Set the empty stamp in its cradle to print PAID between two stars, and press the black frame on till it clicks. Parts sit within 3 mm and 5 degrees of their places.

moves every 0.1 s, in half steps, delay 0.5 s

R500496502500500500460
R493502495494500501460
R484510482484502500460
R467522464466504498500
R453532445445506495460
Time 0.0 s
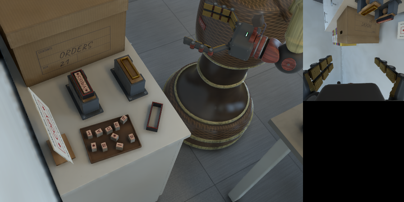C555 R549655424411507546455506411132e612555437

R444538436429512495460
R439538433421518494460
R439538435418524492460
R444534438418528492460
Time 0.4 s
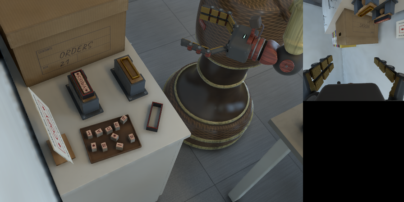C555 R546657421412510546454499411128e611556436

R446532442420534490460
R446532442422540488460
R447532444426544487460
R447532444430548485465
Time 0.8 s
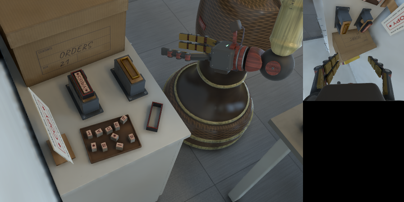C555 R535666407418536544444460428093e604555437

R447532446433554482500
R445534446437558482500
R445536444443560479500
R444536442447564476500
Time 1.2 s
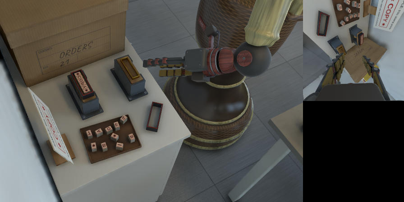C555 R523674395433564536427437475057e594554440

R440540441450568474500
R438542439454570471500
R436544435462566470500
R438546435468562470500
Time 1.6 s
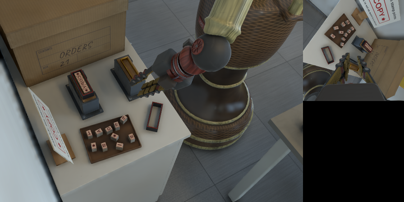C555 R512682383454585525421448533026e582556441

R449542444477550475500
R463530458484536482500
R481514476491520489500
hold
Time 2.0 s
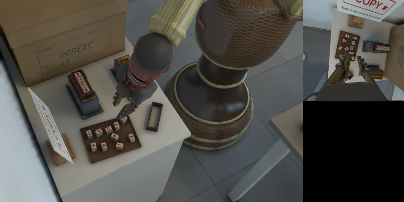C555 R499691370481598511443480580026e567567438

hold
hold
hold
R500498502
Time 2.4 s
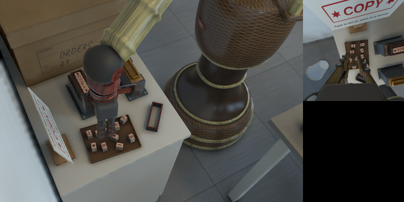C555 R489699358499600501471498596026e552586434

hold
R500494504
hold
hold
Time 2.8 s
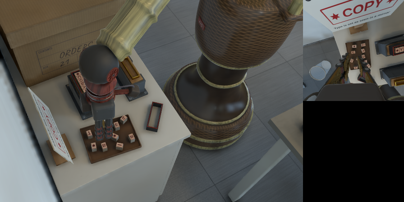C555 R489699358500600500472500596026e551588434

hold
R496514502498502500500
R486534502
R476560501
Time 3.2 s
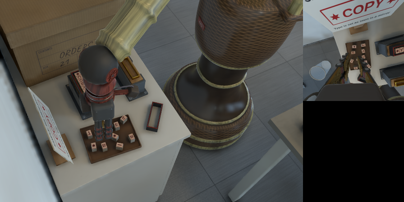C555 R489699358500600500472500596026e551588434

R470572500500502500500
R476568501
R482550502498502502500
R490530503
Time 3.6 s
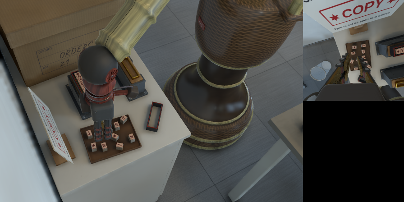C555 R488701358500600500473500596026e550589434

R499520504
R502514504
R502510502
hold
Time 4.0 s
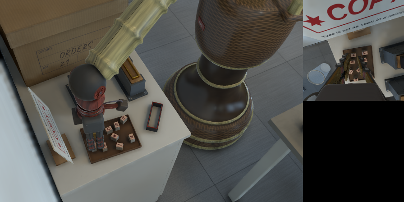C555 R482716357501600500474500596026e546603432

hold
R502494504500500500493
hold
hold
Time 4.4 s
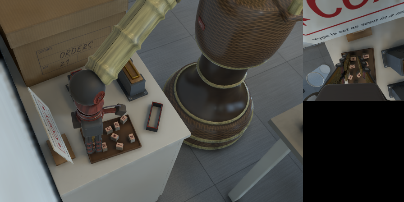C555 R481721357500600499474500597026e545607431

hold
hold
hold
hold
hold
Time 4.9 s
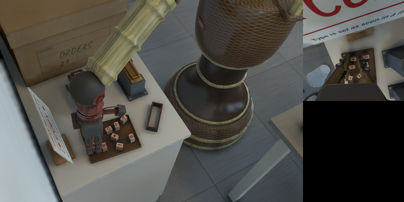C555 R481721357500600500474500597026e545608431

hold
hold
R504494503
R505494505
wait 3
R502476502
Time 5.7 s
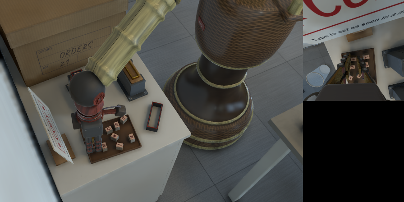C555 R481721357500600500474500597020e545608431

R503458508498502500500
R510438529498512500500
R517436558500524500500
R524438582500536500500
R528446595500544498500
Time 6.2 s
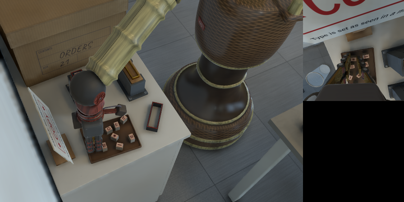C555 R482721358500600500474500597020e545607431

R531454603502552498500
R529458603502556498500
R531464603502560498500
R531466605502562498500
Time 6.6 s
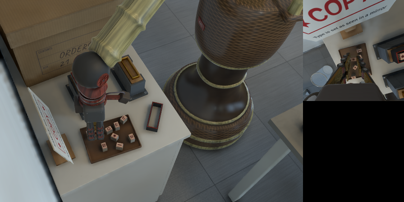C555 R484710365499600499485501599020e547594435

R531468607502562498500
R531470607500562498500
R531476607500558498500
R532482609502554498500
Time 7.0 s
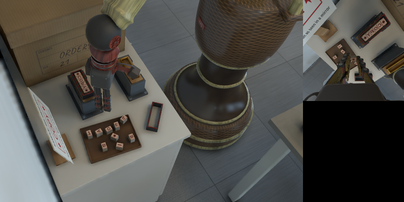C555 R489701385499600499522501597020e551573447

R529492605502548498500
R528500595502542498500
R521510574502530498500
R514514551502518500500
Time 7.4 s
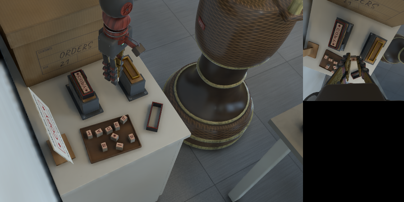C555 R495695407499600498562502578020e556558460

R507510525502508500500
hold
R500496502
hold
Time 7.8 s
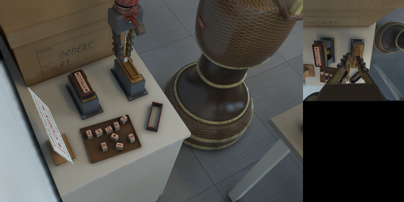C555 R501694427500600498584501554020e560550471

hold
hold
hold
hold
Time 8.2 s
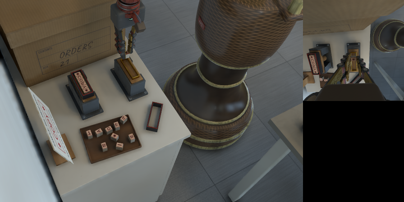C555 R502696432500600499587500549020e560549474

hold
R500504504500502500500
R500512504
R501518506
R500518504
R500516504
R498514502
R499514504
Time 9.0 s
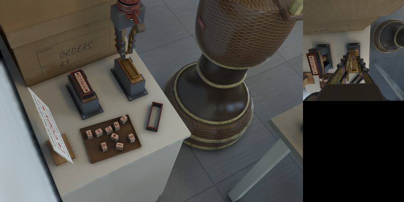C555 R502697432500600500587500549020e560549474

R501516506
hold
R502504504
hold
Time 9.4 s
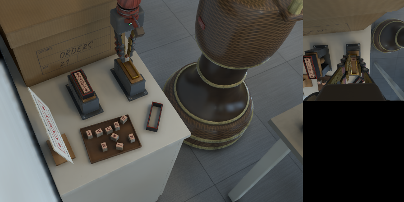C555 R501701432500600500587500549020e558552472

hold
R500496502
hold
hold
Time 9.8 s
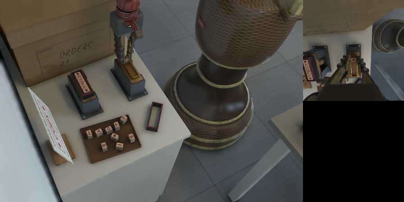C555 R501704433500600499587500549020e556553472

hold
R502496502500500500506
hold
hold
hold
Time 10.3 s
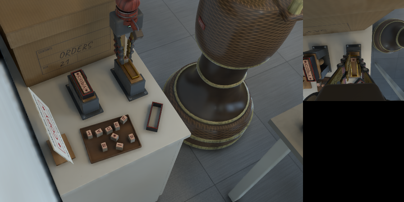C555 R501704433500600499587500549020e556553472

hold
R502488504
R502474502
R503462477498494500500
R503460443498488500500
R501468413500484502500
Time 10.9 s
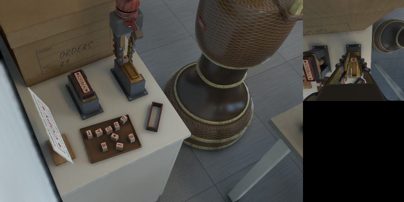C555 R501704432500600500587500549026e556553472

R502482399500480500500
R503496395500476500500
R503506397500474500500
R504520401498474500500
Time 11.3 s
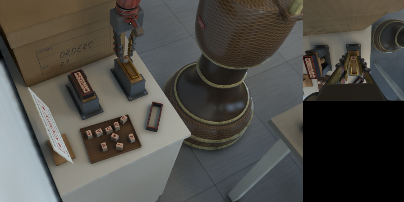C555 R501700431500600499587500550026e558551472

R502534405498476500500
R502550417498478500500
R502560431498480500500
R502556453496486500500
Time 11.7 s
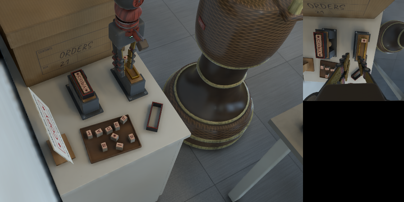C555 R502696411500600500579500561026e559554463

R501546476496492500500
R501526492498496502500
R502508500498498502500
hold
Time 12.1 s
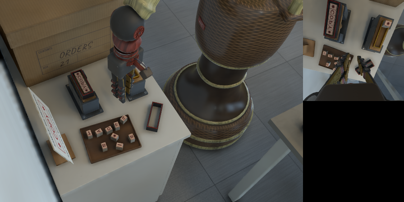C555 R502704391500600500567499574026e557565450

hold
R500512504500500500500
R500524504
R502530504
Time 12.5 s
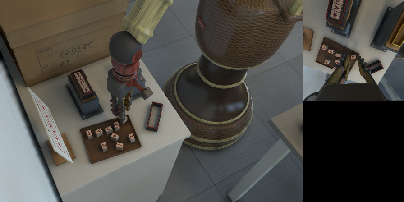C555 R502714384500600500561500579026e555574444

R500520502
R502514504
R500508502
hold
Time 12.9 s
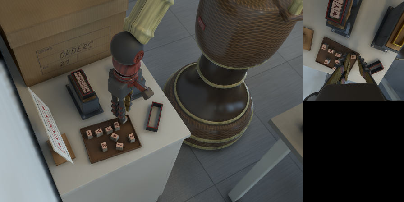C555 R502715384500600499561501579026e555575444

hold
R502496502
R502496502500500500493
hold
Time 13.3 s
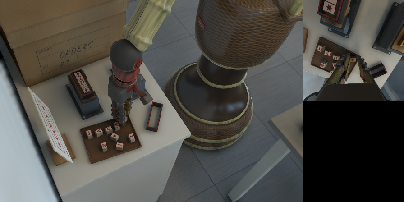C555 R502721384500600500561500579026e554578443

hold
hold
hold
hold
hold
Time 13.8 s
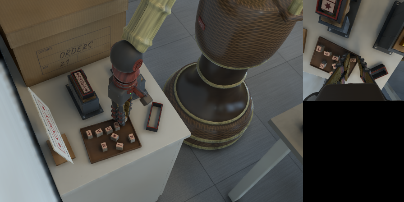C555 R503721384500600500561500579026e554579443

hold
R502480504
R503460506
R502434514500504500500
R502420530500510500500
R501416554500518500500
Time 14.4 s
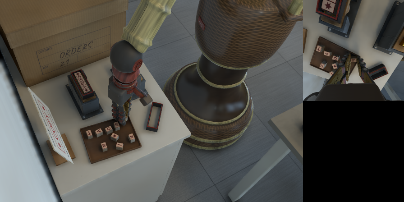C555 R502721384500600500561500579020e554579442

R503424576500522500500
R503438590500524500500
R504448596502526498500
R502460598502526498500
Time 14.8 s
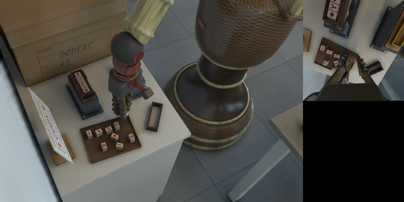C555 R503713386500600500562500578020e555574445

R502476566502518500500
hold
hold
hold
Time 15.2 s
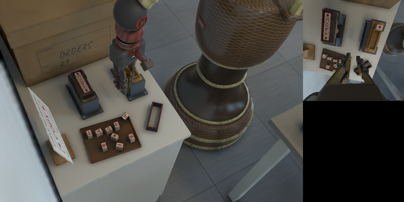C555 R503698401499600499574502568019e559559456

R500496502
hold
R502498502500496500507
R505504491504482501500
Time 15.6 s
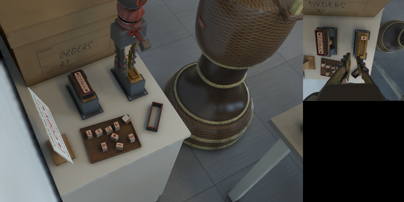C555 R503695412499600499580501560019e561553464

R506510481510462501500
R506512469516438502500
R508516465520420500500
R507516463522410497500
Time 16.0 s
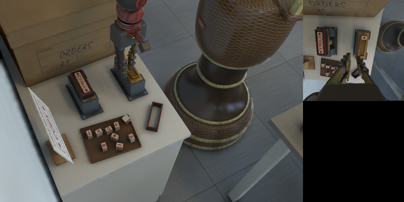C555 R503695412499600500580500560019e561553464

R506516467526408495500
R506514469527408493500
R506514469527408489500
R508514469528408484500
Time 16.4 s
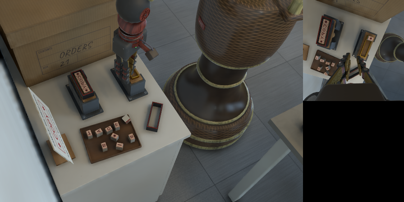C555 R504698407498600508557495582024e561556459

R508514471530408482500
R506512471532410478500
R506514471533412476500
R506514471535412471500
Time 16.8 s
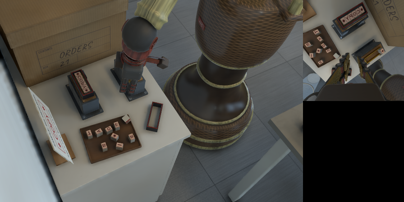C555 R505701399492597523494477597026e561564448

R506516471536414469500
R506514471536416467500
R506516471538418463500
R508516469539420461500
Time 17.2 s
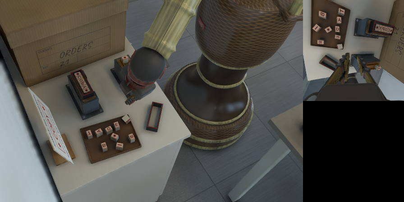C555 R506705393486592537434464566026e563574437

R508520469541422459500
R508520465541426459500
R508518467537436461500
R507514473531450470500
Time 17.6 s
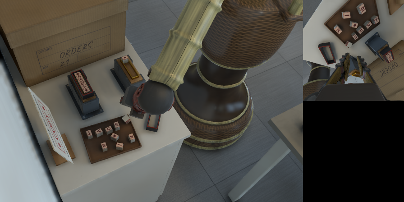C555 R507709386480584550404473506026e564586427

R504508483522466479500
R503502494511484489500
R502498500
hold
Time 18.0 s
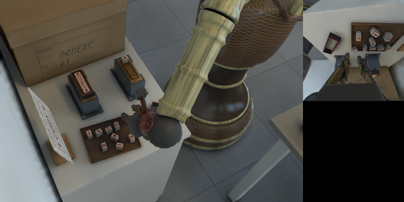C555 R509713379473574561413508452026e567602418

hold
R498510512499500504500
R495522521499498506500
R491526527
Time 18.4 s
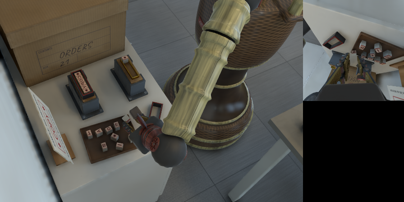C555 R509716375470569565427527438026e569614413

R491520523
R493516521
R496510517
R499502510
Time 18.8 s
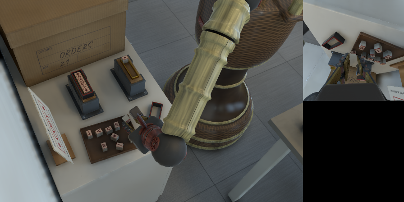C555 R509717376469569565426525438026e569614413

R499498506
R500498504
R500498504500500500491
hold
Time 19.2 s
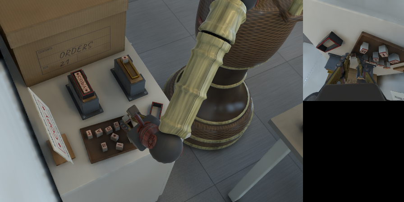C555 R507722380468569565426525437026e568614414

hold
hold
hold
hold
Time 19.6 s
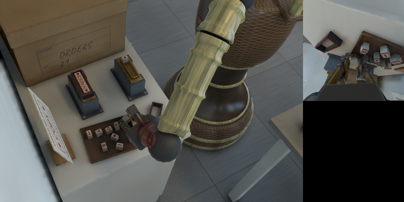C555 R507723381468569565426525437026e568614415

hold
hold
hold
hold
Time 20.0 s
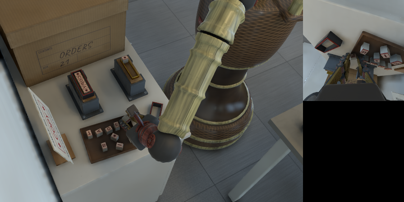C555 R506723381468569565426525437021e568615415

R502488504
R500480504498500500500
R499470506490502497500
R495464509477506493500
R492466517460510487500
R489474524447512482500
R486484530441516477500
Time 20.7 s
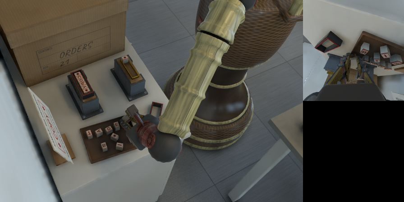C555 R507723381468569565426525437020e568614415

R486490530437518476500
R487498528436518474500
R487502526436518474500
R487508526440518473500
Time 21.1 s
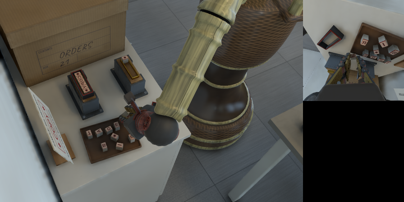C555 R505717382473579555425519436020e565599420

R489510526442518473500
R489514524444516473500
R489518522444516473500
R490518517453512476500
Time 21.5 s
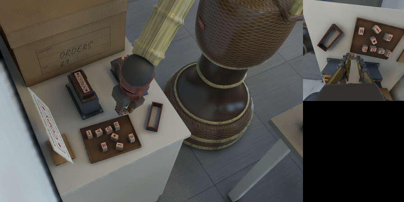C555 R503716388493598518420505441020e557577438

R493514511466510482500
R499506504481504490500
R502502502492502497500
hold
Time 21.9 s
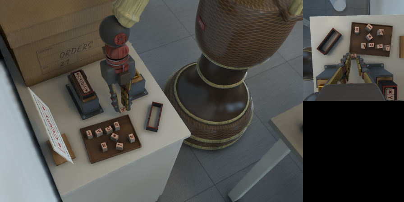C555 R500718392511597478413499451020e546573454

hold
R500500504
R500506504
R502506502
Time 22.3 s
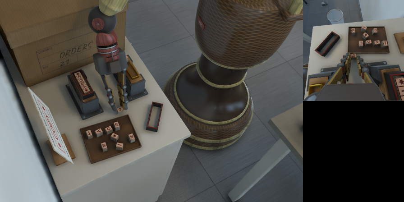C555 R498722395521586454409500458020e539579463

R502504502
hold
hold
R502498502500500500510
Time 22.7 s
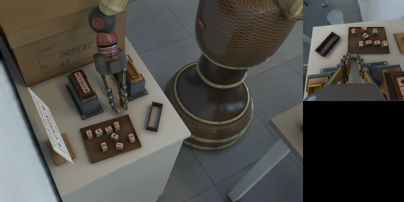C555 R498722395521586453409499458020e538579463

R502498502500500500506
hold
hold
hold
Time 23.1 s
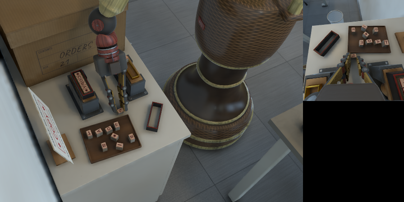C555 R498724395521586453409499458020e538580463

hold
hold
R502496502
R501490506
R498478512
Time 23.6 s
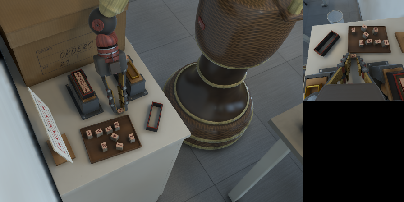C555 R498724395521586453409499458021e538580463

R494464517504500503500
R492454519513500508500
R499458510528500513500
R507472493542500517500
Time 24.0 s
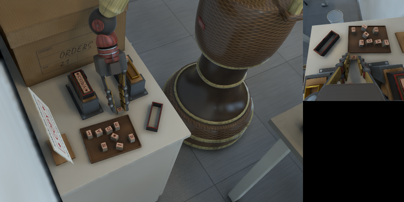C555 R498724395521586453409500458026e538580463

R511486476549500518500
R510496470547500520500
R509500475540502517500
R508500481530502514500
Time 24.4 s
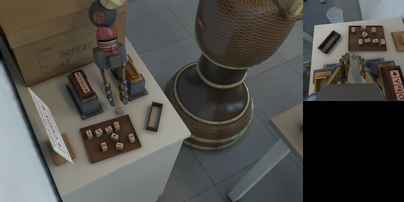C555 R497717398518589458409499458026e540575464

R507498489517502510500
R504498498509500505500
hold
hold
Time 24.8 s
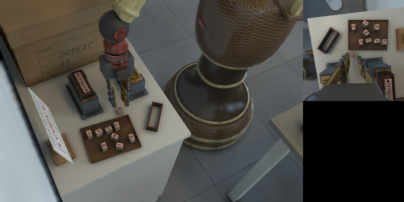C555 R499715394506599488410500457026e548570453

hold
hold
R504496501
R506496501
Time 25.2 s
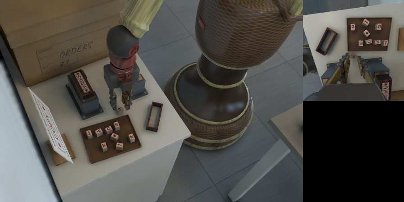C555 R500716391500600500409500458026e552572447

hold
hold
hold
R500508502498496500500
R500520502498492500500
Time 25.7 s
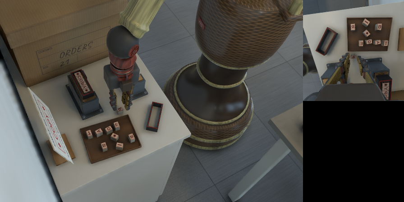C555 R500716391500600500409500458026e552572446

R500526504500492500500
R500520502
R502514502
R502508502
R500502502
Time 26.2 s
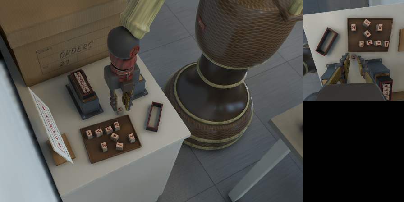C555 R500717391500600499410500457026e552572446

hold
hold
R502496502500500500493
hold
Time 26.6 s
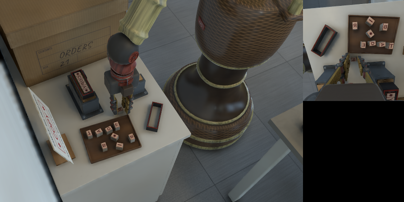C555 R500722391500600500411500454026e551576445

hold
hold
hold
hold
hold
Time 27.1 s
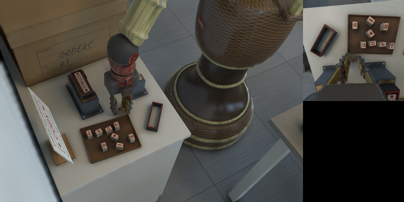C555 R500723391500600500411500454026e551576445

hold
R500494502
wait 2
R500496504
hold
R500494502
R500478502
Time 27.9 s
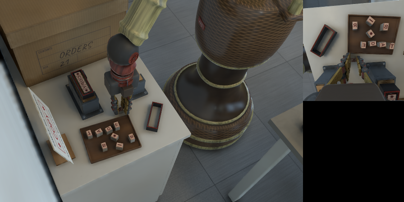C555 R500722391500600500411500454020e551576445

R502456504
R503428512
R505410524
R506406546500498500500
R509416571
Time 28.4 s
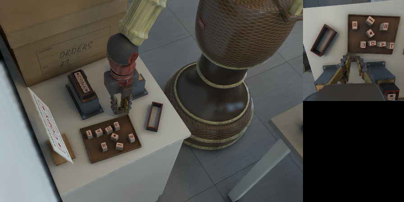C555 R500722391500600500411500454020e551576445

R512438593500498500500
R513456603500498500500
R515480607502498498500
R515492601502498498500
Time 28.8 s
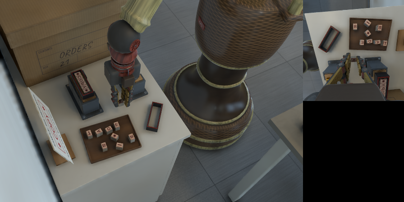C555 R500710393500600499411499454020e554567449

R512504579502498500500
R507508556
R504506530
hold
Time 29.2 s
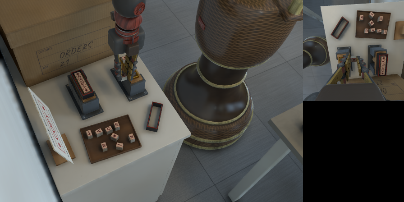C555 R502697410499600499412499453020e559553462

hold
R502496502
hold
R502500502
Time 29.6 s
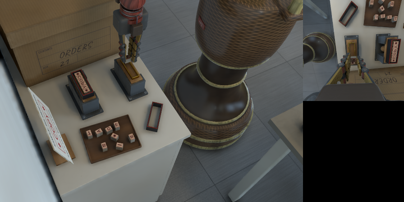C555 R504697427500600499412499452020e560548470

R500504502500498500500
R500514502
R500518504
R501518506
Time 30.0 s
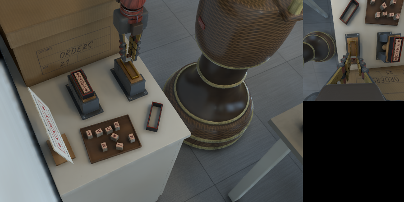C555 R504697428500600500413499452020e560548470

R501514506
R501510506
R503510506
R500508504
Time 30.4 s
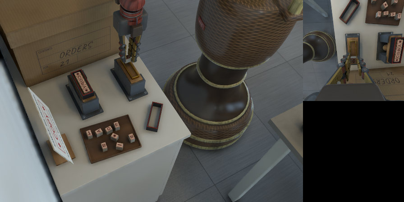C555 R504700428500600500413500451020e559549470

R500506502
R500504502
hold
hold
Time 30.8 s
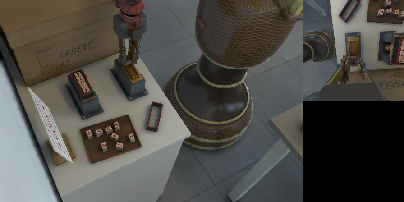C555 R504703429500600500413500451020e557551469

hold
R500496502
hold
hold
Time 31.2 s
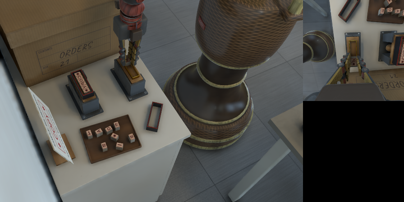C555 R504704429500600500413499451020e556552468

hold
hold
R502496504500500500506
hold
hold
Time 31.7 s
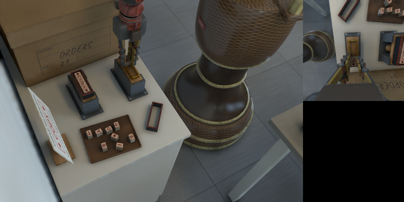C555 R503704428500600500413500451020e556552468

hold
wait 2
R502492500
R502480500500502500500
R497468490500508500494
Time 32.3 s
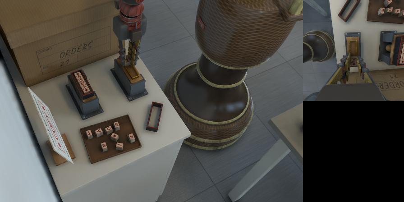C555 R503704429500600500413500451023e556552469

R485462462498524500500
R475466429498542500500
R469476409500556500500
R466486402500566500500
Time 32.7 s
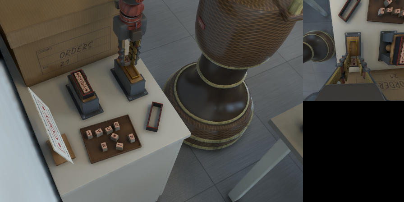C555 R504704428500600500413500451026e557552469

R465494400498572500500
R466500402498578500500
R466506403498580500500
R466516403496580500500
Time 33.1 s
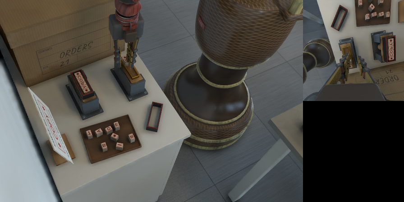C555 R500697418500600500404500471023e558551466

R466528407496578500500
R469540413496572500500
R474550425498562500500
R478554440498552500500
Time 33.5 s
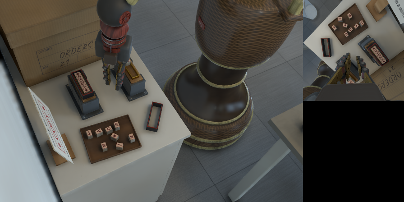C555 R493697397500600501403500523020e554560455

R487550461496536502500
R493534479496522502500
R497514494
hold
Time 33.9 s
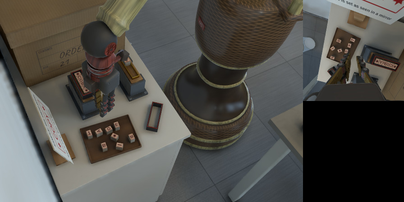C555 R486704377500600500427500569020e549576444

R500498504
R502498504
hold
R502496502500502500500
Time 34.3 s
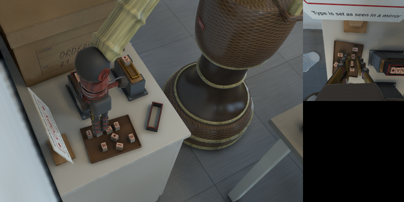C555 R484714369500600500445500584020e546590437

R502506502
R502518502500502500500
R504526501
R502522502
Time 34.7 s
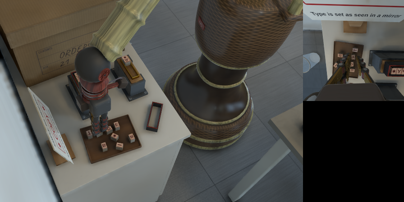C555 R483714370500600500445500584020e546591437

R502514502
R500510504
hold
hold
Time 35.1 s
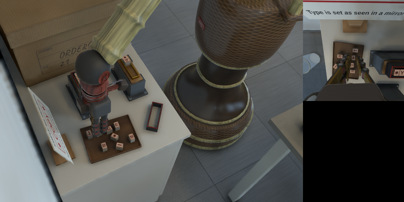C555 R484717369500600500447500585020e545592437

R502496502500500500493
hold
hold
hold
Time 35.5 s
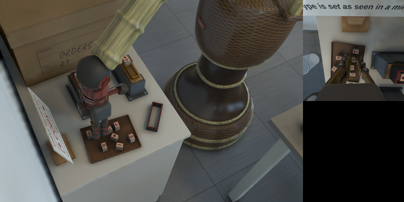C555 R484721369500600500447500585020e545595436

hold
hold
R500494500
R498494496
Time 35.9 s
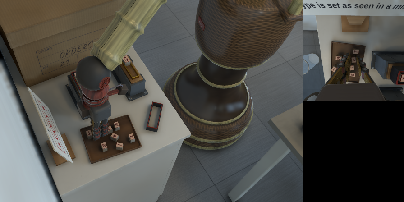C555 R484721369500600500447500585018e545595436

R497494494
R499498494
hold
hold
hold
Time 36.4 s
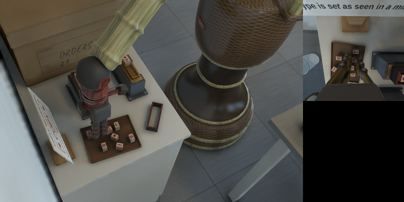C555 R483721369500600500447500585014e545595436

R500496504498500500503
hold
R500486502500498500500
R502472502500494500500
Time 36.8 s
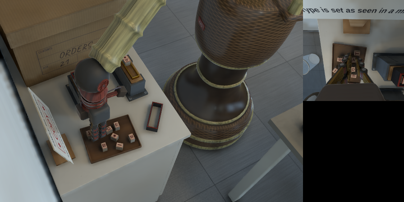C555 R483721368500600500447500585014e545597435

R502464502500472502512
R502466504500440502500
R504472501500416500500
R504476501502404500500
R504476500502400500500
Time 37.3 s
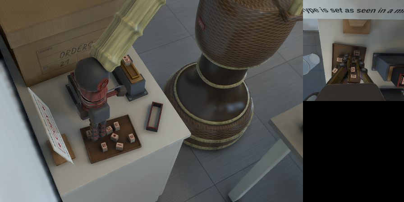C555 R483721368500600500446500584015e545597436

R508476499500398502500
R510486499500400502500
R510500499500404502500
R508510499500418500500
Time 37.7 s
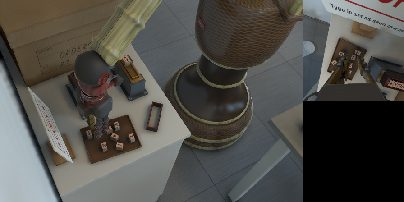C555 R483715368500600499419500559027e546592436

R504512500500438500500
R502506502500462500500
R502500502500482500500
hold
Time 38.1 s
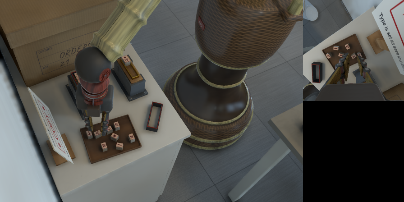C555 R484711367499600499400499492026e547590437

hold
hold
R500510502
R500522502
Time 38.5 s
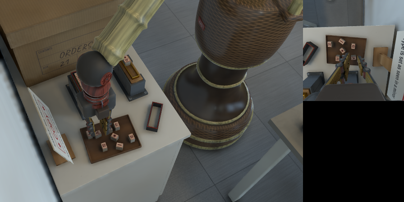C555 R485714367500600500414500448026e547592436

R500526502
R500520502
R502514502
R502508502
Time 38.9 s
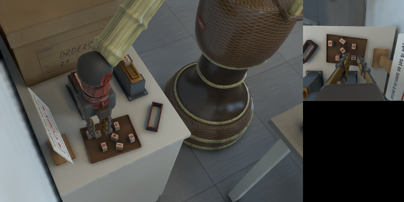C555 R485714366500600500416500446026e547592436

hold
R502498504
R502496504500500500492
hold
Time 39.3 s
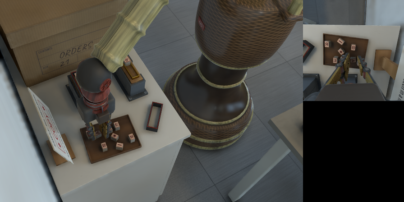C555 R485720366500600500416500446026e546596435

R500496502
hold
hold
hold
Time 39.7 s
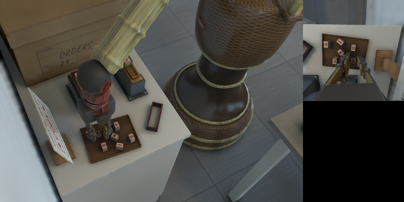C555 R485721366500600500416500446026e546597435

hold
hold
R502478504
R503460506
R509440523
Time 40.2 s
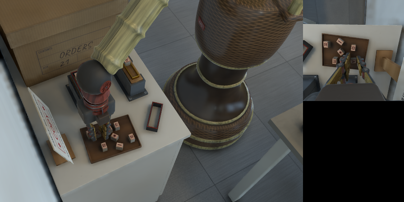C555 R485721366500600500416500446020e546597435

R520434546
R529434571500502500500
R533438585
R536448592502504500500
R538454592
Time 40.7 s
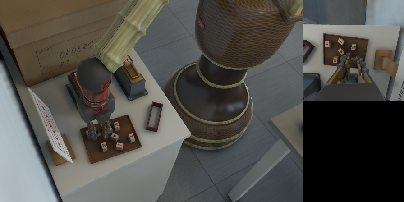C555 R485718366500600500416500446020e546594435

R540460596
R538462598502502498500
R539468600502504498500
R539474600
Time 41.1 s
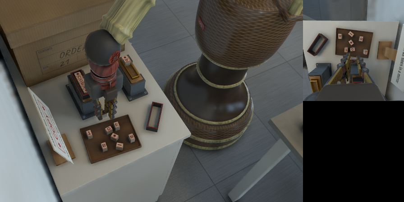C555 R489706379499600499415499447020e550576444

R538486596502502500500
R535498588502502500500
R529510567
R518514544
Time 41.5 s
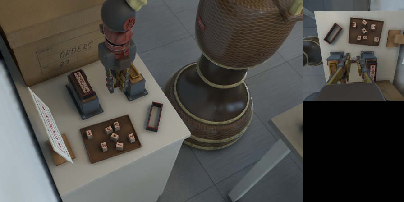C555 R497697398499600499414499449020e556560455

R509510521
hold
hold
hold
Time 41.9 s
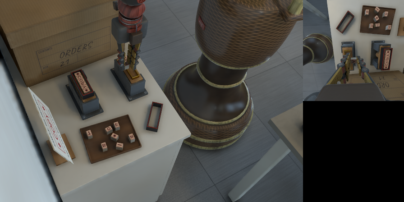C555 R504695418499600500413499450020e561550466

R500498504
R500502504
R500510504
R500518504
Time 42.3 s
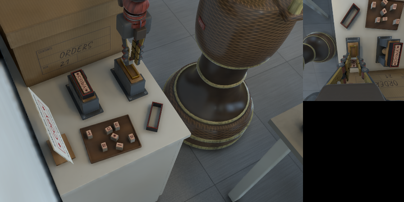C555 R506697423500600500413500451020e561549468

R500518504
R500514504
R501508506
R503508506
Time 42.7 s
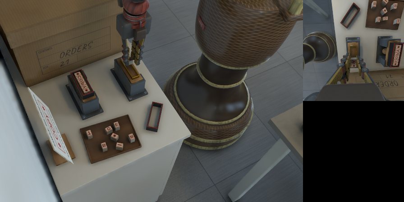C555 R506698424500600500413500451020e561549468

R502508504
R502510504
hold
hold
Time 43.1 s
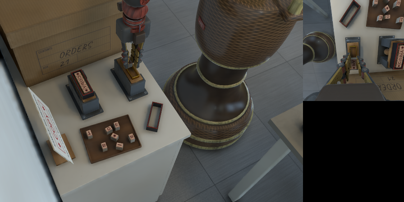C555 R506702424500600500413500451020e559552467

R500496502
hold
hold
hold
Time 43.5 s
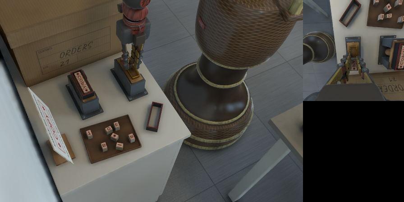C555 R506703424500600500413500451020e559553467

R502496504500500500506
hold
hold
hold
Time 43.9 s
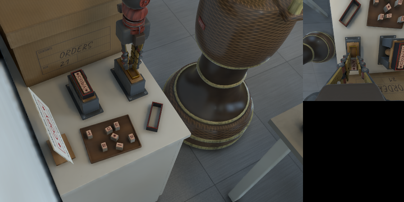C555 R506703424500600500413500451020e558553467

hold
R502488502
R502474500
R499462478498508500500
R495458446498516500500
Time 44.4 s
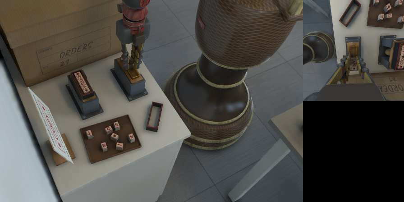C555 R506703424500600500413500451023e559553467

R494472416500522500500
R492494400500526500500
R493512396500530500500
R491516396498534500500
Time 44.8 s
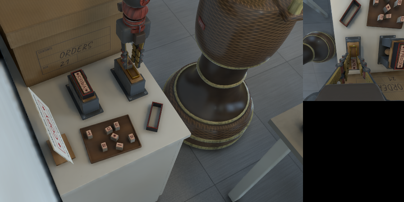C555 R506702424500600500413500451026e559551467

R491522398498534500500
R492526400498534500500
R494530400498534500500
R492532400498534500500
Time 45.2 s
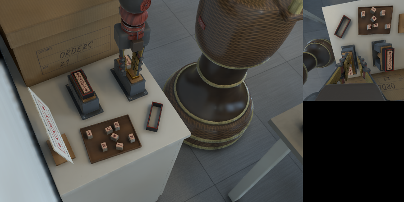C555 R505697409500600500407500464026e560554461

R492536406496530500500
R493538412496526500500
R496532432496518502500
R498526452498512502500
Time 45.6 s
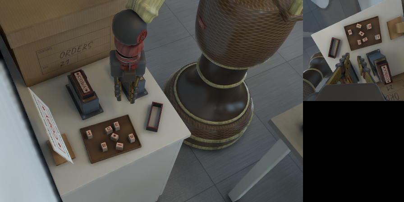C555 R503702387500600501401500487026e558565448

R499514476
R499504494498502500500
hold
hold
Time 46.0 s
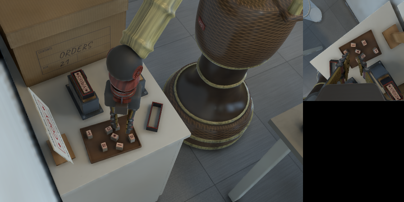C555 R502710367500600501400500509026e556581436

R500508502
R500522502
R500528502500500498500
R500520502
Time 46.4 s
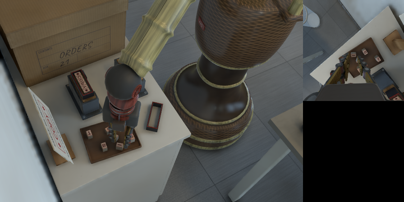C555 R502714360500600501401500514026e555588432

R500512502
R502508504
hold
R502498502
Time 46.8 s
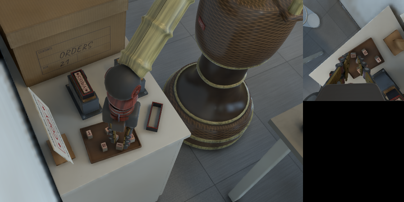C555 R501717360500600500401500514026e555589431

R502496502498500500493
hold
hold
hold
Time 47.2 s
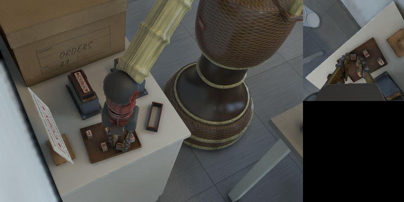C555 R501721360501600500401501514026e554592431

hold
hold
hold
hold
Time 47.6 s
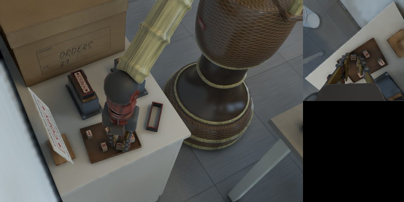C555 R501721360501600499401501514024e554592431

R500478504
R501458508500506500500
R504436530500530500500
R509432557500558500500
R509434575500580500500
R510444581500592500500
R510458583502598498500
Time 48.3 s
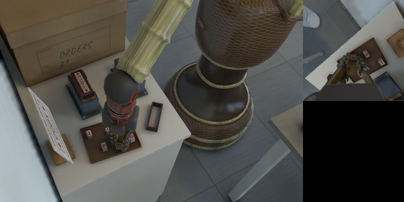C555 R501720360501600500401501514020e554591431

R510464579502600498500
R510468577502600498500
R509468575500600498500
R510470577500600498500
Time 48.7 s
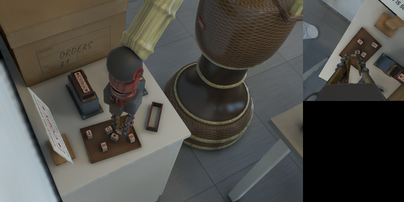C555 R502708369500600499412500548020e556577438

R510472579502600500500
R510476583502600498500
R511480585500598498500
R509488592500594498500
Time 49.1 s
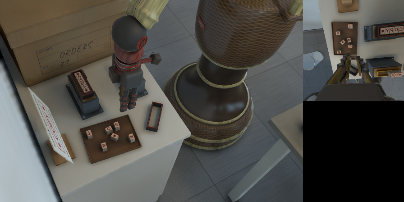C555 R504700385500600499464500593020e559564448

R511498591502588500500
R509508573502568500500
R508514551502544500500
R503510526500522500500
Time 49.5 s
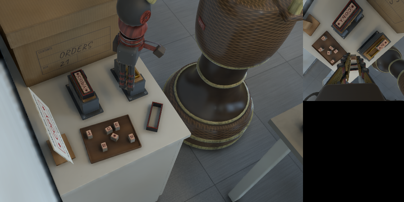C555 R505695402500600500534500594020e561555458

hold
hold
hold
R504500503
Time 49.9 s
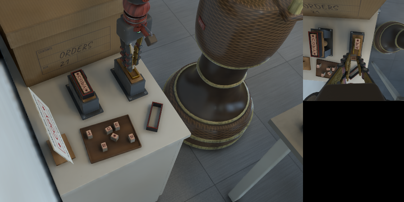C555 R507695419500600499582500557020e562549467

R503506506
R503514506
R500518504
R500518504
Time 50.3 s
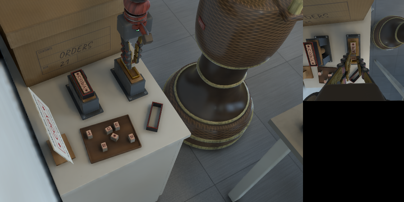C555 R507697422500600499587500549020e562549468

R499514504
R499510504
R499510504
R498508502
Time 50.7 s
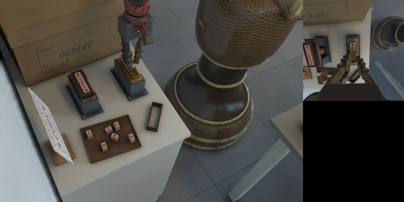C555 R507699422500600500587500549020e561550468

R500508502
hold
hold
hold
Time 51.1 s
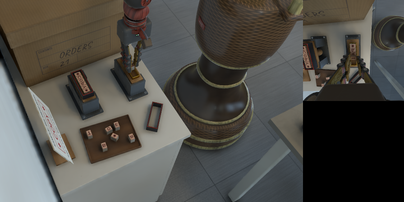C555 R507702423500600500587500549020e560552467

R500496502
hold
hold
hold
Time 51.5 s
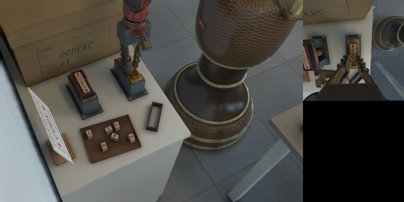C555 R507704423500600499587500549020e559553466

R502496502500500500506
hold
hold
hold
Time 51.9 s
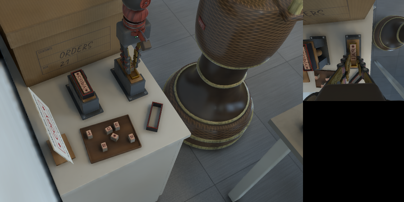C555 R506704423500600500587500549020e559553466

hold
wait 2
R500486504
R500472502
R494464481500498500500
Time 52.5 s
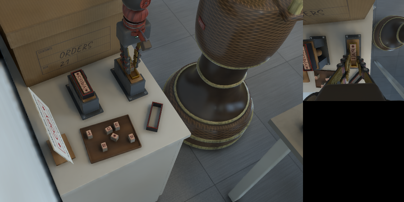C555 R507704423500600500587500549023e559553466

R484466452
R474486425500496500500
R469510411
R468526407500496500500
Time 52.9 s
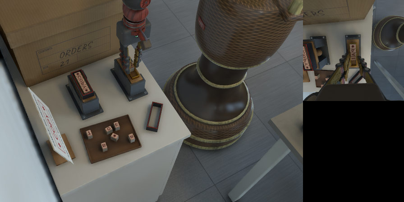C555 R506703423500600500587500549026e559553466

R469532409498496500500
R469536413498496500500
R469538415498496500500
R471538417
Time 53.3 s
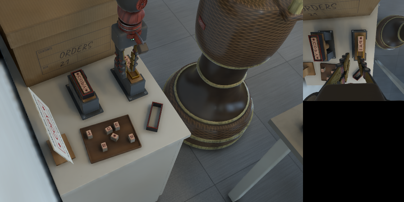C555 R503698411500600500586500551026e559554463

R474536423498498502500
R480526440498498502500
R484516456
R491504477
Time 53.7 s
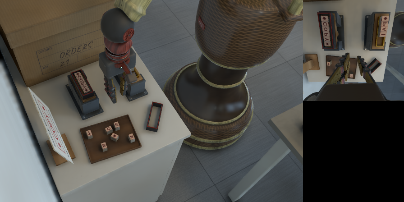C555 R496706392501600501585499553026e554567451

hold
hold
hold
R498512502
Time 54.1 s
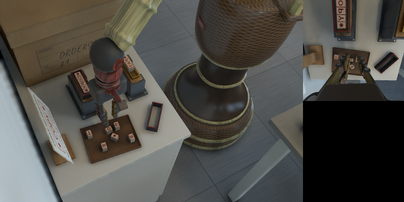C555 R491714377501600501584499555026e550581441

R496524500
R498526500
R498514500
R502508504
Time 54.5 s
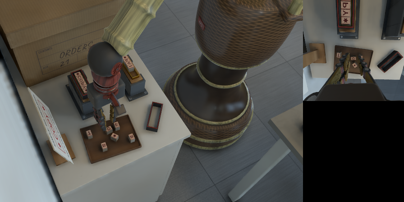C555 R491714375500600500584500555026e549584440

R502508504
R502506502
R500504502
R500500502
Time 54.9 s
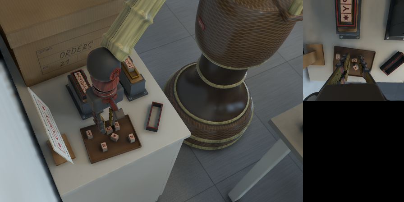C555 R490719374501600500584499555026e548587439

hold
hold
R502496504500498500493
hold
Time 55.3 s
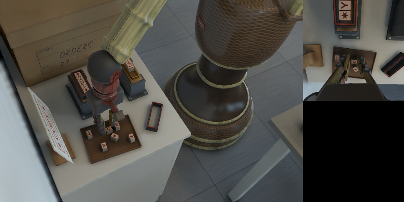C555 R490721374500600500584500555026e548589438

R502496502
hold
hold
hold
hold
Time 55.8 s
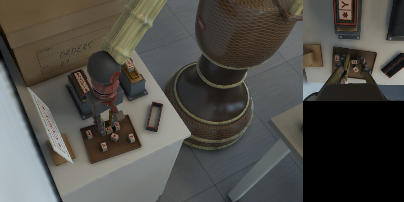C555 R490722375500600500583500555026e548589438

hold
R500478504
R502458504500496500500
R503436508498472500500
R508428515500444500500
R511428523500422502500
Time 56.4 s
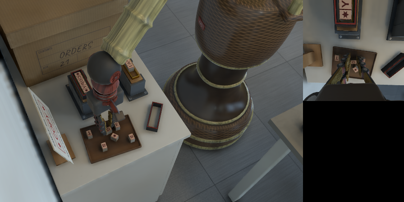C555 R490722374500600500583499556020e548590438

R516440532500412502500
R521454540502406500500
R521460542502404500500
R522468544502404500500
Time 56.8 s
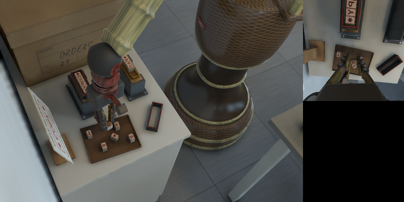C555 R490713375500600500575500566020e549585440

R522474546500406500500
R524480547502406500500
R524482545502404500500
R522484546502404500500
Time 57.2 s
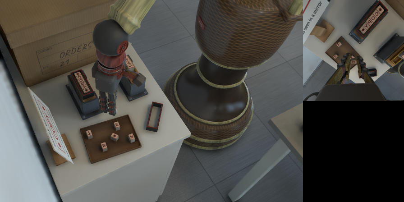C555 R493702382500600500522500598020e553573445

R522488548500404500500
R524490549500404500500
R525490551502404500500
R527494553502406500500
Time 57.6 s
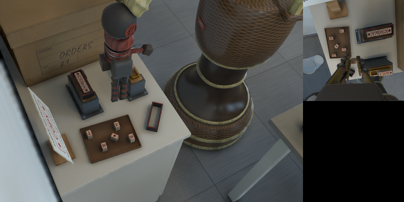C555 R498697391500600500456500590020e556564451

R527498555502406500500
R527500557500410502500
R527502557500416500500
R524504547502434500500
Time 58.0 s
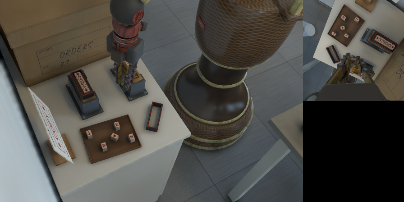C555 R502696400500600499409500542020e559558457

R519506536502454500500
R510504519500476500500
R503498508500490500500
hold
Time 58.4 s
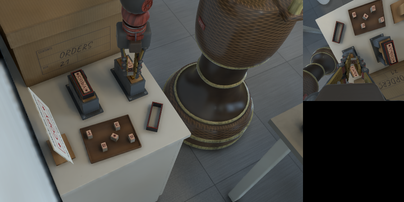C555 R507696412500600499403500478020e562553463

hold
R500502500500504500500
R498506500
R498514502
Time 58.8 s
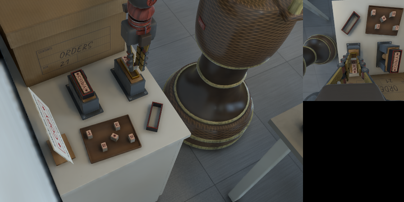C555 R510697417500600499413500451020e563550466

R500518504
R503518506
R501514506
R501510506
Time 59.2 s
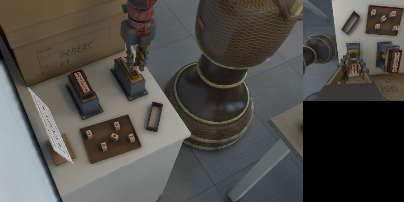C555 R510698417500600500413500451020e563551466

R500508504
R502508504
R500508504
hold
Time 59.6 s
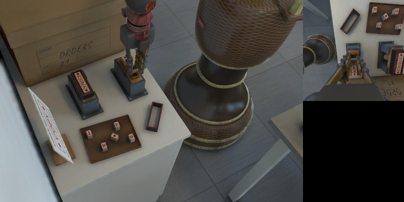C555 R510702418501600500412500452020e562553464

hold
R502502502
hold
R500496502
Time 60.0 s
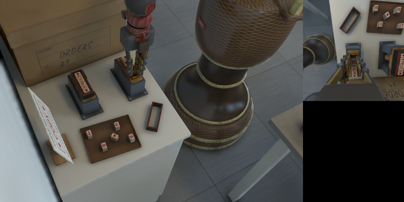C555 R509704418500600500412500452020e561554464

hold
hold
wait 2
R502496504500500500506
hold
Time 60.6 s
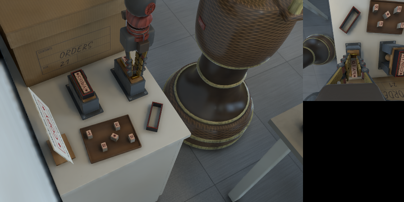C555 R509704418500600500412500452020e560555464

hold
hold
hold
hold
R502492500
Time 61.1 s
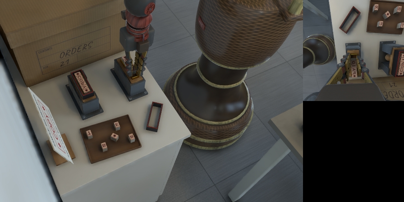C555 R509704418501600500412500452020e560554464

R502478500500502500500
R499466492500508500500
R492462465500518500500
R484474434500532500500
R477496410500544500500
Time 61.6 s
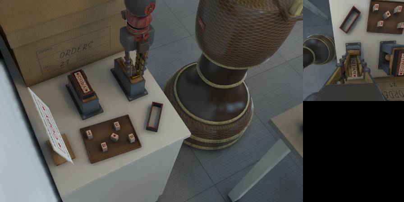C555 R509704418501600500412501452026e560554464

R476518402500550500500
R474530403498556500500
R476534406498558500500
R476536408498558500500
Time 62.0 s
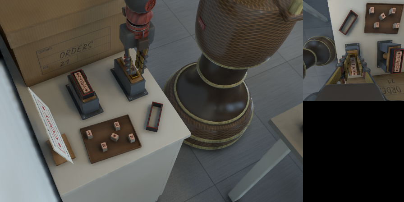C555 R509699415500600500410500457026e562553464

R476536408498554502500
R477536412496548502500
R480532422496540500500
R485524441498528500500
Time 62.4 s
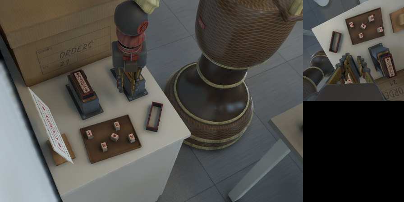C555 R504702395501600501400501490026e558562452

R489512461498518502500
R498502482
R500496496
hold
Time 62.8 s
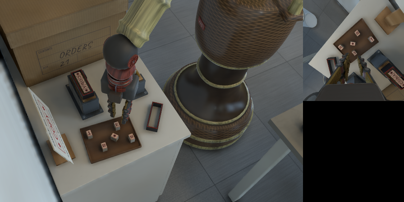C555 R499710376501600501404500529026e554578440

hold
hold
R502508502
R502520502
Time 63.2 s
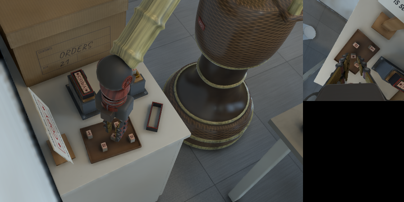C555 R497715366500600501410500543026e553587435

R502526502
R500522502
R500512502
R502508504
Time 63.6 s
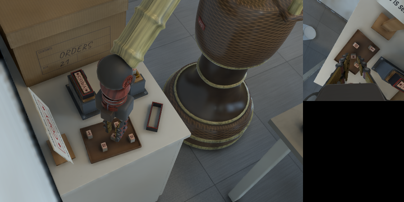C555 R497715366500600500409500542026e553587435

hold
hold
R500496502
R500496502500500500493
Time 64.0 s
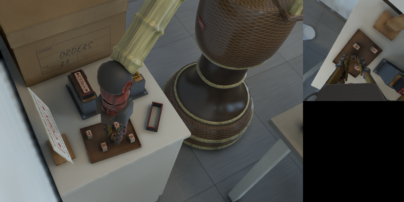C555 R497720366500600500409500542026e552590434

hold
hold
hold
hold
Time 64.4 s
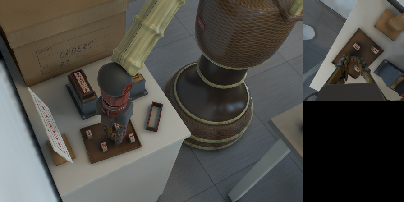C555 R497721366500600500409500542026e552591434

hold
hold
hold
R502478502
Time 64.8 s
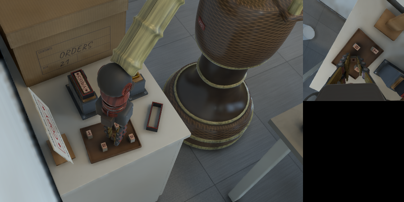C555 R497721366500600500409500542020e552591434

R503460506500498500500
R507440525498488500500
R516436550500476500500
R523436574500462500500
R527444589500450500500
R529454599502442500500
R529458601502440500500
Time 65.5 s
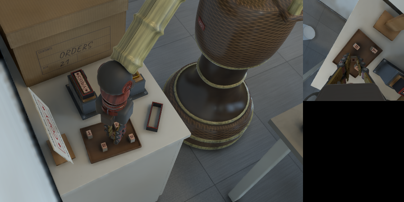C555 R497718366500600500409500542020e552589435

R531464601502438500500
R531466601502440500500
R530474599502446500500
R528482593502454500500
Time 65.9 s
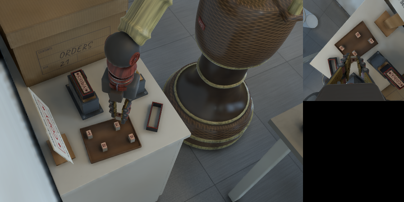C555 R500706379500600499402500518020e556572444

R523492574502468500500
R516498550502480500500
R509500525
R503498510502496500500
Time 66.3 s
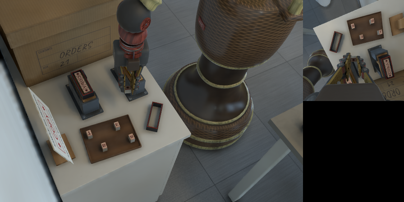C555 R506699400499600499403499475020e561558457

hold
hold
R500500502
R500506502
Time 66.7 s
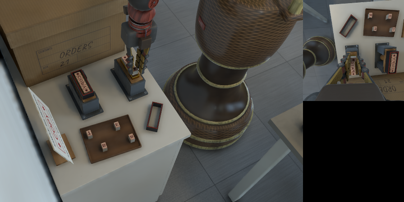C555 R510697415499600499412499452020e564551465

R500510504
R500512504
R500510504
R500510504
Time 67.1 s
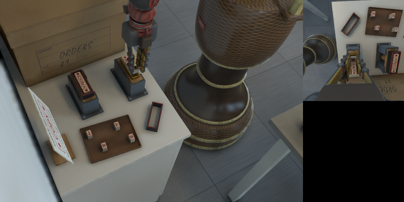C555 R510697416500600500413500451020e564551465

R500508504
R503508506
R502508504
R502508504
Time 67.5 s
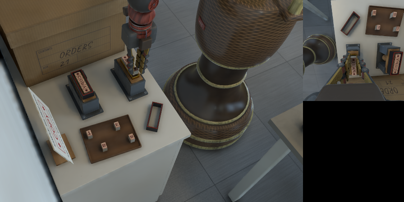C555 R510699416500600500413500451020e563552465

R502508502
R502508502
hold
hold
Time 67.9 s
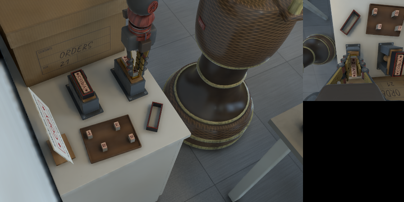C555 R510702416500600500413500451020e562553464

hold
R500496502
hold
hold
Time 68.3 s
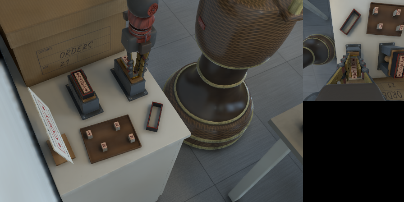C555 R510704416499600500413499451020e562554463

hold
hold
R502496502500500500506
hold
hold
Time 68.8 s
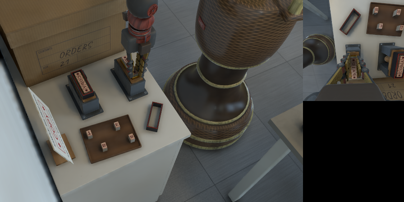C555 R510704416500600500413500451020e561555463

hold
hold
hold
R502492504
R504480501500504500500
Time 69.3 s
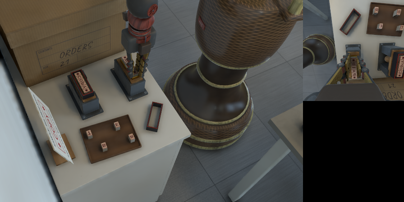C555 R510704416500600500413500451020e561554463

R511468495500516504540
R532464478501540512540
R550468466502560518540
R555476459501572522540
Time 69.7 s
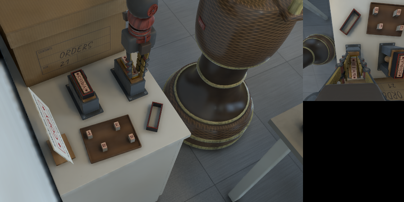C555 R510704416500600500413500451026e561554463

R550484462499574522540
R546492464493574523540
R542496465489572526540
R542500467487572526540
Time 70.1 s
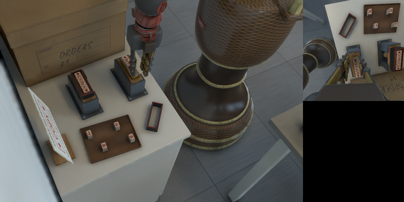C555 R514699413495600501405495468027e566551464

R542502465483572526540
R540506463477572527540
R538514463473572528533
R534520464469572530500
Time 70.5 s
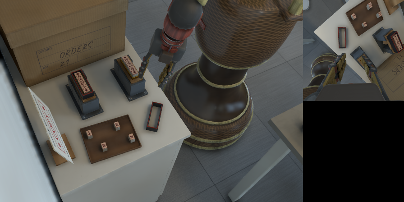C555 R525696405479598506404479519057e577549459

R526532465467572530500
R518542466464572531500
R504554471462570531500
R494560481460566531500
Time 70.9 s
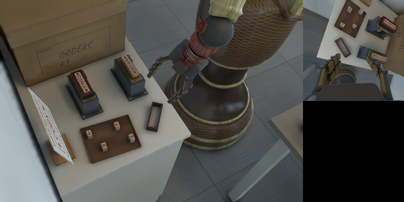C555 R533698397464593508431468565093e586552455

R485556490465552527500
R482544498474538519500
R486524502483522512500
R494508503
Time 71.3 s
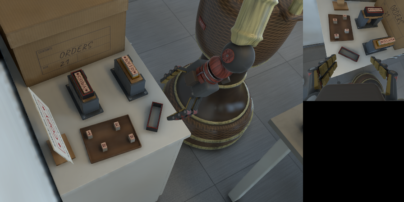C555 R537706390449585510480477595112e593563448

hold
hold
R495510507
R489522509500502500500
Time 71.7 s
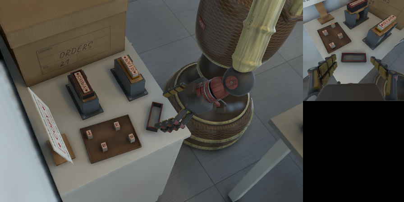C555 R534717387439578512517498599112e595578441

R483528510
R481522506
R483516506
R489510505
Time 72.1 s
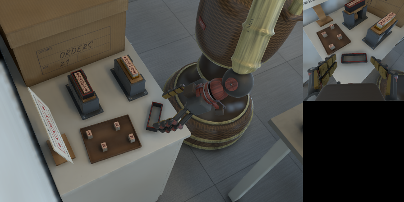C555 R534717387438578511518500598112e595579441

R494504503
hold
hold
R502496502500500500481
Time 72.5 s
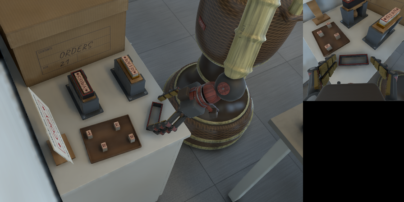C555 R530723388438578512519500598112e593584439

Re504522518
hold
Re502518514
hold
hold
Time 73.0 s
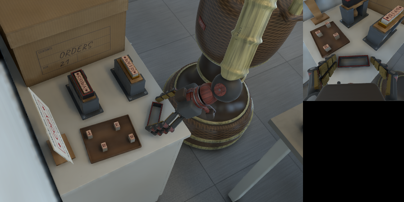C555 R529725389438578512519500598112e591585439

hold
hold
hold
hold
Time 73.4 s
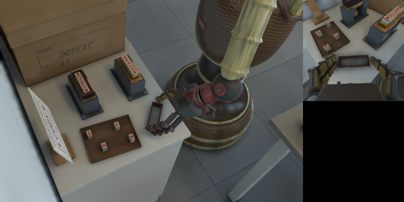C555 R529725389438578512519500598111e592587441

hold
hold
hold
R510482503500498500500
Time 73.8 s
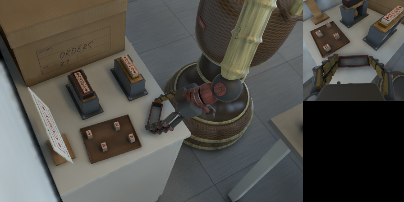C555 R529725389438578512519500598101e592587441

R518462502500496500500
R521432509500488500500
R515414522500480500500
R493406543500470500500
R471412560500464500500
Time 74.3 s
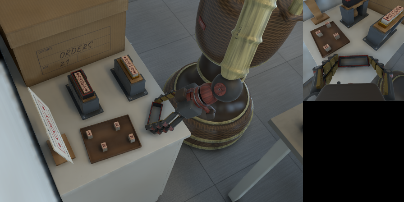C555 R529725389438578512519500598101e592587441

R453424572500460500500
R443436578502458502500
R438450582502458502500
R434460583502462502500
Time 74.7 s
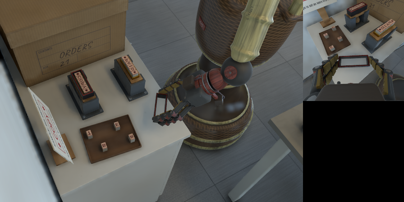C555 R532711391437578504508500600101e596577449

R432476583500466502500
R437490576500472502500
R453506560502480502500
R469512540502488502500
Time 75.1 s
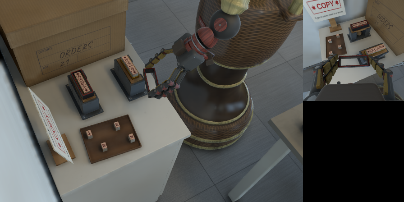C555 R522697406439578486477500597101e595562471

R486510518e493516507
R497502506e494506501
R502496502e496498497
Re496500497
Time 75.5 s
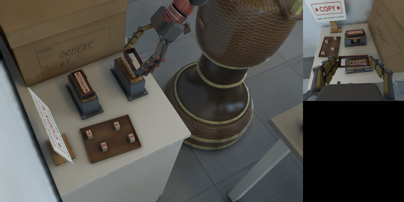C555 R508693421444578471455501589101e595560490

R502496504498498500500
hold
hold
R500508502500500500490e489504491
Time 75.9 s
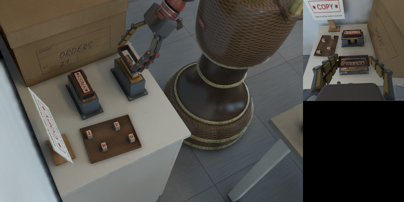C555 R505695424445578470452499588101e595563493

R502522502498500498500e487516490
R502530502
R502526504e491524493
R500522504
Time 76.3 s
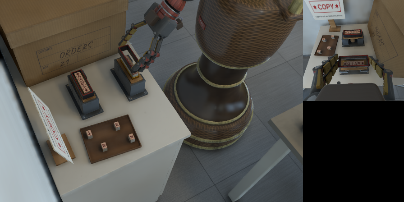C555 R506695425445577469451500587101e595564494

R502520502e484512484
R502518502e484508484
R500512500e486506488
Re493510493
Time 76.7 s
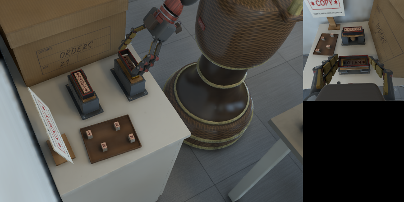C555 R506701425446578468451501587101e594566493

hold
R500498502
hold
R500498502500500500510
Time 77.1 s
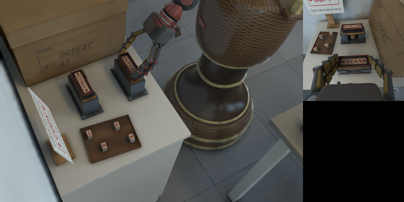C555 R506705425446578469451501587101e592569491

R500498502500500500507
hold
hold
hold
hold
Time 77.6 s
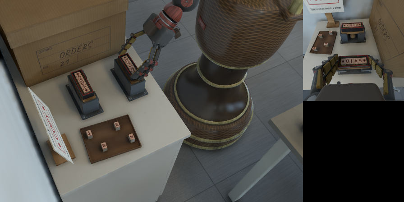C555 R506706425445578469451501587101e591569490

R502492502
R502482502
R500468502
R500460504
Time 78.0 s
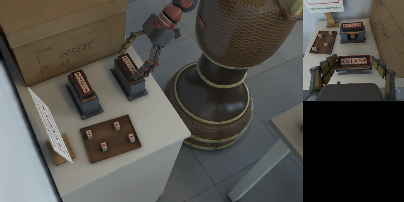C555 R506706425446578469451501587108e591569490

R500460504500500500460
R500470502502500498460
R500478500503500496460
R500480500507500491500
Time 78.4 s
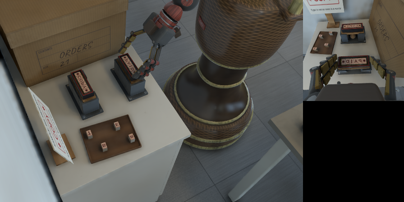C555 R506704425445578469451501587108e591568490

R500478502508500487500
R498476502510502487460
R498476502512502486460
R500478502510502487460
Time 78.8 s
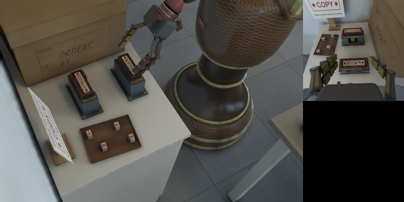C555 R506697425446578469451501587108e592562491

R500482502509500489460
R502486504507500491460
R503488506507502491460
R499486504507502491460
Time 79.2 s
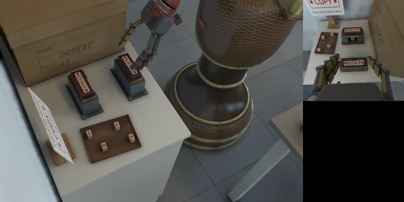C555 R505693424453584474451499587089e584550484

R496486502507500493466
R500492502505500493500
R503498506507502493500
R503502506507502491500
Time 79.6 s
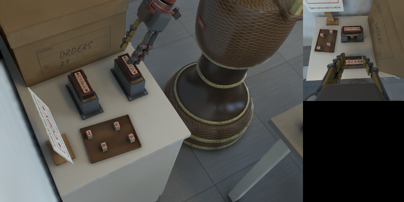C555 R505690424459589480452498587053e575539476

R503506506509500489500
R503508506508500487500
R502512504512500484500
R502518502516500480500
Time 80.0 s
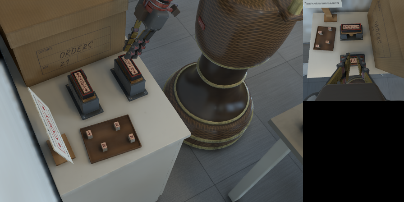C555 R505689425464592485452496588017e570534472

R502522500515502478500
R502524500515502478500
R500522502514500482500
R500518502510500485500
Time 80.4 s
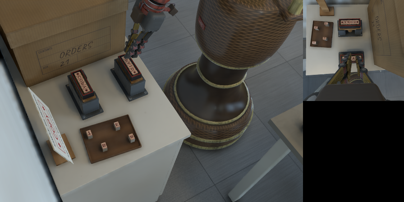C555 R505691426472596491452494588014e568536471

R500514502509502489500
R500510502505502491500
R502508502503500496500
hold
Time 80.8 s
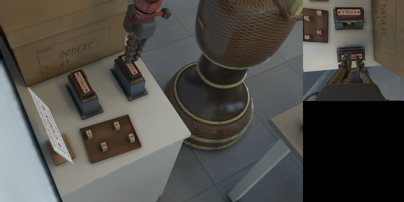C555 R506696425487599503452491587014e563541466

hold
R500496502500500500486
hold
R500496502
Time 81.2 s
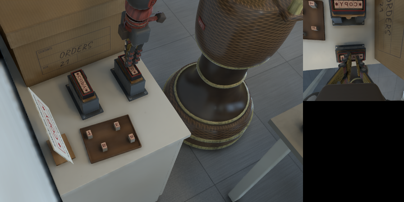C555 R505700425495599509451490587014e558547462

hold
hold
hold
hold
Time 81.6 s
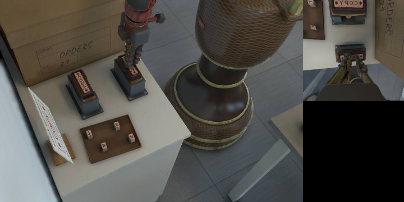C555 R505700425495599510451489587014e558547462

hold
R500504502
R500512500
R500520502
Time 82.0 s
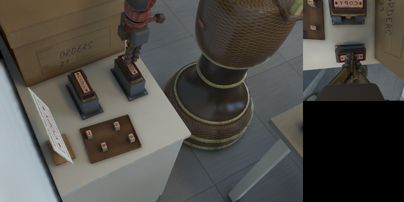C555 R505700425495599510451489587000e558547462

R502520502
R504518503
R504524503
R505528505
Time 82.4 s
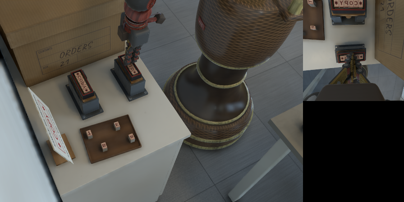C555 R505701425495599510451489587000e557547462

R505532505
R505534505
hold
hold
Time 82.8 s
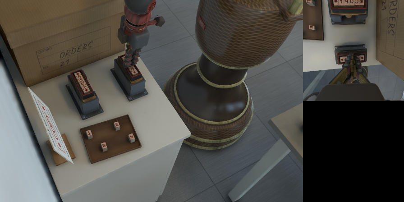C555 R505703425495599509451489587000e556549460

R503520506
R502508504
R500496504
R500486504498500502540
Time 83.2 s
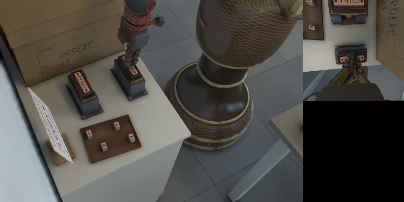C555 R505703425495599509451490587000e555550460

R502472504498500502540
R509456507500500502540
R515434510500500500540
R520420514500500500540
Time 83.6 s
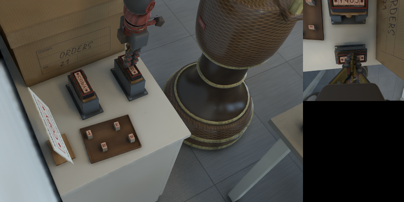C555 R505703425496599510451489587000e556550460

R524412515500500500540
R526418517500500500540
R522434513500500500540
R515454510500500498539
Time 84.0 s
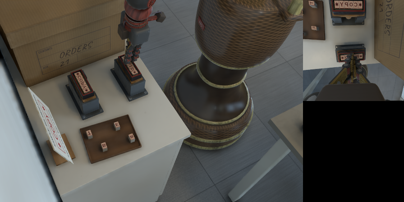C555 R506697425495599510451489587000e558546462

R507474505
hold
hold
hold
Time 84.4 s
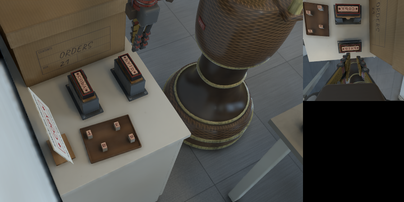C555 R510681428494599509451489587026e568536470

hold
hold
hold
hold
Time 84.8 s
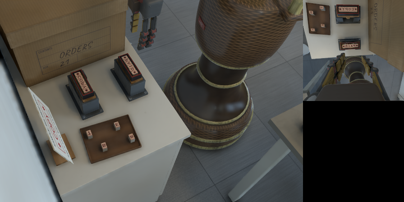C555 R511676429495599509451490587060e571533473

hold
hold
hold
hold
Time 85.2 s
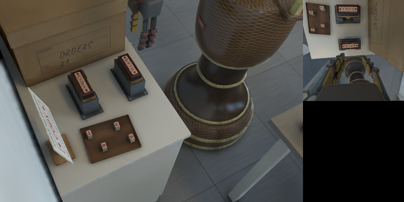C555 R512676429495599509451490587060e571533473

hold
hold
hold
hold
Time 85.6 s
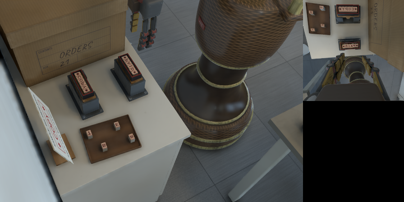C555 R511676429495599509451490587060e571533473

done
